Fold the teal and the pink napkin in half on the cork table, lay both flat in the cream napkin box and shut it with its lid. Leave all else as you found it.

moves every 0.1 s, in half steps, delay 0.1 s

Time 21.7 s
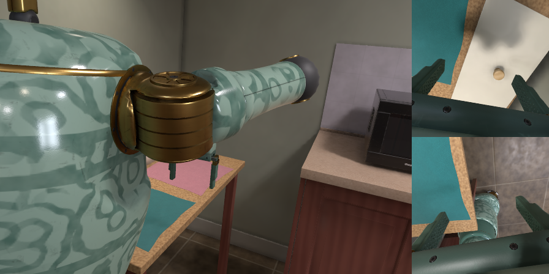C519 R497610451501600499594499466110e544525405 L400612498499600500406499533110e341558456

hold
B500498501
B500494504
B500487509
L502498499 B500480513
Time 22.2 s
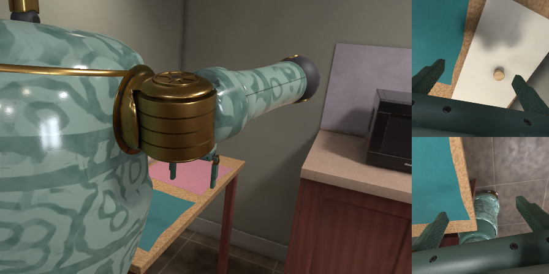C519 R498609451501600499594499467110e546525406 L401612497500600500405500532110e343558454

B500474517
B500469521
R501498497 B501463525
B501458528
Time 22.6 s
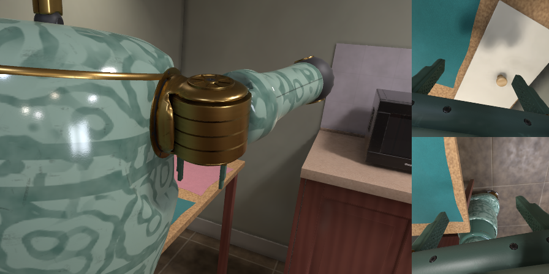C519 R504610451501600499596499472110e553525408 L404612491499600500404499527110e347558447

B501454531
R502500499 B501449534
B501445537
B501443539
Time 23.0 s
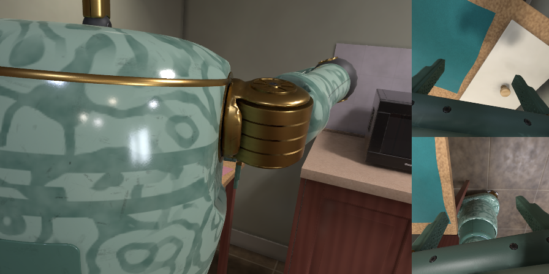C519 R514609452501600499598499481110e567525413 L411612482500600500402500517110e359558433

B502441540
B502438541
B502437542
B502437542
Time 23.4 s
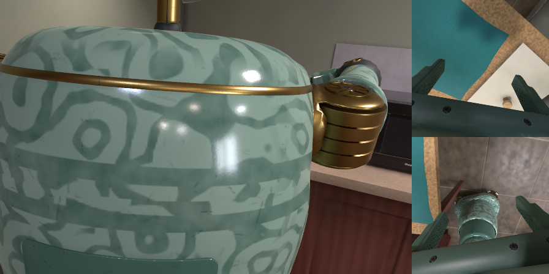C519 R527610454501600499600499494110e584525422 L421612471499600500400499505110e375558416

B502438542
B502439541
B501440540
B501442539
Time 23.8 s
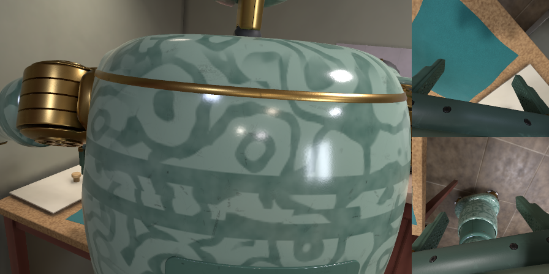C519 R540610458501600500600499507110e601525433 L433612462499600500400499492110e394558401

B501445537
B501449534
B501453532
B501458529
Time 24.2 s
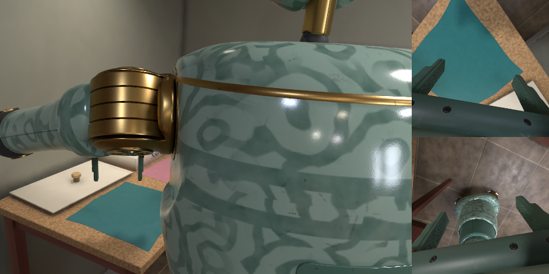C519 R551610462501600500598499517110e614525445 L445612454499600500402499481110e413558389

B501463525
B500468521
L499500498 B500474517
B500480513
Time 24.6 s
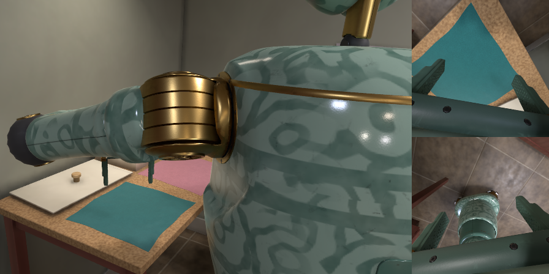C519 R558610466501600500597499525110e623525454 L452612450499600500403499474110e426558383

B500486509
B500493505
B501498502
B502499502
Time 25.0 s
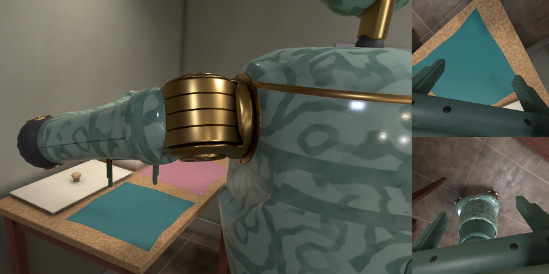C519 R560610468501600500596499527110e626525458 L455612449499600500404499472110e431558381

B503497504
B505496506
B508494508
B510493511
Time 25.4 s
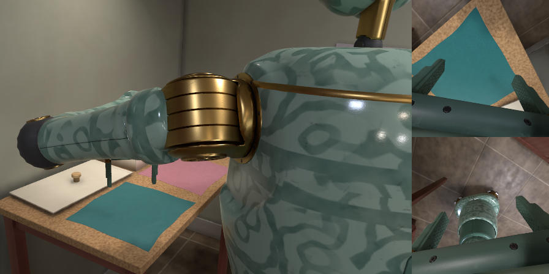C519 R559609470501600500596499529110e625525461 L454612450499600500404499470110e432558381

B511492513
B513491515
B515489517
B516488518
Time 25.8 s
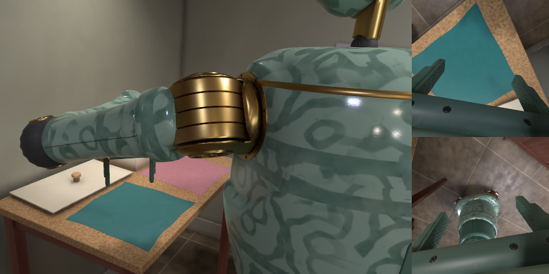C519 R556609476501600500594499533110e622525471 L452612451499600500406499466110e433558382

B517487520
B519486522
B521485523
B522484524
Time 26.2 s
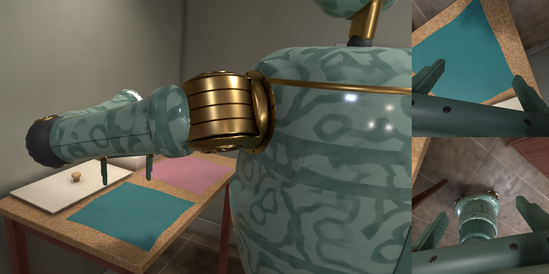C519 R552609484501600500592499538110e619525481 L450612453499600500408499461110e434558383

B523483526
B524482528
B525482529
B526482529
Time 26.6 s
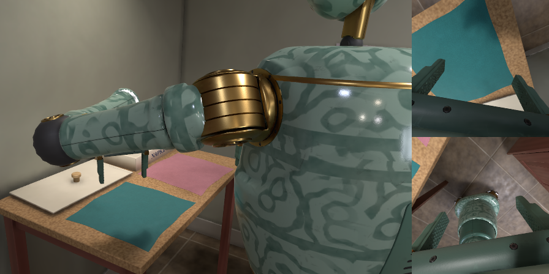C519 R546610495501600500589499546110e613525497 L446612456499600500411499453110e437558384

B527481529
B527480530
B528480531
B528480532
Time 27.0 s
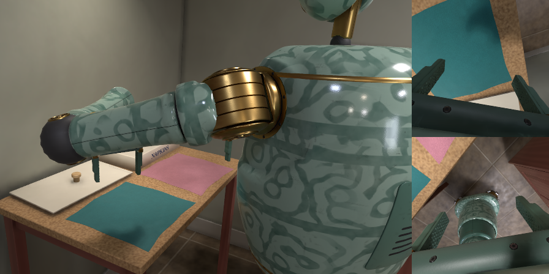C519 R536610509501600500584499554110e602525519 L441612460499600500417499445110e439558387

B528480532
B528480531
B528480531
B527481531
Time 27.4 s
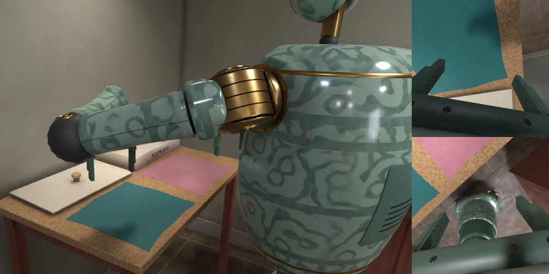C519 R527610519501600500579499561110e593525532 L437612462500600500422499438110e441558389

B527481531
B527481530
B526481529
B525482528
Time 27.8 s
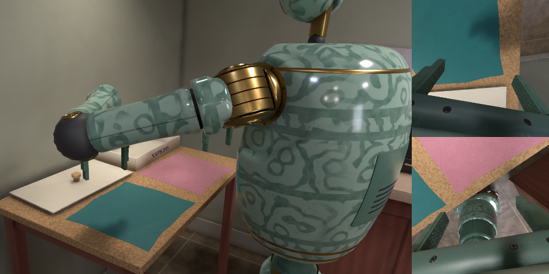C519 R516610529501600500573499569110e581525549 L431612464500600500428499431110e442558392

B524483527
B523483526
B522484525
B521485523
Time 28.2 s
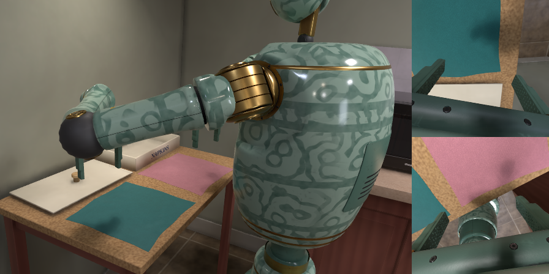C519 R505610538501600500566499575110e566525565 L426612465500600499435499424110e444558395

B519486521
B518487520
B516488519
B514489517
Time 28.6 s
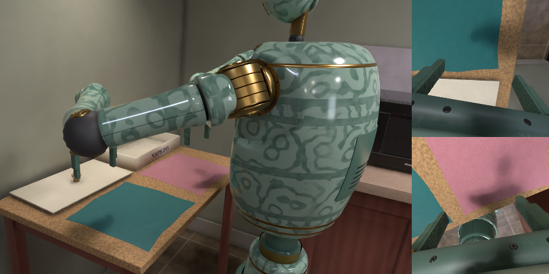C519 R498610543501600500562499578110e558525572 L423612466500600499439499421110e445558397

B513491515
B512492512
B509493510
B507494509
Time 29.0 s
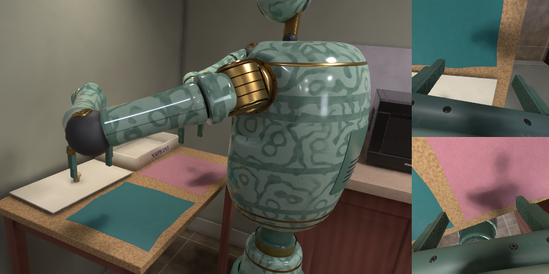C519 R492610546501600500559499581110e550525579 L421612466500600499442499418110e445558398

B506496507
B504497504
hold
hold
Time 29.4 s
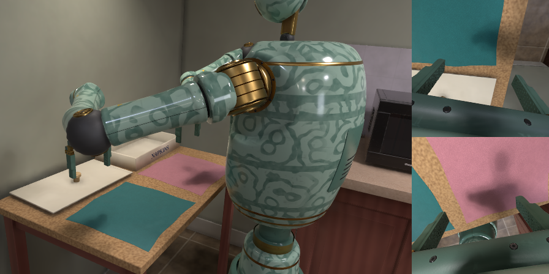C519 R490610548501600500557499582110e547525581 L420612466500600499444499417110e445558399

hold
hold
hold
R505504515500514500495 L494514529504510509485
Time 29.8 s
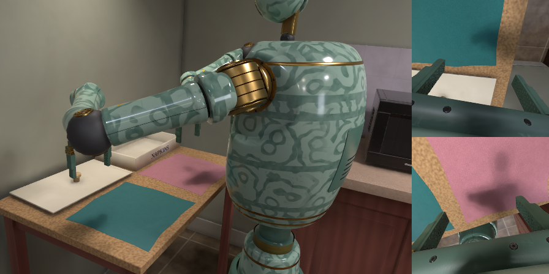C519 R490610548501600500557499582110e547525582 L420612466500600499444499417110e446558399

R511508532500528500486 L487530562511518519469
R516512548500540500500 L483542590516526528500
R517514554500550500491 L481544609520532537485
R518514556500554500500 L483540621524538544500
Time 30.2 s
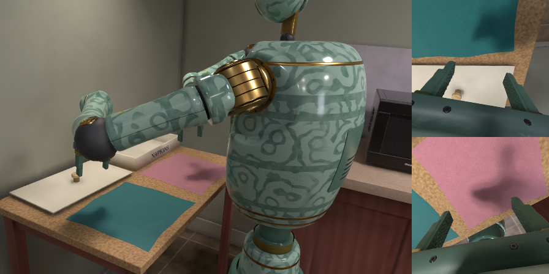C519 R492612555501600500575499566087e551527584 L417619481485598509432496427066e446563405

R518514556500554500492 L483532626525538548484
R517514554500552500500 L487520620526536550500
R517514554500552500492 L489508610525536552500
R519514553501554502500 L490498598524534555500
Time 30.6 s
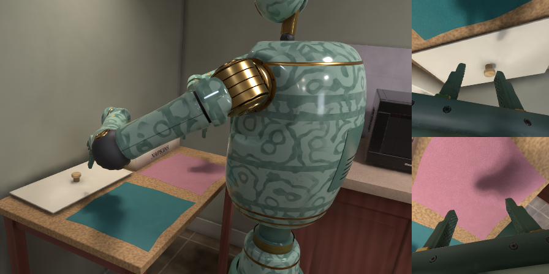C519 R496615567501600500595499531071e558530587 L413625507458585532418481446048e451573417

R517514554501554502491 L491488591521532557500
R517514554500552500500 L493480579519532558500
R517514554500552500492 L496474566516532561500e514516515
R517514554500554500500 L498470552513532565500
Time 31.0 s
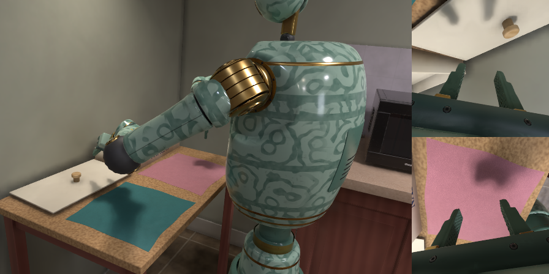C519 R499618580500600500600500491054e564533590 L410623525439557555421453461048e455579424

R518512551500550500500 L500470542510532562500
R511506532500530500500 L503482525506522539500e522528500
Le528534498
L500498500502500504500e532536498
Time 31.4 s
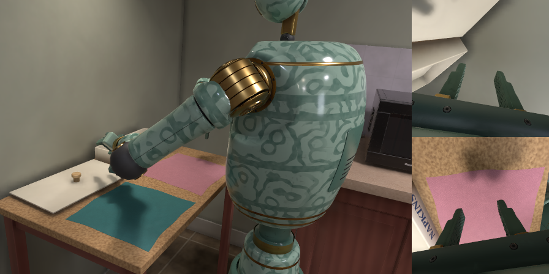C519 R502621588500600499593499462054e568536591 L410618533435532569435429472048e458583425

Le534534501
R500500500501500502494 L502498499501500502500e534532501
R503504512501510502500 L502490504501512520500e527524496
R509506524500522500500 L503480510500528547500
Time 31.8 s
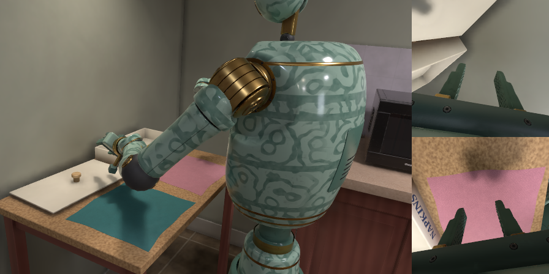C519 R502621589500600500591500460048e569536591 L410617533435527571439425474048e467591425

R509504522500520500500 L510480511497542559500
R504502509 L520486508494550556500
L529492504487558551500e538530500
L538496501481564544500e509508500
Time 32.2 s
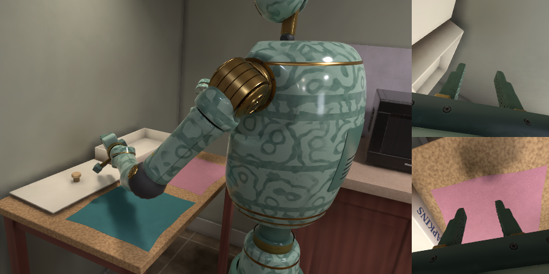C519 R503622592500600500588500452048e570537591 L413614535454510588465407492048e470594424

L554486510480570541500e466474499
L570484517474576537500e440448504
L581488521471574536500e436438515
L588490522472568534500
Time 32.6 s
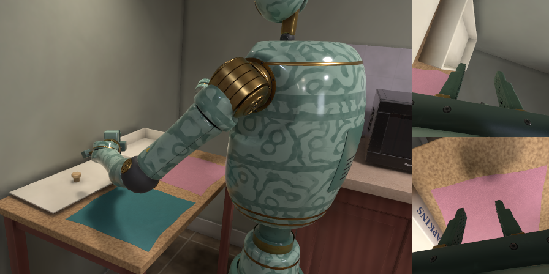C519 R503622592500600500588500452048e570537591 L425612538500520598498402520048e466591424

L594494524474564533500
L595498521474562535500
L589504515475558536500
L583508511477554535500
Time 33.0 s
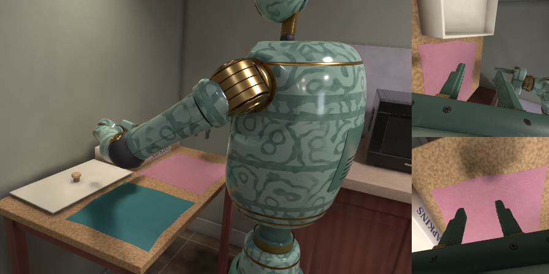C519 R503622592500600500588500452048e570537591 L447612543538546580539413531048e455576433

L576510506480550536500
L570510502482548536500
L562512499482548536500
L554514496484546536500
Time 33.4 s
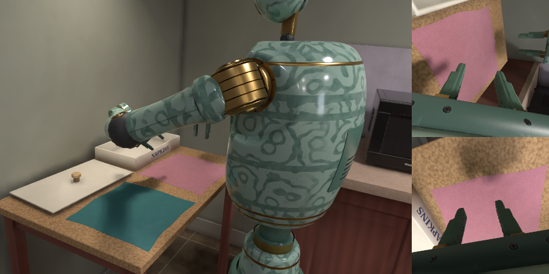C519 R503622592500600500588500452048e570537591 L462615544548568556571433522048e453567444

L549516492485546538500
L544516490483548539500
L534516488483546539500
L525514488486542536500
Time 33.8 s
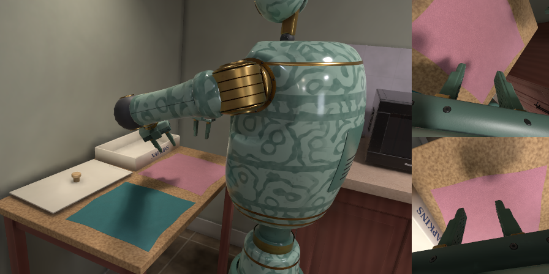C519 R503622592500600500588500452048e570537591 L470618543542584534589455503048e454560452

L520512486487542537500
L514510487484546541500
L507508488484544541500
L502504490486540536500
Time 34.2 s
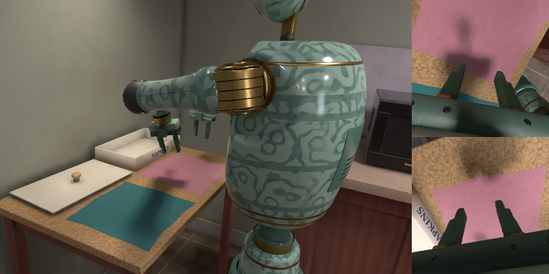C519 R503622592500600500588500452048e570537591 L474621540519598510595484472048e459550464

L499502489488534530500
L496500491489530528500
L496498495493520519500
L499498498497508508500
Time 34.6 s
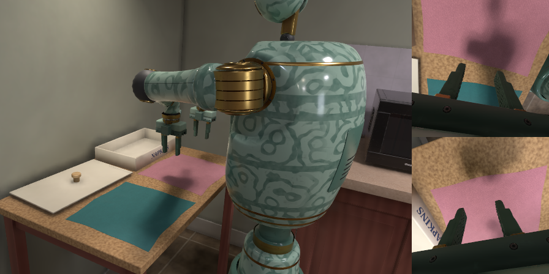C519 R503622592500600500588500452048e570537591 L473622538501600500588499452048e463544470

hold
hold
hold
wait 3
R503522496500502500500 L504522498
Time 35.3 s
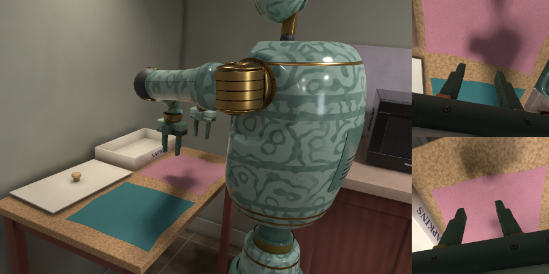C519 R503622592500600500588500452048e570537591 L473622538500600500587500451048e463544470

R508548494 L507546497500502500500
R511566490500504500500 L507562497500504500500
R511572490500504500500 L508570498500504500500
R511570490500504500500 L508568498
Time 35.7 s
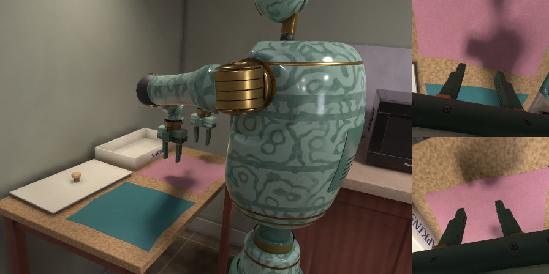C519 R505631591500600500587500450048e569541591 L474630538500600500587500450048e465549471

R509562491 L507560497501502502500
R506552495 L504550498
R503544496 L502544499
R500534500 L500534500
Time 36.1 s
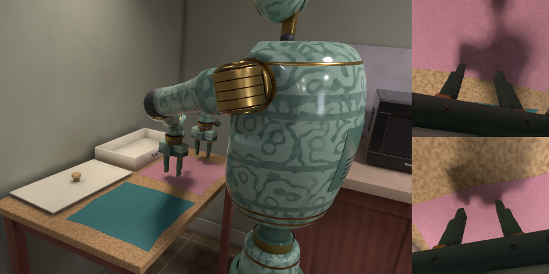C519 R507646589500600500586500449048e567551588 L476645538500600500586500449048e472560473

R500526500 L500526500
R499518498 L502518499
R502512499 L501512497
R500508500 L500506500
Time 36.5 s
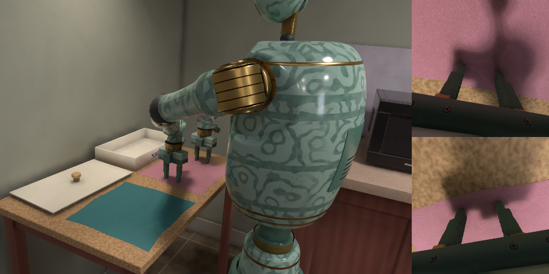C519 R507651589500600500586500449048e565553587 L476650538500600500586500449048e474563473

R500508500
hold
hold
R500508500500500500490 L499506498500500500490
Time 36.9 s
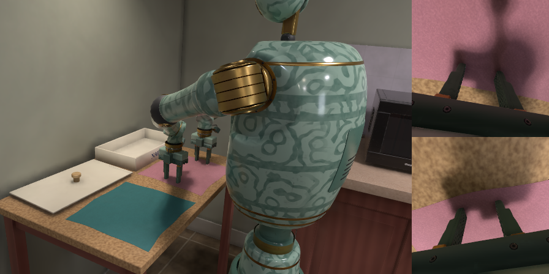C519 R507651589500600500586500449048e565553587 L476650538499600500586501449048e474563473

R501506502500500500490 L499506498500500500490
R501506502500500500493 L499506498500500500494
R500506500500500500490 L499506498500500500490
hold
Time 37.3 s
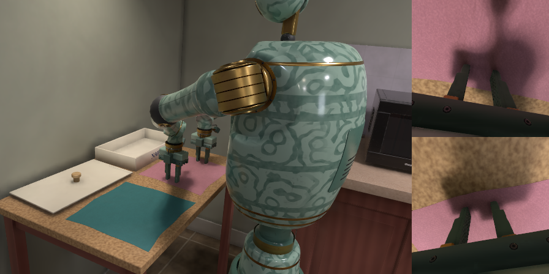C519 R506651589501600500586499449030e565553587 L476650538499600500586501449030e474563473

R503506501500500500490 L497506499500500500490
hold
R500506500498500501490 L498506501500500500490
R501504502 L497504499
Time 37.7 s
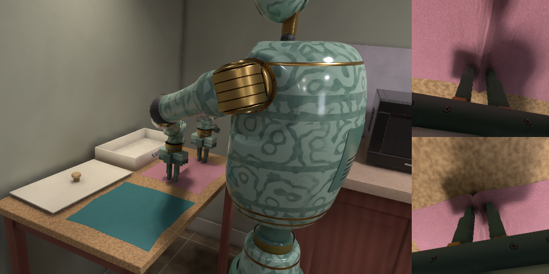C519 R507651589500600500586499449012e565553587 L476650538499600500586501448012e474563473

R501502502500500500494 L499502498500500500494
R501500502500500500494 L499500498500500500494
R500498500 L500496500
R502496499 L499496498
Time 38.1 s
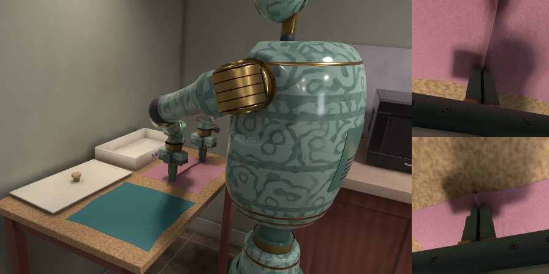C519 R506651589500600499586499449002e565553587 L476650538499600500586501448002e474562473

R503494501 L499496498
L499496498
hold
hold
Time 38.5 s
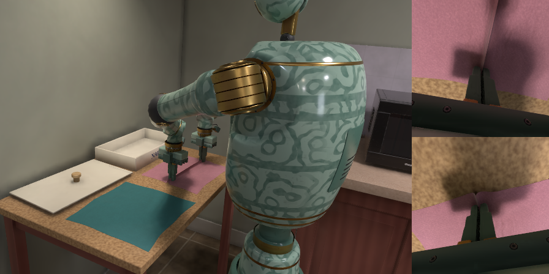C519 R507650589500600499586499449002e566553588 L476650538499600500586501448002e473562473

hold
R496482502 L496482502
R491464504 L491464504
R486448507 L486448509
R478436510503500501500 L481436511501500502500
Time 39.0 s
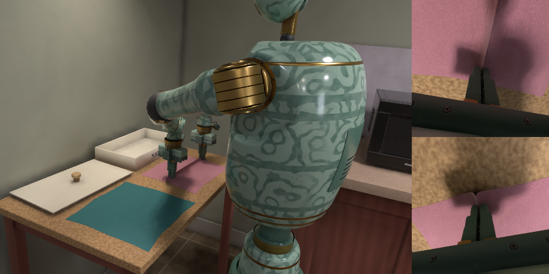C519 R505645590500600499586499449002e566549589 L474644538499600500586501448002e471558473

R472424516505500506500 L472424516503500507500
R467418518508500512500 L468420520508500512500
R462418523510500515500 L461420525510500515500
R454424529511500519500 L453424527511500519500
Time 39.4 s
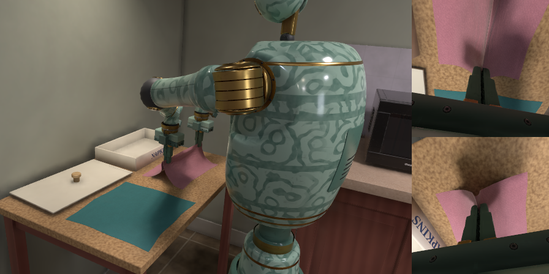C519 R500631593495600503586505449002e567543590 L469630542494600504585507448002e467549472

R444432536511500519500 L445432533511500519500
R438442537511500519500 L439444538511500519500
R440456536510500517500 L439456538510500517500
R447466532509500514500 L447468532509500514500
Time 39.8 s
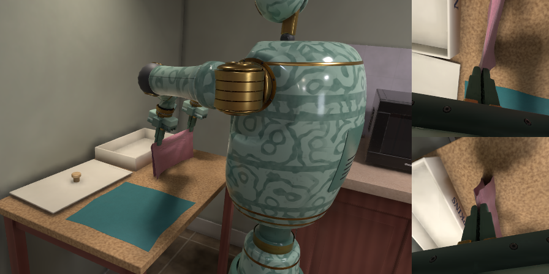C519 R488616601482598511584521450002e566537590 L457615549481597512583523450002e466540473

R459480526507500510500 L458480524505500511500
R468492517 L468492517
R485510510 L485510510
R498526501499500498500 L498526501499500498500
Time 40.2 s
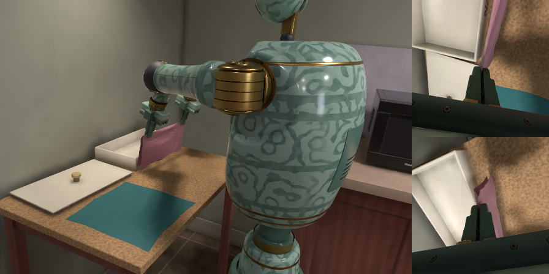C519 R477612607474595515582530451002e560538588 L447611555473595515581531451002e470541477

R521534488 L521534488
R542538473498500496500 L542538476498500496500
R559540465 L558538463e471514476
R565544460498500496500e545506511 L566544457498500496500
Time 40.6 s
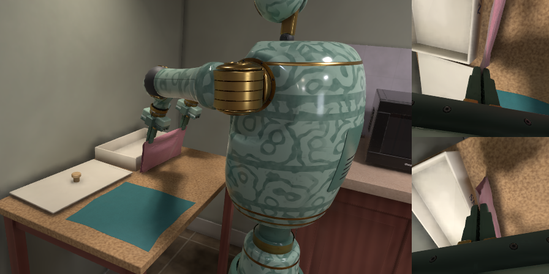C519 R482619604476596514582528451002e563540589 L451618553475596515582529450002e469543476

R569554458496500497500e540510510 L568554456498500496500
R567562459496500497500e541520507 L566562457498500496500
R567568459498500496500 L567568459497500495500
R563568461497500495500 L563566461
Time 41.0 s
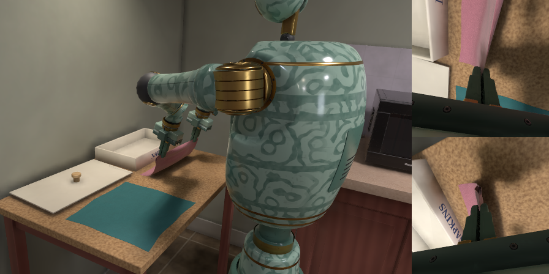C519 R496630595478597513583525450002e573543591 L466630544477596514583527450002e465548471

R554562465 L556562464496500497500
R546554471498500496500 L548554470496500495500
R538548477498500496500 L537548475
R528540484496500497500 L527540483499500498500
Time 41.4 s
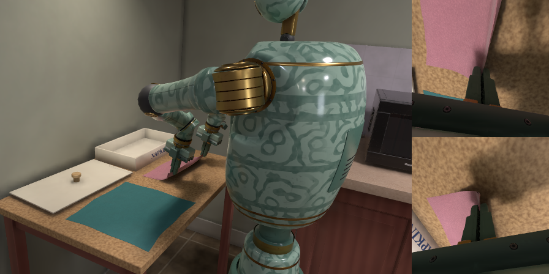C519 R510645587481598511584522450002e578550591 L479645536481597511583523450002e467557470

R515522490 L515522490499500498500
R505506497
hold
hold
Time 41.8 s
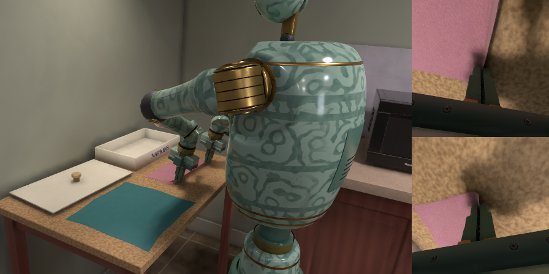C519 R512650586482598510584520450002e579551591 L482649534481598511584522450002e468559470

hold
hold
L499500498
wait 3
R502500499502500499518 L501500497500500500518
R505498497502500499533 L505496496500500500533
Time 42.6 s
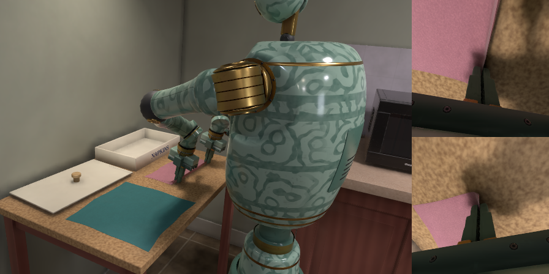C519 R512650586482598510584520450002e579551591 L481649534481598511584522450005e468559470

R512484492 L512484492
R519468489500500500508 L517470490500500500507
R516446488495500494500 L515446490497500493500
R506428488492500488505 L506426488492500488506
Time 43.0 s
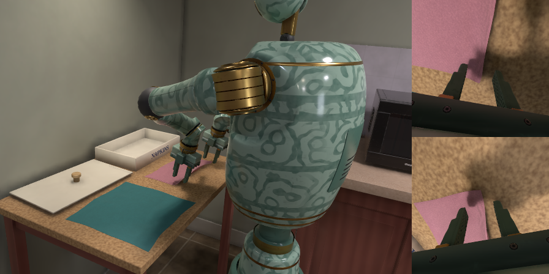C519 R516643584484598509584518449043e583548592 L484642532483598510584520449042e465555469

R481424474491500486500 L483422473491500486500
R457430452492500488500 L460430453492500488500
R440444436496500491500e426472494 L444446434493500490500
R434460427497500493500e416482487 L438460423495500494500
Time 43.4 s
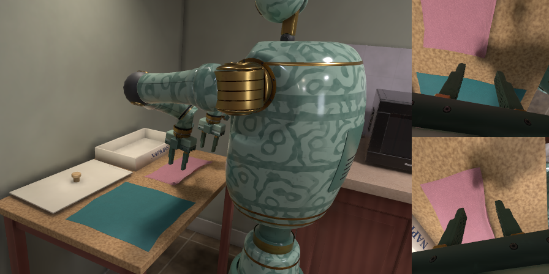C519 R509630577491600504585510449048e578542592 L479629525491599506585511448048e458546464

R432472424497500493500 L437472419497500495500
R435478420496498495503 L437480415497498495503
R436484418496498497500 L438484412496498495500
R437486415498498496500 L441486411496498495500
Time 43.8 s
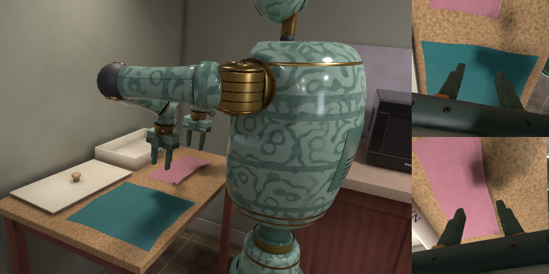C519 R495624560496600502586505449051e560540588 L465623507495600504586507449051e446540446

R437488415498498496500 L441488411496496495500
R437488415496496497500 L443490410
R441490415 L446490411498496496500
R443490414499496498500 L446492411498496496500
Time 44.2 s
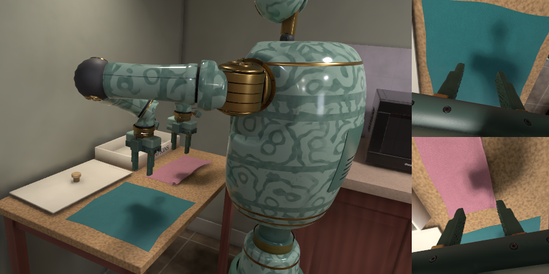C519 R481622542499600500587501451051e542540578 L453621488497600502587503450051e440535425

R444492412499496498500 L447494408497496499500
R444494412497494499497 L449494407497494499497
R447496412498494501500 L451494408
R449496413500494500500 L452496410499494498500
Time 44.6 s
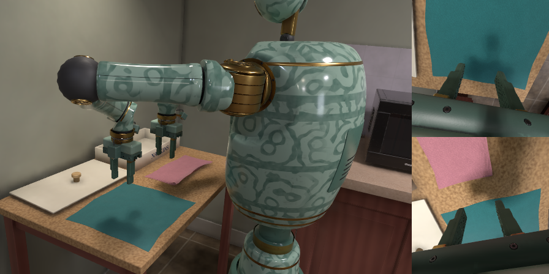C519 R467620520501600500589499454048e524542560 L440619465499600501589501454048e441533399

R457498425 L463498423
R468498442501496502500 L471500441498496501500
R483498470 L484500468
R496500491 L496498491
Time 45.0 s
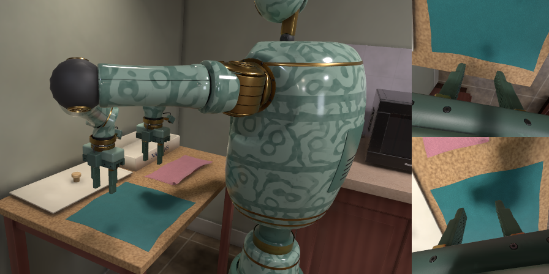C519 R460620507501600500590500457048e516543548 L433619452499600501590501456048e445532388

R501500502498500501500
hold
hold
R504526500 L507526501
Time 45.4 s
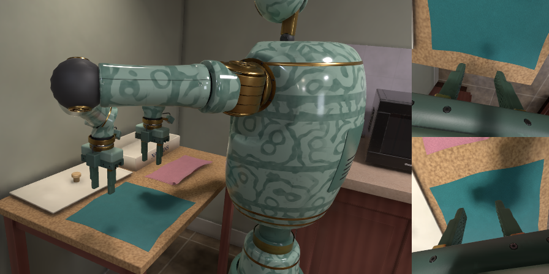C519 R460620507500600500590500457048e517543548 L433619452499600500590501457048e445532388

R509554500 L512554503
R513574498 L514572502
R514580498 L517578503
R516578497 L517576503
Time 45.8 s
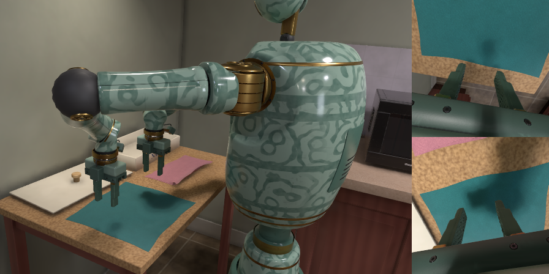C519 R462632507500600499590499457048e517549547 L436631452499600500590500457048e444537391

R513568498 L514568502
R506556499 L510556502
R503546501 L503546501
R502536499 L500534500e499514516
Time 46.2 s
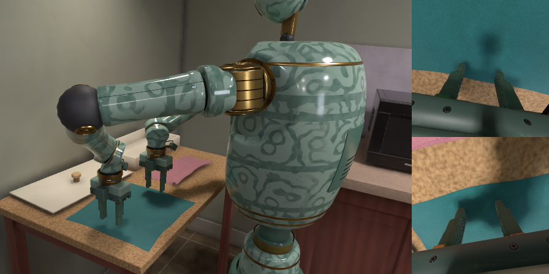C519 R464646507500600499590499457048e519559543 L438646453499600500590500456048e443545396

R502526499 L502524499
R502518499 L500516500
R500512500 L500514500
R500512500 L500510500
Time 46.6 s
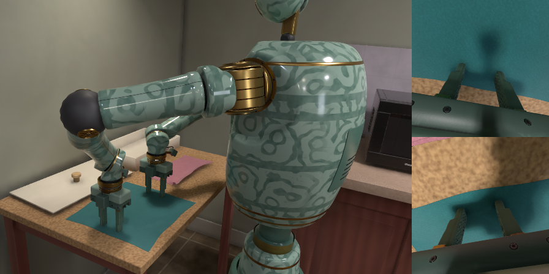C519 R464651507500600500590500457048e519563540 L438650453499600500590501456048e443548398

hold
hold
R501510502500500500490 L499508498500500500490
R501506502500500500490 L499506498500500500490
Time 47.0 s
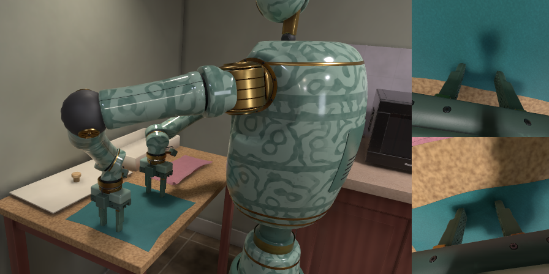C519 R464651507500600500590500457039e519563540 L438650453499600500590501456047e443548399

R501506502500502500494 L499506498502500499490
R501506502500502500490 L500504500500500500490
L499504498
R501506502500500500490 L499504498500500500490
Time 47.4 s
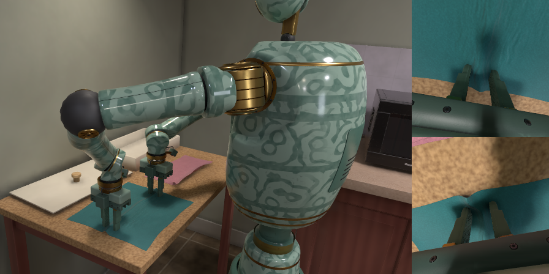C519 R464651507500600500590500456030e519563541 L438650453499600500590501456030e443548398

hold
R501506502500500500490 L502504499500500500490
R501504502 L499502498
R502502504500500500494 L499500498500500500494
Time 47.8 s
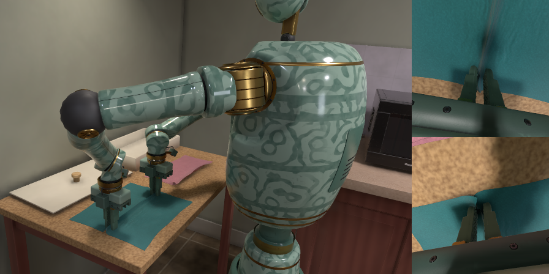C519 R464651507500600500590500456012e519563541 L438650453499600500590501456011e443548398

R501500502500500500494 L499498498500500500494
R501498502 L502496499
R501496502 L499496498
R502496504 L499496498
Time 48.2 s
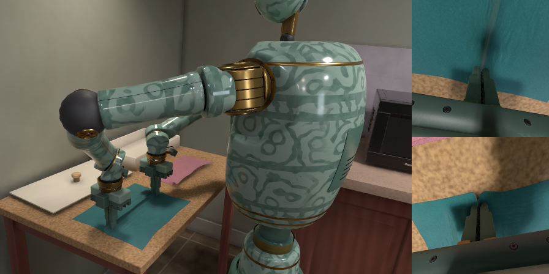C519 R464651507500600500590500457003e519562541 L438650453499600500590501456002e443548398

R502496504
R501498502500500500500 L501498497
hold
hold
R497482504 L496482502
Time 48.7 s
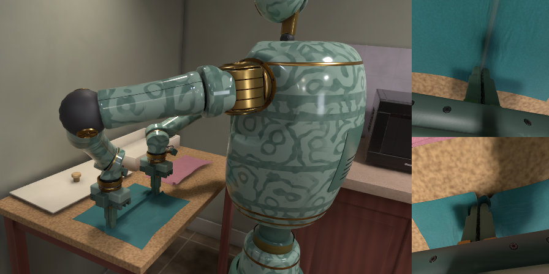C519 R464650507500600500590500457003e519562541 L438650453499600500590501456002e443548398

R492464506 L491464504
R484446508 L486448507
R478434509501500502500 L480436510501500502500
R473424513503500507500 L471424514503500507500
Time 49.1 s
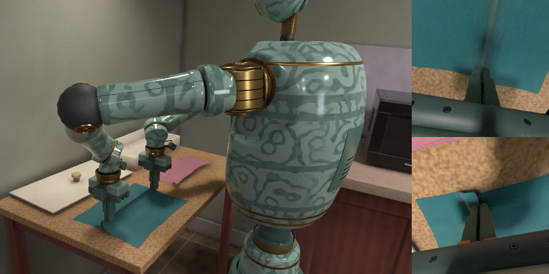C519 R462643508500600500590500457002e518558543 L436643454499600500590501456002e443544396

R467418518506500513500 L466420517506500513500
R459418522508500516500e496454515 L459420522508500516500
R451424523511500519500e497460508 L451424523508500521500
R443434530511500519500 L441434529508500521500
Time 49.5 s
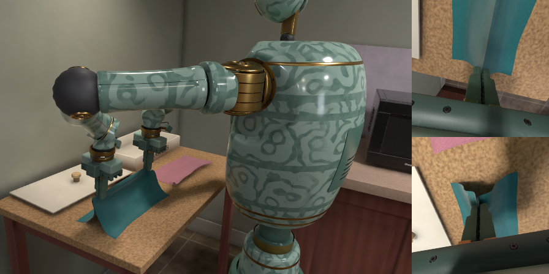C519 R453624512489599505589512457002e517545547 L427624458489599506589513457002e443534392

R436442533510500520500 L435444531510500520500
R437456530509500518500 L437454530509500518500
R444468527507500514500 L444466527507500514500
R458480523505500511500 L455480522505500511500
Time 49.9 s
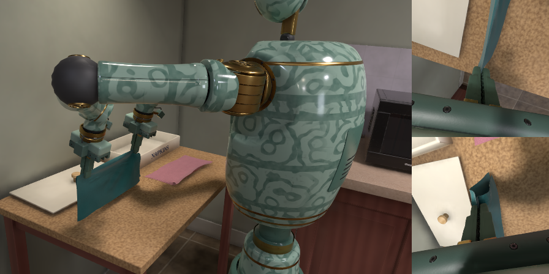C519 R441614518477597511587525458002e515541545 L415613464476597511587526458002e443531393

R468492517 L468492516
R482510509 L482510509
R498526501499500498500 L498526501499500498500
R523536489 L523536489498500496500
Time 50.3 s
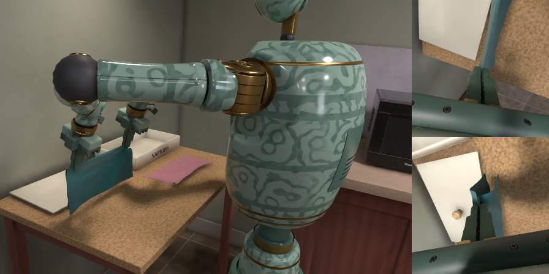C519 R434613521473595512586530459002e514543541 L407613468472595513586531458002e442532396

R545538478499500498500 L545538478498498496500e503508488
R561540470498500496500 L561538470
R568544467499500494500 L570542466498500496500
R572554465 L573554463
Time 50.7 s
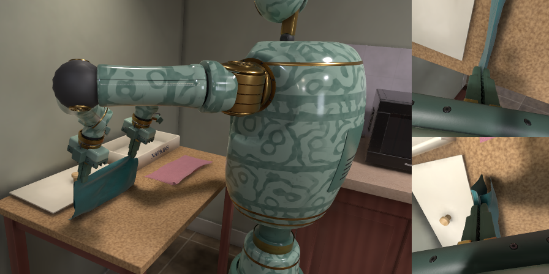C519 R444622517475596511587527458002e516545547 L418621463474596512587528459002e443535392

R572564465498500496500 L571564463498500496500
R570568466497500495500 L570568466497500495500
R567566468497500495500 L567566468
R559562471 L559562470498500496500
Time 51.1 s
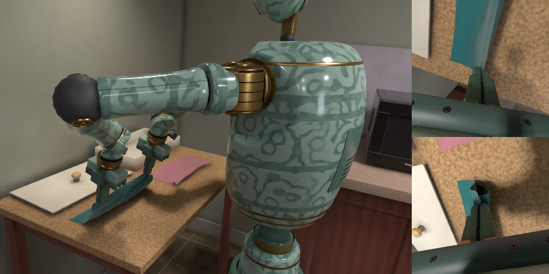C519 R459636509478597510588524458002e519553549 L433635455478597511587525458002e445543389

R550556476498500496500 L550554474498500496500
R540548481 L540546481498500496500
R529540486498500496500 L529540486498500496500
R516524492 L516524492
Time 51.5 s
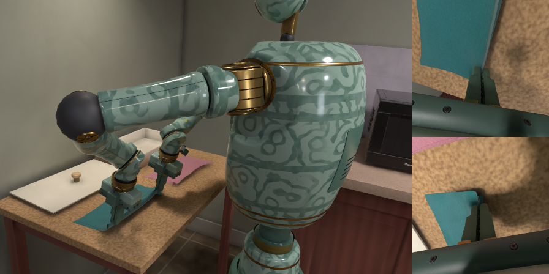C519 R469648504480598509588522458003e521560548 L443647450480598510588522458002e446549389

hold
hold
hold
R502500499500500500518 L501498497500500500518
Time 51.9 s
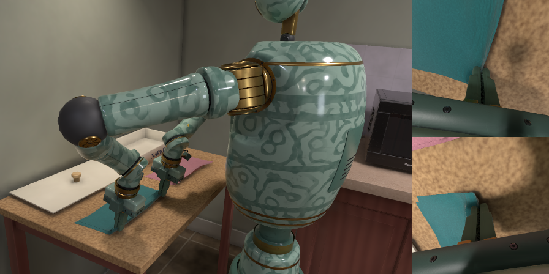C519 R470649504481598509588521458003e521560548 L444649450481598510588522458002e446549389

R505498497500500500533 L505496496498500501533
R513488496 L513486494e498488496
R516470492499500498506 L519472493500500500507e501482488
R514452493497500495500 L516454492498500496500e502472481
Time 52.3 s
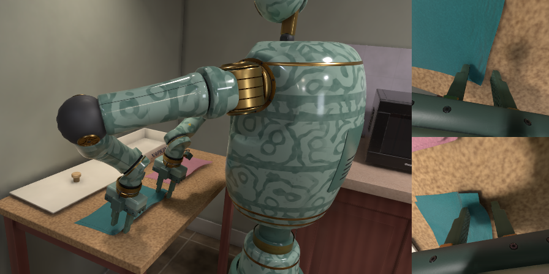C519 R473646503481598509588521458041e521558549 L447646449481598509588522457042e446547388

R511440495496500491500 L511442495496500491500
R505436497492500484500 L504438498491500482500
R500440500490500478500 L498440501490500478500
R496456502490500478500 L496454502490500480500
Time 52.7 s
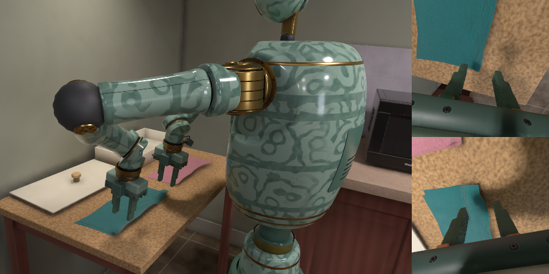C519 R474635502490599505590511457041e520552552 L448634448489599505589512457042e446541385

R495472503492500484500 L495470503492500484500
R496486500496500491500 L497486504495500489500
hold
hold
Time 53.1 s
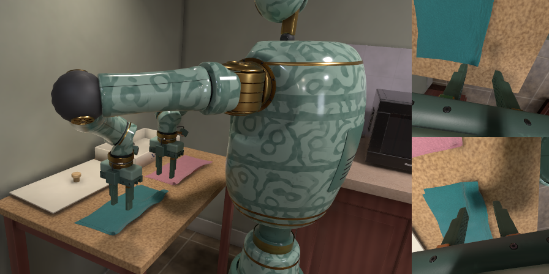C519 R473630502500600500590500457041e520548552 L447629449500600500590500456042e446537386

hold
R501520502 L500520500
R499542503 L498542501
R496556502500498500500 L498556501
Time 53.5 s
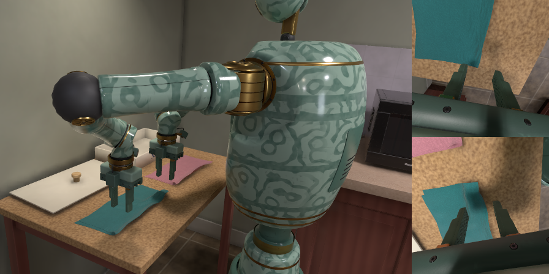C519 R473633503500600500590500457041e520549551 L447632449500600500590500457042e445538387

R496560502 L499560498500498500500
R500558500 L501558497
R501554502 L500552500
R500546500 L500542500501500502500
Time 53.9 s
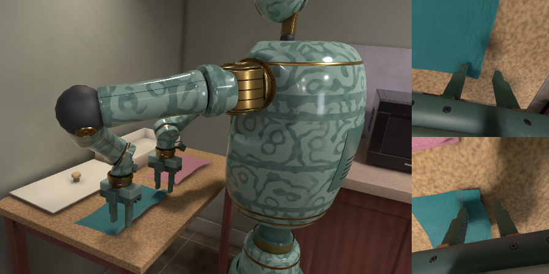C519 R472646503500600500590500457041e520557548 L447645448500600500590500457042e445545391

R500536500 L500534500e497514517
R495518503 L493520503e496506515
R488508508 L486506507
R481508511 L478506510
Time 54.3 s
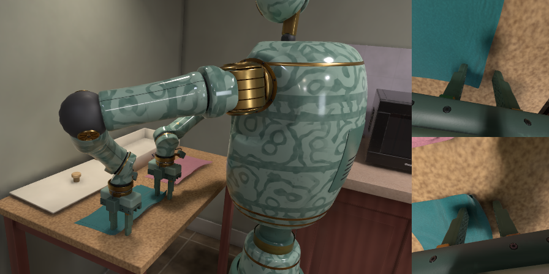C519 R472651503500600500590500457041e520562545 L446650449499600500590501457041e444548394

R479508512500500500489 L478506510499500498489
R486506509 L486506507
R495506503499500498485 L492504502500500500479
R498506501 L499506498
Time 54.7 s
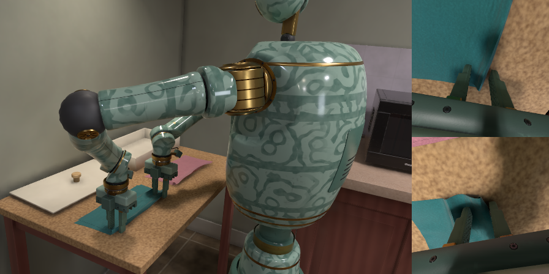C519 R468651505499600500590501457021e520562544 L442650451499600500590501457021e444548396

R502508499499500498490 L503506496499500498490
R502506499
R502506499499500498494 L499504498499500498494
R502506499499500498494 L501506497500500500494
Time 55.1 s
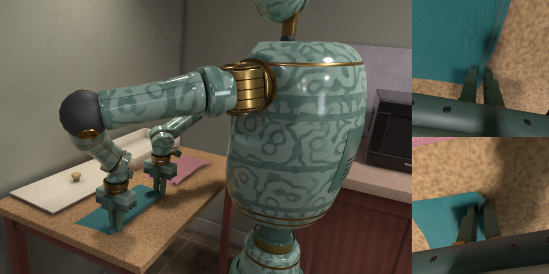C519 R468651505499600500590501457009e520562543 L443650451499600500590501457005e444548396

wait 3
L497504499
hold
hold
R498486501500500500500 L494486501
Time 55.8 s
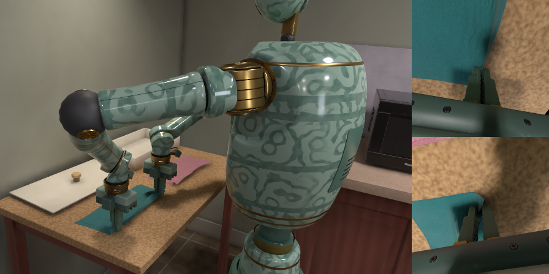C519 R468651505500600500590500457009e520562543 L443650451499600500590501457003e444548396

R495464503501500502500 L490464503502500504500
R488440508501500506500 L487438506503500505500
R486422511503500510500e499452530 L487422511503500507500
R484408521505500511500e503446534 L485410519505500511500
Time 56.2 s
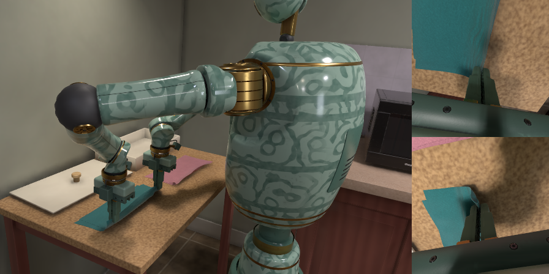C519 R466641506496600501590504458004e519557546 L440641452496600502590504457002e444544393

R481404529507500514500 L483406528507500514500
R482404537508500516500 L482406537509500518500
R489406547509500518500 L489408545509500518500
R498416561511500519500 L502416559510500520500
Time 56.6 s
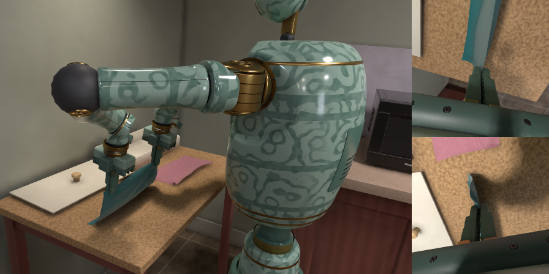C519 R462621513485599506589516458004e520544555 L436620458484598508589517458002e444535389

R511430573511500519500 L514428571510500520500
R523444584511500519500 L526444581510498520500
R532456589510498517500 L534456588510498517500e484478583
R535464592511496513500 L542466591509498514500
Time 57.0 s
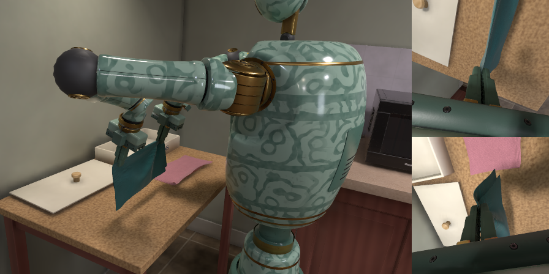C519 R465606530470594514586533460004e529531568 L440606475470594515586533461002e442529398

R538470593510496511500 L545472589510496511500
R542478593509496509500 L549476587510496511500
R544482592510496506500 L551480588509496509500
R546484591510496506500 L553484588508496507500
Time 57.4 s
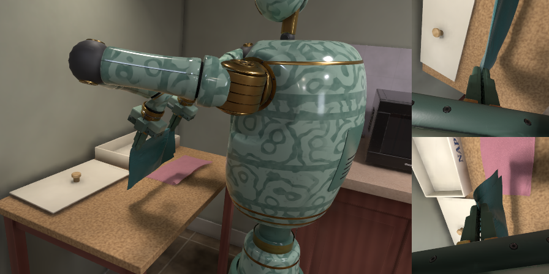C519 R473601550462591519584542466004e545526581 L450600494462590520584543466002e440526420

R550486589509496505500 L557486586507496505500
R551490588509496505500 L559488585507496505500
R551492587506496504500 L558492583509496505500
R549494579505496502500 L553494574508496503500
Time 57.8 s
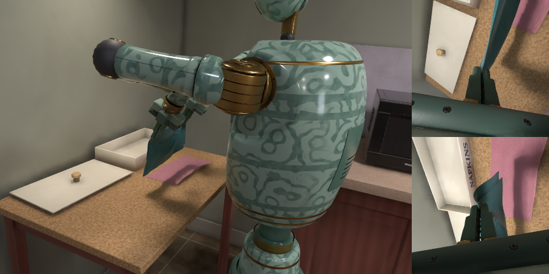C519 R485598572457587523583548472004e569524591 L464597516457587524583549472002e447526447

R544496568505498502500 L548496563505496502500
R535498550504498500500 L539498548
R525498534504498500500 L527500533503500501500
R513498518 L514500515
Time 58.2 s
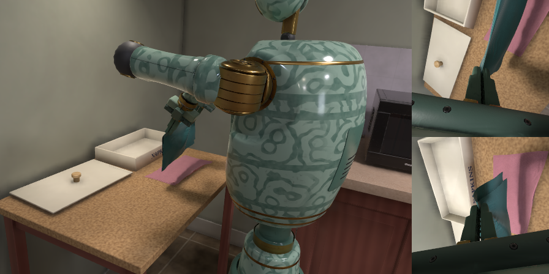C519 R493597584456586525583550475004e582525593 L472597528455586525583550475002e454527460

L504498503502500499500
L499498498
hold
hold
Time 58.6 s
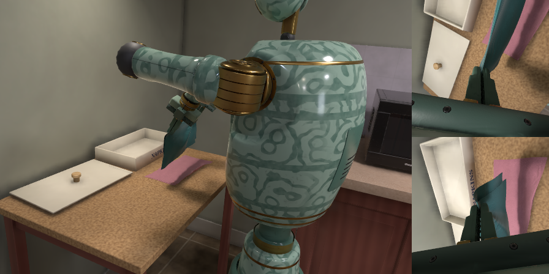C519 R493597585456586525583550476004e583525593 L473597528456586526583550475002e454527460

hold
R500500500
B501500499
B504500498
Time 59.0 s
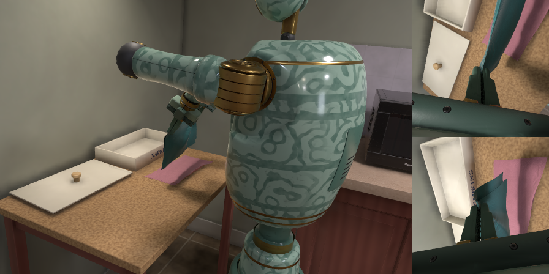C519 R494597585456586526583550475004e583525593 L473597528456586526583550475002e454527460

B509499497
B513498495
B516498493
B519498492
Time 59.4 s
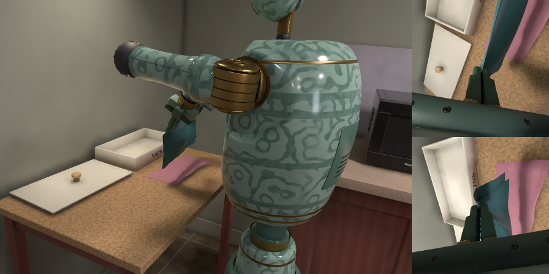C519 R492597588457586526583550474004e581525595 L471597532456586526583550474002e452527464

B521498491
B523498490
B525497490
L500500500 B526497489
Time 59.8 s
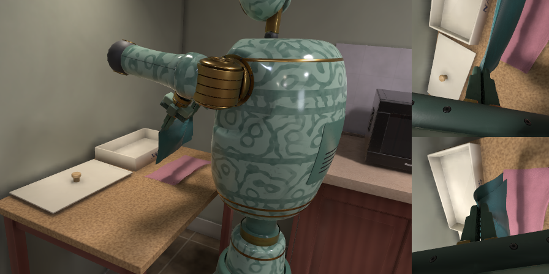C519 R488597596457586527582550472004e578525600 L465597541457586528582550472002e445527472

B526497489
B525497489
B524497490
R502498499 B522498491
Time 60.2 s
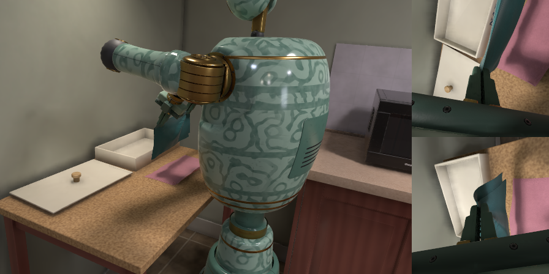C519 R484597607458586529581550469004e574525607 L460597552458586529581550469002e437527484

B520498491
B517498492
B514499494
B511499496
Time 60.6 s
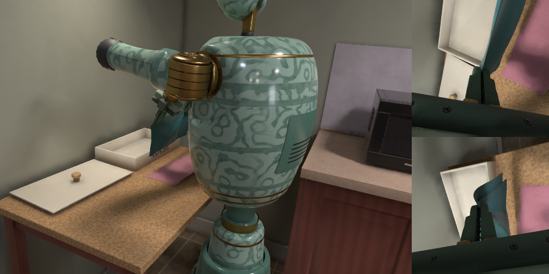C519 R482598615459586530580550467004e571525613 L455597561459586530580550467002e430527495

B507499497
hold
hold
hold
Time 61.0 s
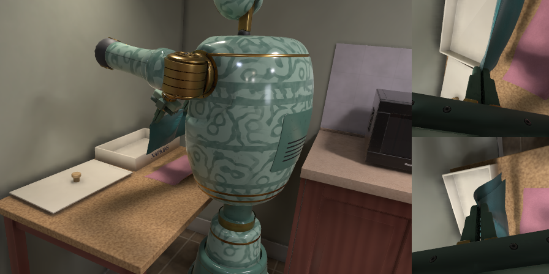C519 R481598616459586530580550467004e571525615 L455597562459586530580550467002e429527497

hold
hold
hold
hold
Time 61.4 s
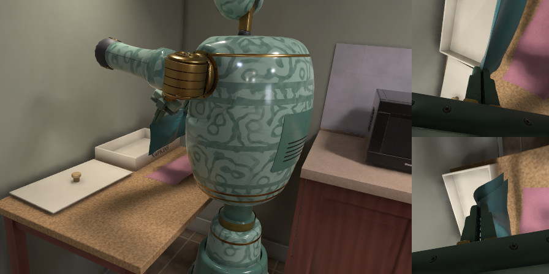C519 R481597616459586530580550467004e571525614 L455597562459586530580550467002e429527496

hold
hold
hold
hold
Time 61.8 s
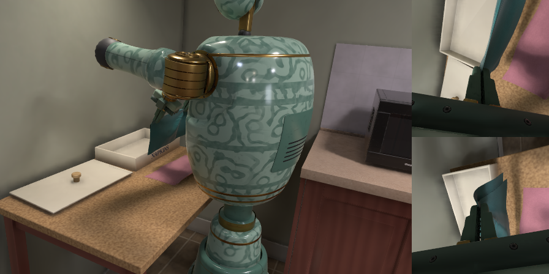C519 R481597616459586530580550467004e571525614 L455597562459586530580550467002e429527496

hold
hold
hold
hold
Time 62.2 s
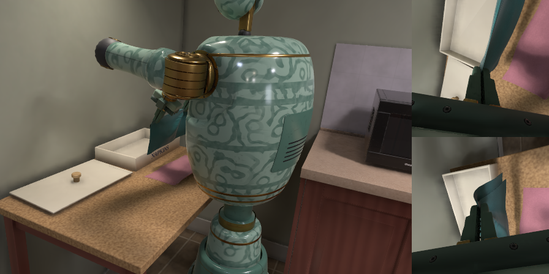C519 R481597616459586530580550467004e571525614 L455597562459586530580550467002e429527496

hold
hold
hold
R476492509503498507500 L478492510503498505500e502476499
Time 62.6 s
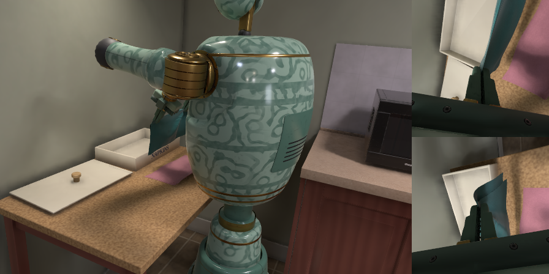C519 R481597616459586530580550467004e571525614 L455597562459586530580550467002e429527496

R449484523506498513500 L450486522506498513500e505472502
R426482536509498518500 L427484533509496518500e501478497
R411486541510496522500 L413488540510496522500e505480502
R404490544510496522500 L406492545510496522500e506486504
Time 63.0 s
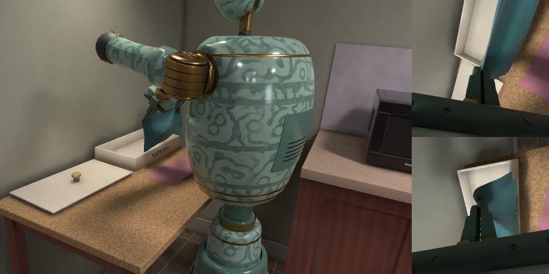C519 R469595622450580533575559471004e566526615 L443594568450580533575560471002e429523496

R406498545510498520500 L406498545510498520500
R406506545510498520500 L408508544509498518500
R408514544510498517500 L408516544509498518500
R411524545510498517500 L410524543510500517500
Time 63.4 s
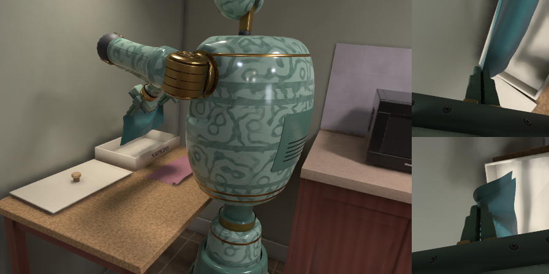C519 R448595631439570537567571477004e552532614 L422595577438569537566571477002e430524497

R414532543509498518500 L414532542510500517500
R428542535508500516500 L428542535507498514500
R445550529506500513500 L446552526505500511500
R465556519 L464556517503500507500
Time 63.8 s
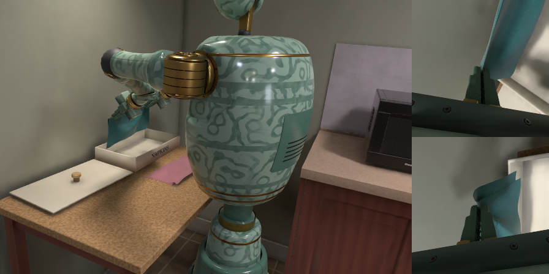C519 R429605640430559540558580482004e535546607 L403604586430559540557580482002e433538501

R480556510501500502500 L482556509503500501500
R504550498497502493500 L505552497498502492500
R525544488492502484500 L528544489492504484500
R541540480489502477500 L543540479489502477500
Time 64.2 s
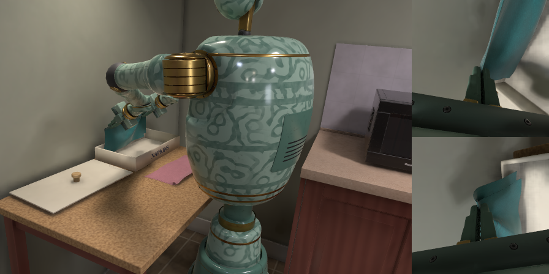C519 R428615641432562539560578480004e530551603 L402615587432562540560578481002e435545502

R552540475486504471500 L554542474487502473500
R559548470485504469500e499476507 L559548470485504469500
R560558469484504468500e499488503 L560556469484504468500
R562564468483504466500 L563564470483504466500
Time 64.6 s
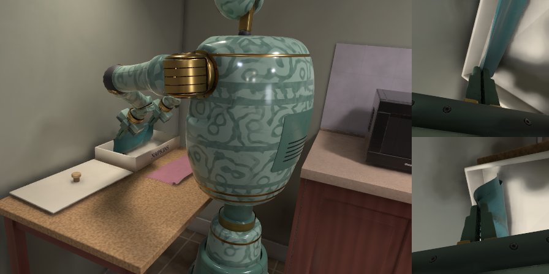C519 R440625636448578534574561471004e531547605 L414625581448578534574561472002e433547500

R563568470483502466500 L561566470483504466500
R558564472480502468500 L556564473480504468500
R550562474478504468500 L550560474477504471500
R540554481479504470500 L540550481478502473500
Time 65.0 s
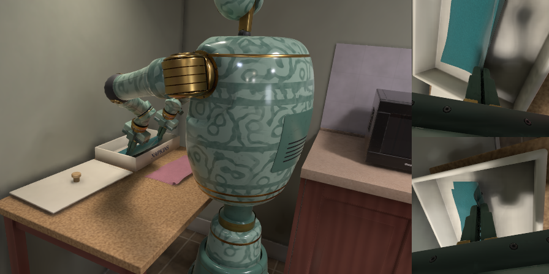C519 R453641629473594521586533462004e528551602 L428641575472594521586534462002e436556499

R529542486479502475500 L529540486481502474500
R515520490487500486500 L516522492488502484500
R506506495496500495500
L502498499500500500500
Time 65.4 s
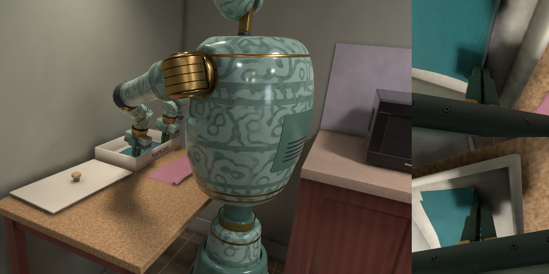C519 R457647627484598512589519459004e525556599 L431647573484598512589519458002e440560501

hold
R500498500
R500498500500500500512 L500498500500500500514
R500498500499500498500 L500498500499500498500
R500494500498500496514 L500494500499500498504
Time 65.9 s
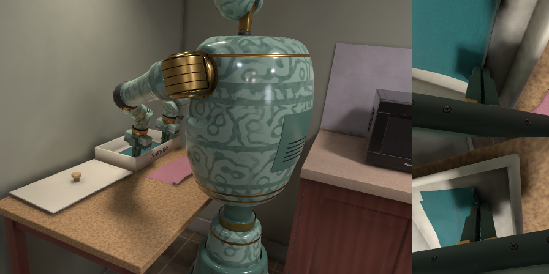C519 R457647627485598512589519458004e524556598 L431646573484598512589519458016e441560502

R502480499 L503480496499500498500
R504460498500500500516 L505460496
R504438498 L504438498
R506422495500500500511 L505424497498500501513
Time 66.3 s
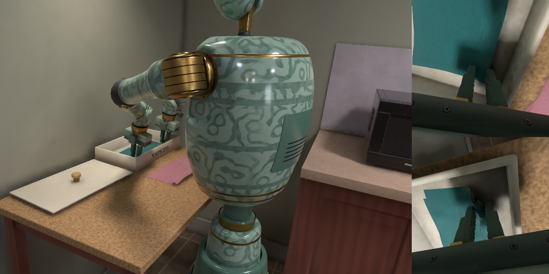C519 R458643627486598511589517458020e525552600 L432642573486598512589518458018e438557501

R524418486496500500500 L524420486496500500500
R547424477492500497505 L548424475492500497505
R570446466491500495500 L569446464491500495500
R587470454493500495500 L583472456491500495500
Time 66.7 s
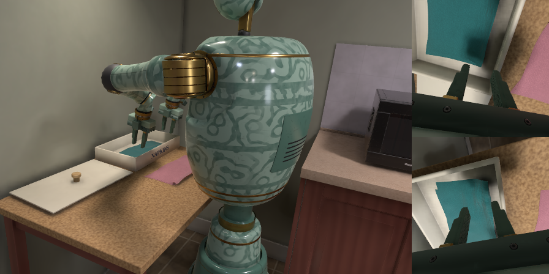C519 R463626625486599509589516458036e534539608 L437626570486599509589517458036e432545499

R592490447493502495500 L587490449493502495500
R590500443495504494503 L584498444495504494503
R588504438496504491500 L580504441497504493500
R585504432496504491500 L577506438497504493500
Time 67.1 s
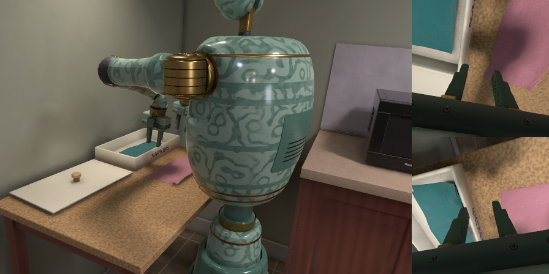C519 R484622612491599505589510455039e554531614 L457622558490599505589511455039e429540497

R582508430494504492500 L571508435494506492500
R579512429495506494500 L568510434494506492500
R578514427497506493500 L565512433497506493500
R574514429497506493500e540520501 L564514434497506493500
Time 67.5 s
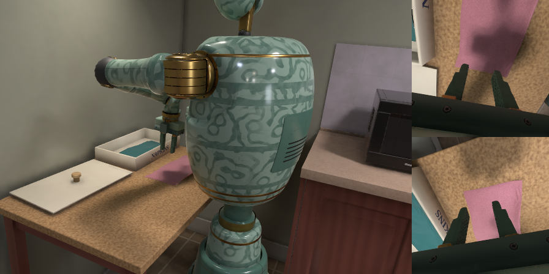C519 R500624599495600502588505452039e562531615 L471623546495600502588506452039e428542495

R564514438497506493500e531518500 L550514443497506495500
R547514451497504495500 L536512456498504496500
R525508473 L521508474
L507502492497500499500
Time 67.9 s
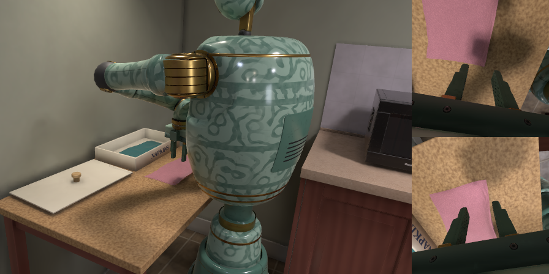C519 R514627585500600500586500449039e569535615 L483627534499600501586502448039e428545494

R502500499
hold
R501504497 L500502500
R501524497500502500500 L501524497
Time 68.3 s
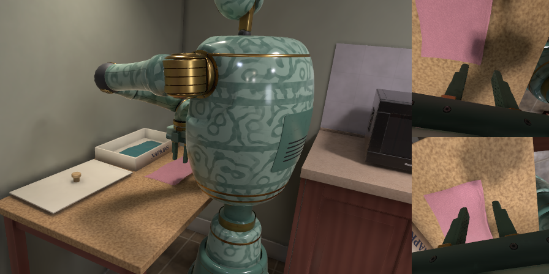C519 R514627585500600500586500449039e569535615 L483627533499600500586501448039e428545495

R503548496 L503548496
R504564494 L505566496
R505570493 L506572495
R504566494 L505566496502502499500
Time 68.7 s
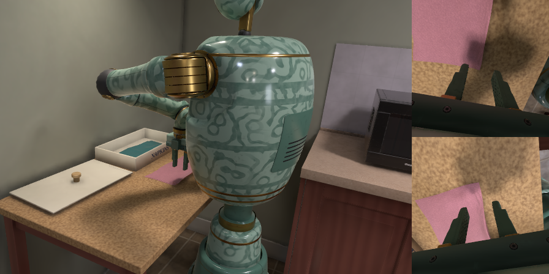C519 R515637584500600500586500448039e566540615 L484636533499600500586501448039e430551495

R501556497 L502554499
R500544500 L500544500
R498534501 L498534501
R493518503 L493520503
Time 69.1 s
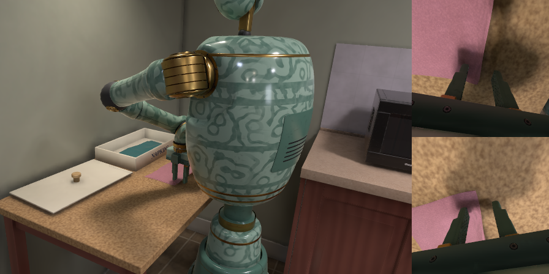C519 R515650584500600500586500448039e562549613 L484650532500600500585500448039e433561494

R486506509 L486508509
R481506511 L479508512
R480506514497500499492 L477508513500498500492
R487506511 L484506508
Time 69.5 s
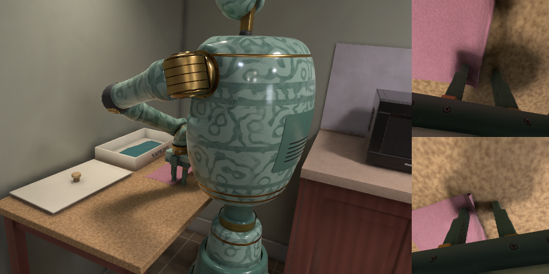C519 R513651584500600501585501448038e561549613 L482650534499600501585501447038e433561494

R494504505500500500484 L492506502499500498491
R499506503
R502506499499500498490 L499508498497500499490
L499506498
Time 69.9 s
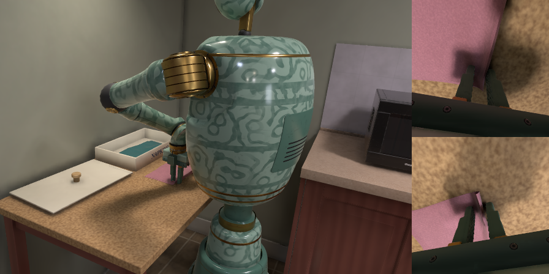C519 R511651586499600501585501448011e560549613 L480650535499600501585501448012e433560494

R504506498499500498495 L501506497500500500494
R504506498500500500495 L501506497500500500494
L497508499
R503506501497500499500 L497506499
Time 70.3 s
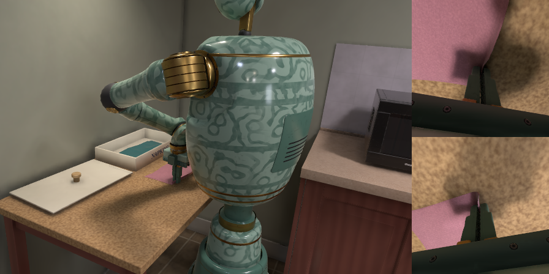C519 R511651586499600501585501448003e560549613 L480650535499600501585501448004e433560494

hold
R502504499
hold
hold
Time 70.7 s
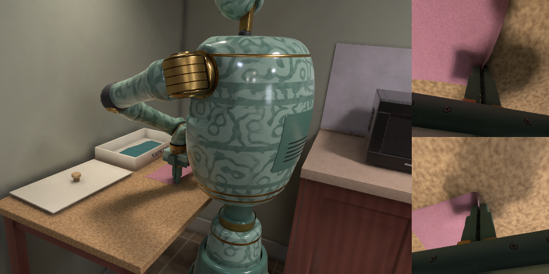C519 R511651586500600500585500448003e560549613 L480650535499600500585501448004e433560494

R499486503500500500500 L494486501
R494464505501500502500 L491464504501500502500
R486438509503500505500 L486440509504500505495
R485422510506500508500e517452507 L483424510506500508500
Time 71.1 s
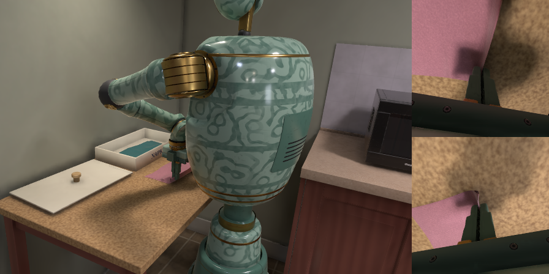C519 R510646587499600501585502448002e561547613 L479645536498600501585502448002e432558494

R479412512507500510500e521446507 L477412513505500511500
R473406517508500512500e522446505 L473406517507500514500
R469404524510500515500 L468404522508500516500
R465406528511500519500 L467406527510500517500
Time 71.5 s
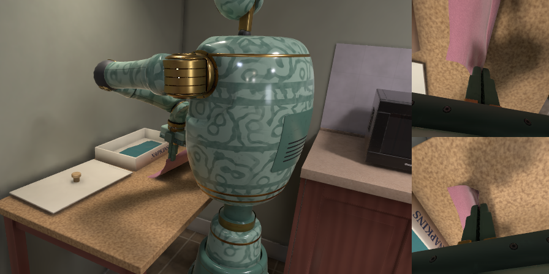C519 R504624591488599507584514448002e568533615 L473623540488599508584515448002e428539495

R456412537514498520500 L461412534514498520500
R449418547516498519500 L456420543515498522500
R444430558518494520500 L453432554518494523500
R442442568520492519500 L454444560521490521500
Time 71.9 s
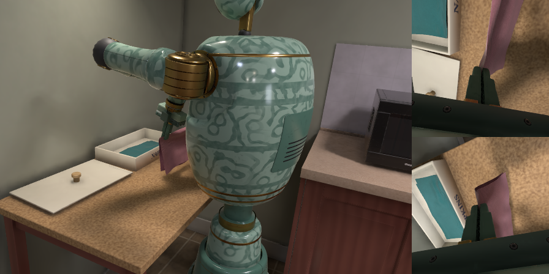C519 R493606601473595518582532453002e571527615 L463605549472594518582533453002e428525496

R446454568521490516500 L460456559521490516500
R454464560520490515500 L464466555519492515500
R464476549515492513500 L473476544517492512500
R474486537511496508500 L482484531512494507500
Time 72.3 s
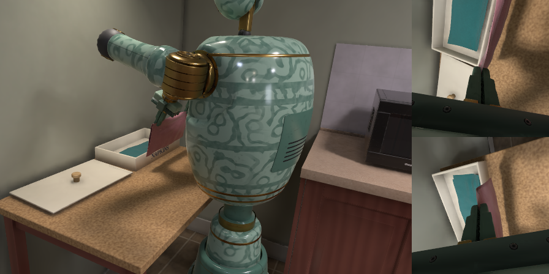C519 R483598613462588527581546463002e571525614 L456598560462588528580547463002e430521497

R485492520506498504500e491496500 L490492516
Re493494499
L499500498501500502500
R501500497501500502500
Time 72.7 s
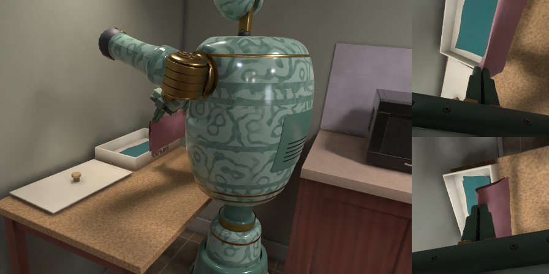C519 R480597617459586530580549466002e570524614 L454597563459586530580550466002e431520498

hold
R502500499
hold
hold
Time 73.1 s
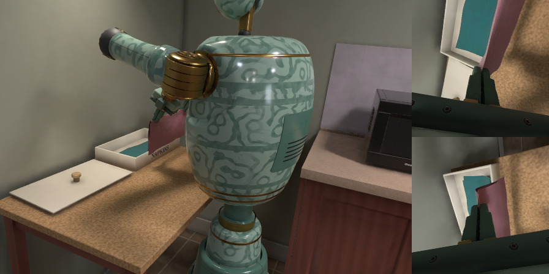C519 R480597617459586530580550467002e570525614 L454597563459586530580550466002e432520498

hold
hold
hold
hold
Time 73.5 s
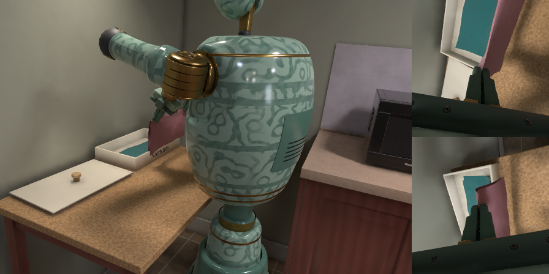C519 R480597617459586530580550467002e570525614 L454597563459586530580550466002e432520498

hold
hold
hold
hold
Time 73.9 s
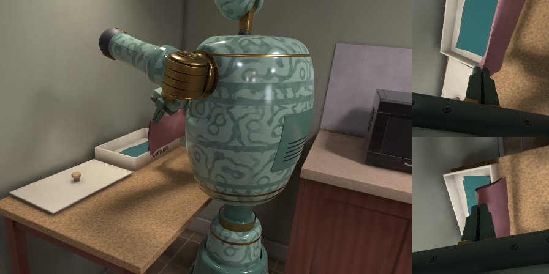C519 R481597617459586530580550467002e570525614 L454597563459586530580550466002e432520498

hold
hold
hold
hold
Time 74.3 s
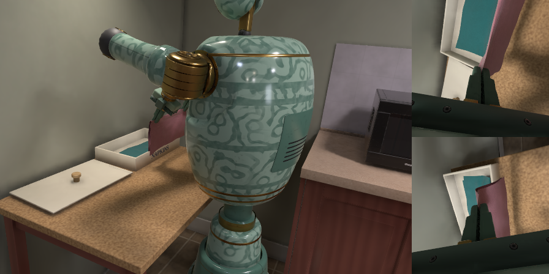C519 R480597617459586530580550467002e570525614 L454597563459586530580550466002e432520498

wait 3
R476490509503500505500 L478490509503498505500
R447480523505498511500 L450482522505498511500
R423478535508496516500 L425478534508498516500
R408478540511496519500 L409480542511496519500
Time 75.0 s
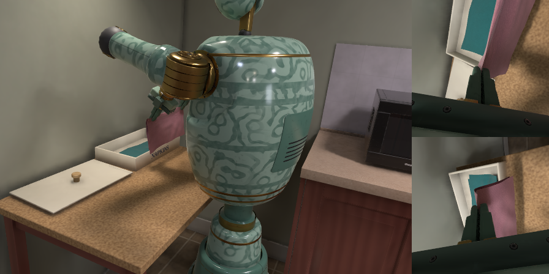C519 R473595620454583532578555469002e564525615 L447595566454583532577555468002e431518497

R402486545512498521500 L402486545512496521500
R400494546510498522500 L402494545510498522500
R403504547510498520500e433526490 L403506547510498520500
R404512549509498518500 L405514548509498518500
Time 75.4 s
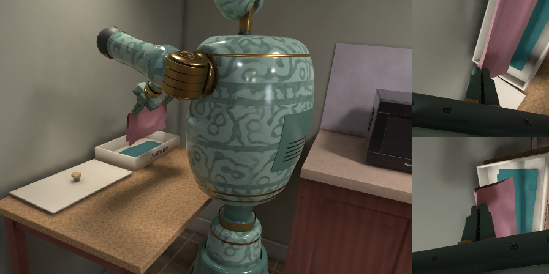C519 R451593630442573536569568475002e550530613 L425592576441572536569568475002e430521497

R405522548509498518500 L407522547510498517500
R410530543510498520500 L410530543510500517500
R424540536509498518500 L424544536508500516500
R441550530506498513500 L443552530506500513500
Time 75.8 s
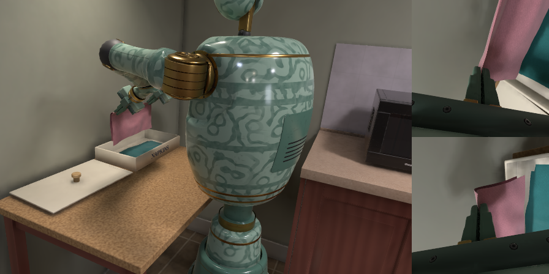C519 R433598639434564539561576479002e538538609 L407597585433563539561577480002e431530500

R461558521503500507500 L463556520506500508500
R481558511 L480558510504500503500
R504552498498502492500 L504552498497502493500
R523544489492502484500 L525544488491502482500
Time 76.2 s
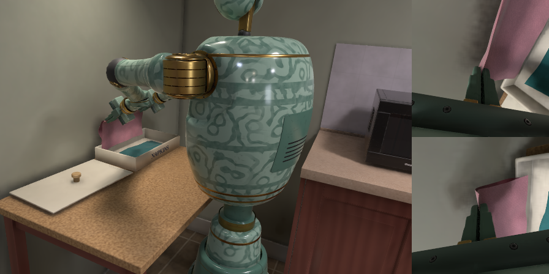C519 R424611643430560540558580482002e526550601 L398611589430559540557580482002e436545503

R541540480489502477500 L543540479489502477500
R551542473487504473500 L556542473487504473500
R559548470485504469500 L561548470485504469500
R562556468483504466500 L561558470483504466500
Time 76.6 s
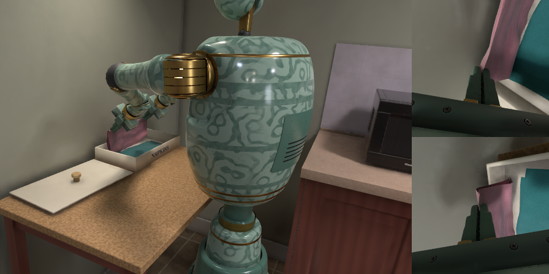C519 R433621639443574536570566474002e528548603 L407620585443574536570567474002e434546501

R562564468483504466500 L561564470483504466500
R560566469482504467500 L561566470483504466500
R558566472480502468500 L558562472481504469500
R550562476478502468500 L550558476479504470500
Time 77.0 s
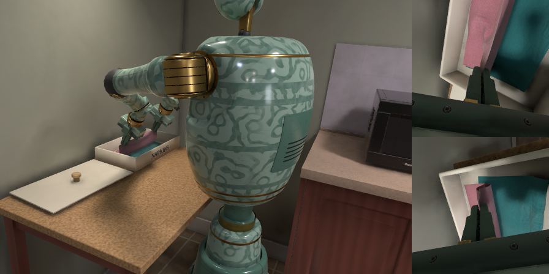C519 R446635632465590527583543465002e527551602 L420634578465590527583543465002e435553500

R540552481477502471500 L540552481477502471500
R528540484480502476500 L528542484479502475500
R515522490489502486500 L517522490489502486500
R506506495
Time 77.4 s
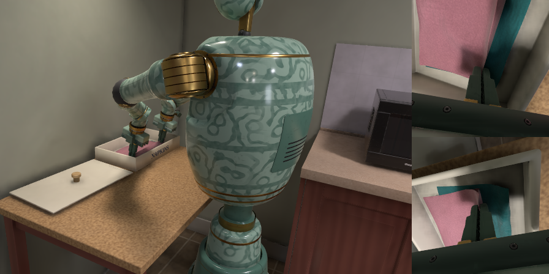C519 R453644629482597514588522459002e522556597 L428644575482597514588522459002e441558502

L500498500500500500500
L500498500
hold
hold
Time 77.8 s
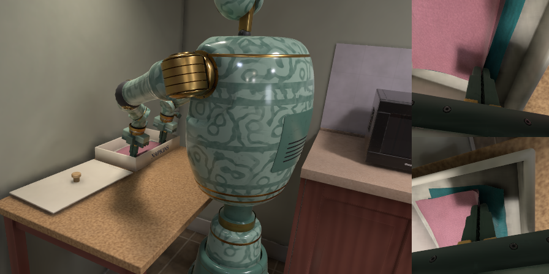C519 R454645628485598512589519458002e521557596 L428645575484598513589520458002e442559503

hold
hold
R501498502
hold
hold
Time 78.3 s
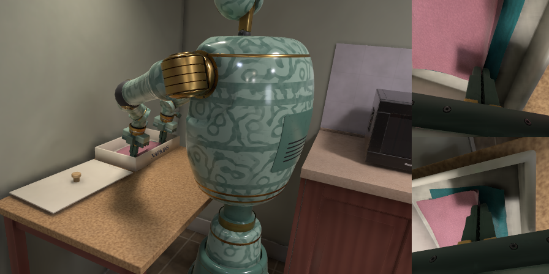C519 R454645629485598513589519458002e521557596 L428645575484598513589520458002e442559503

R501498497
hold
R500498500499500498514 L500498500499500498514
R500498500496500497500
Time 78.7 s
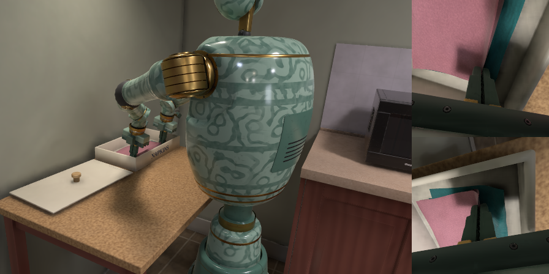C519 R454645629485598513589519458002e521557596 L428645575484598513589520458003e442559503

R499488498496500497504 L502488499496500497503
R504470498 L503470496
R505448497 L505448497500500500500
R505430497 L503432496
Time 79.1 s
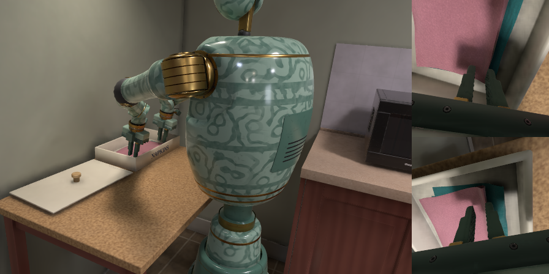C519 R454641629486598511589517458018e521555596 L429641575486598511589518458018e441557503

R510418493498500501517 L505420491498498501525
R527412487495500503500 L513418481496498502500
R550422476492498502500 L499436461504490500517
R574446464492498497500e578438538 L465470432519478493500
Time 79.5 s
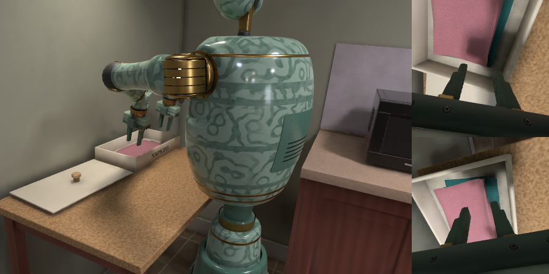C519 R460622626485599508589517458035e534538608 L430623570484598512590520461060e430542497

R587466456494500492500 L437492415531470490508
R594478450494500487500 L427500409534468488500
R593488453493500486500 L430500410534468488500
R588494457491500486500 L431500413532470489500
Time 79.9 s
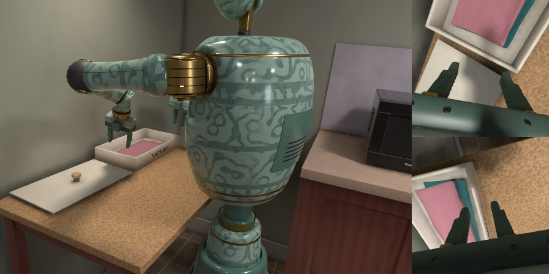C519 R477616617491599505590510457035e546530612 L417622554487595530597519484068e416542475

R576498464491500486500 L429504412532470489500
R557500470494500487500 L427510413532470489500
R537500480 L427516413532470489503
R518500491 L427522413533470491500
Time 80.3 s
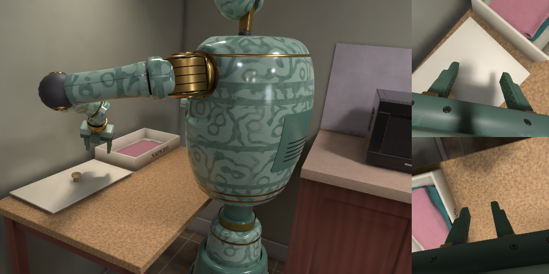C519 R492616610499600500590501457035e556527614 L401623535485586549599511511068e411548444

L435522420530472492500
R500500500499500498500 L446520435525476492500
R500500500 L464514457517484494500
L485508483
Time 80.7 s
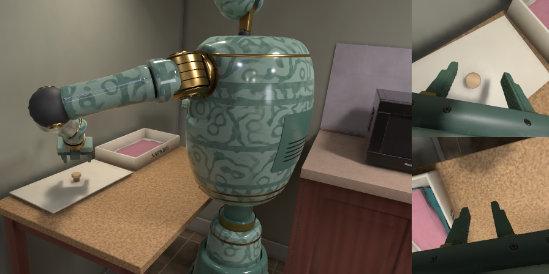C519 R493616610500600500590500457035e557527614 L388628519479575562595500531071e415553423

hold
hold
L502498499
L503510496
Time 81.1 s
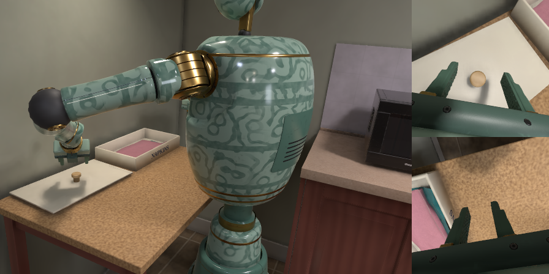C519 R493616610500600500590500457035e557527614 L388628518479575563595500532071e416553421

L505530496
L505548496500500500494
L502558499
L500552504501500502489
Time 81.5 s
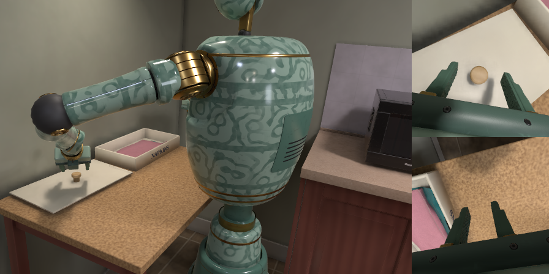C519 R493616610500600500590500457035e557527614 L388638517479575563595500532065e417558423

L497536512
L495520513
hold
hold
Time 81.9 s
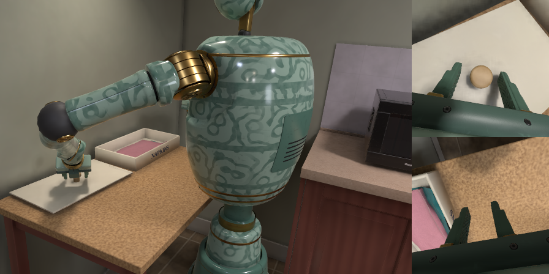C519 R493616610500600500590500457035e557527614 L388643519479574563595500532060e418562427

L502498499500498500460
L502498499500498500460
L500498500500500500467
hold
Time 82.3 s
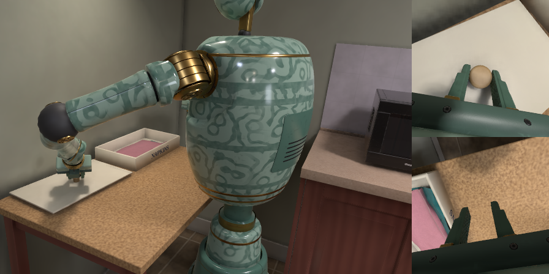C519 R493616610500600500590500457035e557527614 L388643519478574563595500532033e418562427

hold
hold
L500486500e494486501
L500472500
L500454500
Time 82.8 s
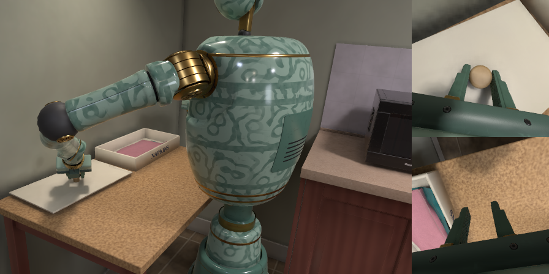C519 R493616610500600500590500457035e557527614 L388643519478575563595500532033e417561427

L503440501
L503426507
L512424521
L523440549
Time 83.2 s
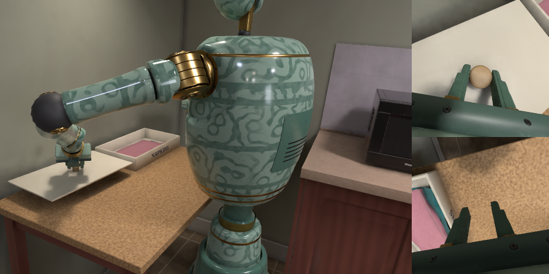C519 R493616610500600500590500457035e557527614 L388631520478575563595500532033e416555423

L536464574
L542480586500498500500e490514567
L543488588e494516574
L543492588503498501500e499520576
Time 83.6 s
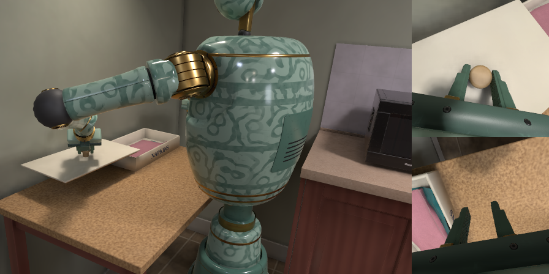C519 R493616610500600500590500457035e557527614 L394622534478575562594500534033e414555432

L543496586e502520579
L543498586502498499500
L544496587
L544496587500498500500
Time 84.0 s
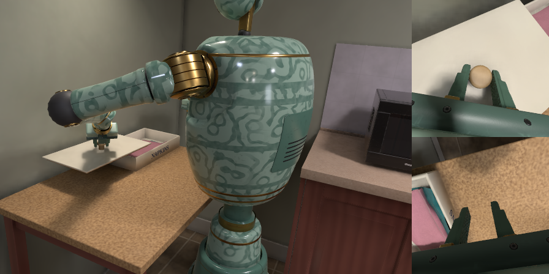C519 R493616610500600500590500457035e557527614 L403622553476575562594500535033e414560450

L542498586
L542498586
L543498586503498501500
L543500586e542504586
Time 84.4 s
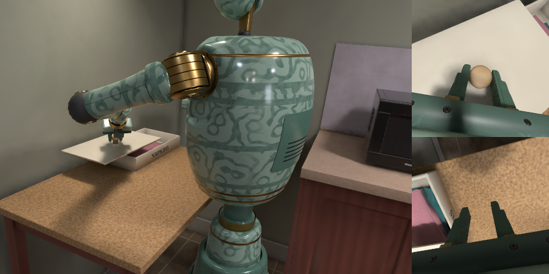C519 R493616610500600500590500457035e557527614 L412622573476575562593500536033e420563469

L543500586500500500500e547498588
L542500586e558500588
L543504584e568502585
L538504575e570500575
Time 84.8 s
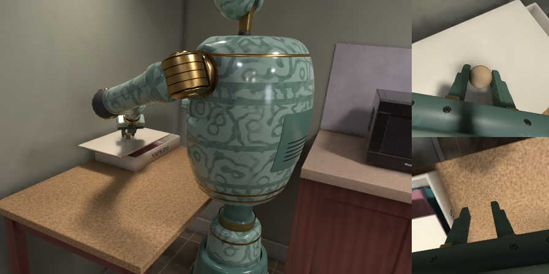C519 R493616610500600500590500457035e557527614 L421623592475575561593500538033e431564489

L532504562e567500565
L524502546e557498550
L517502532e546496536
L508500516
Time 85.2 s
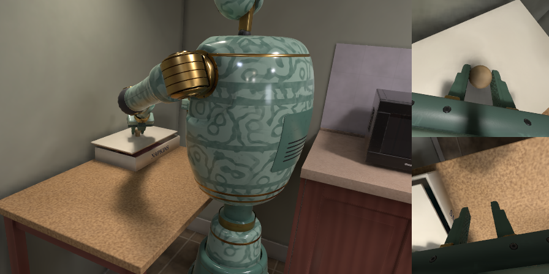C519 R493616610500600500590500457035e557527614 L428625607475575561593500537033e445564503

hold
hold
L505504493
L512510492
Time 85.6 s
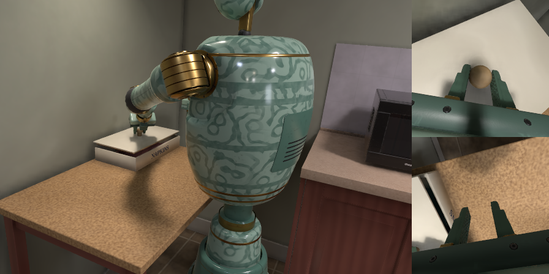C519 R493616610500600500590500457035e557527614 L429625609475575562593500537033e449563506

L508514494
L503512496
L502512499
L502510499
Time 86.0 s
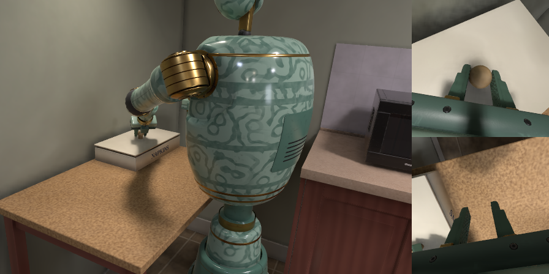C519 R493616610500600500590500457035e557527614 L430628608475575562593500537033e449565505

L501508497
L499504498
L499506498
hold
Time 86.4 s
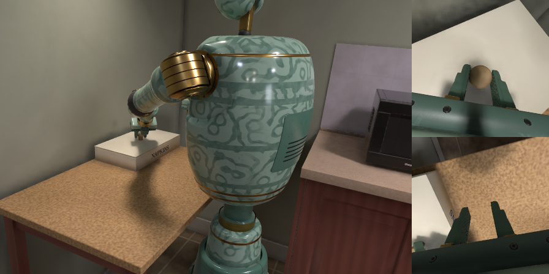C519 R493616610500600500590500457035e557527614 L430630608475574562593500537033e451566506

hold
L499506498500500500510
L499502498500500500529
L500498500
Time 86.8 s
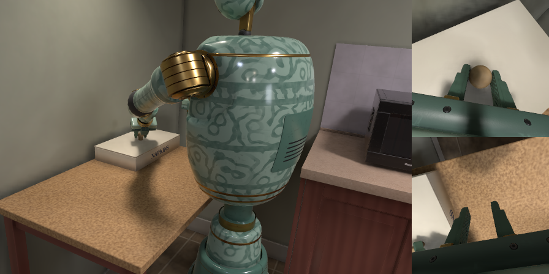C519 R493616610500600500590500457035e557527614 L430630608475574562593500537057e451566506

L501490497500500500503
L507474488
L510456475e438472472
L512436461e422456462
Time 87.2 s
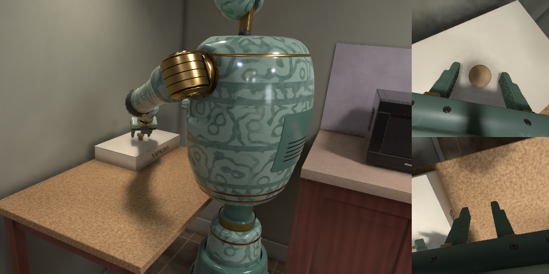C519 R493616610500600500590500457035e557527614 L431628607475574562593500537065e448565504

L517418452
L518412454
L515418462
L511434472
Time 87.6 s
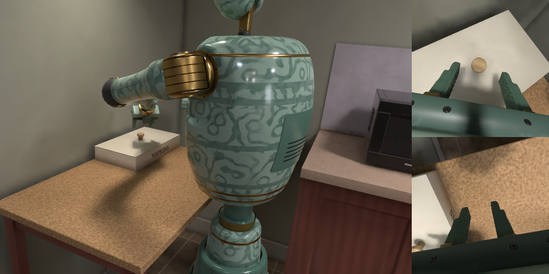C519 R493616610500600500590500457035e557527614 L435609598475574563593500537065e430553494

L508452480
L504472489
hold
hold
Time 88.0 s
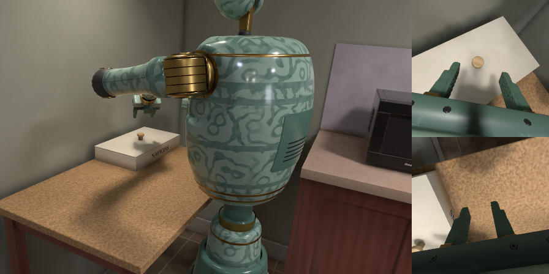C519 R493616610500600500590500457035e557527614 L436601594475574562593500537065e427549492

hold
hold
hold
hold
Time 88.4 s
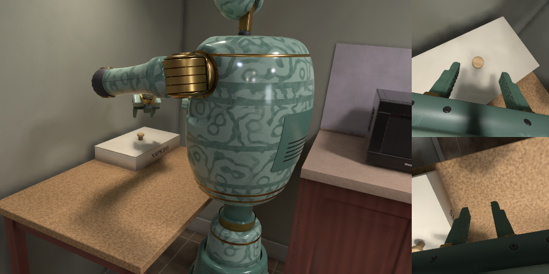C519 R493616610500600500590500457035e557527614 L436601594475574562593500537065e427549492

hold
hold
hold
hold
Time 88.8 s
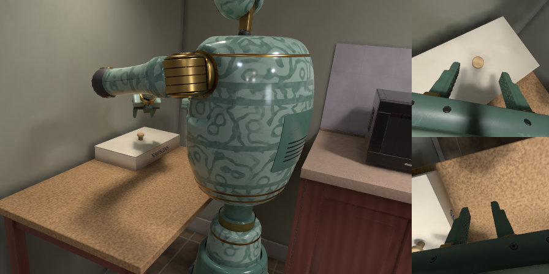C519 R493616610500600500590500457035e557527614 L436601594475574562593500537065e427549492

done
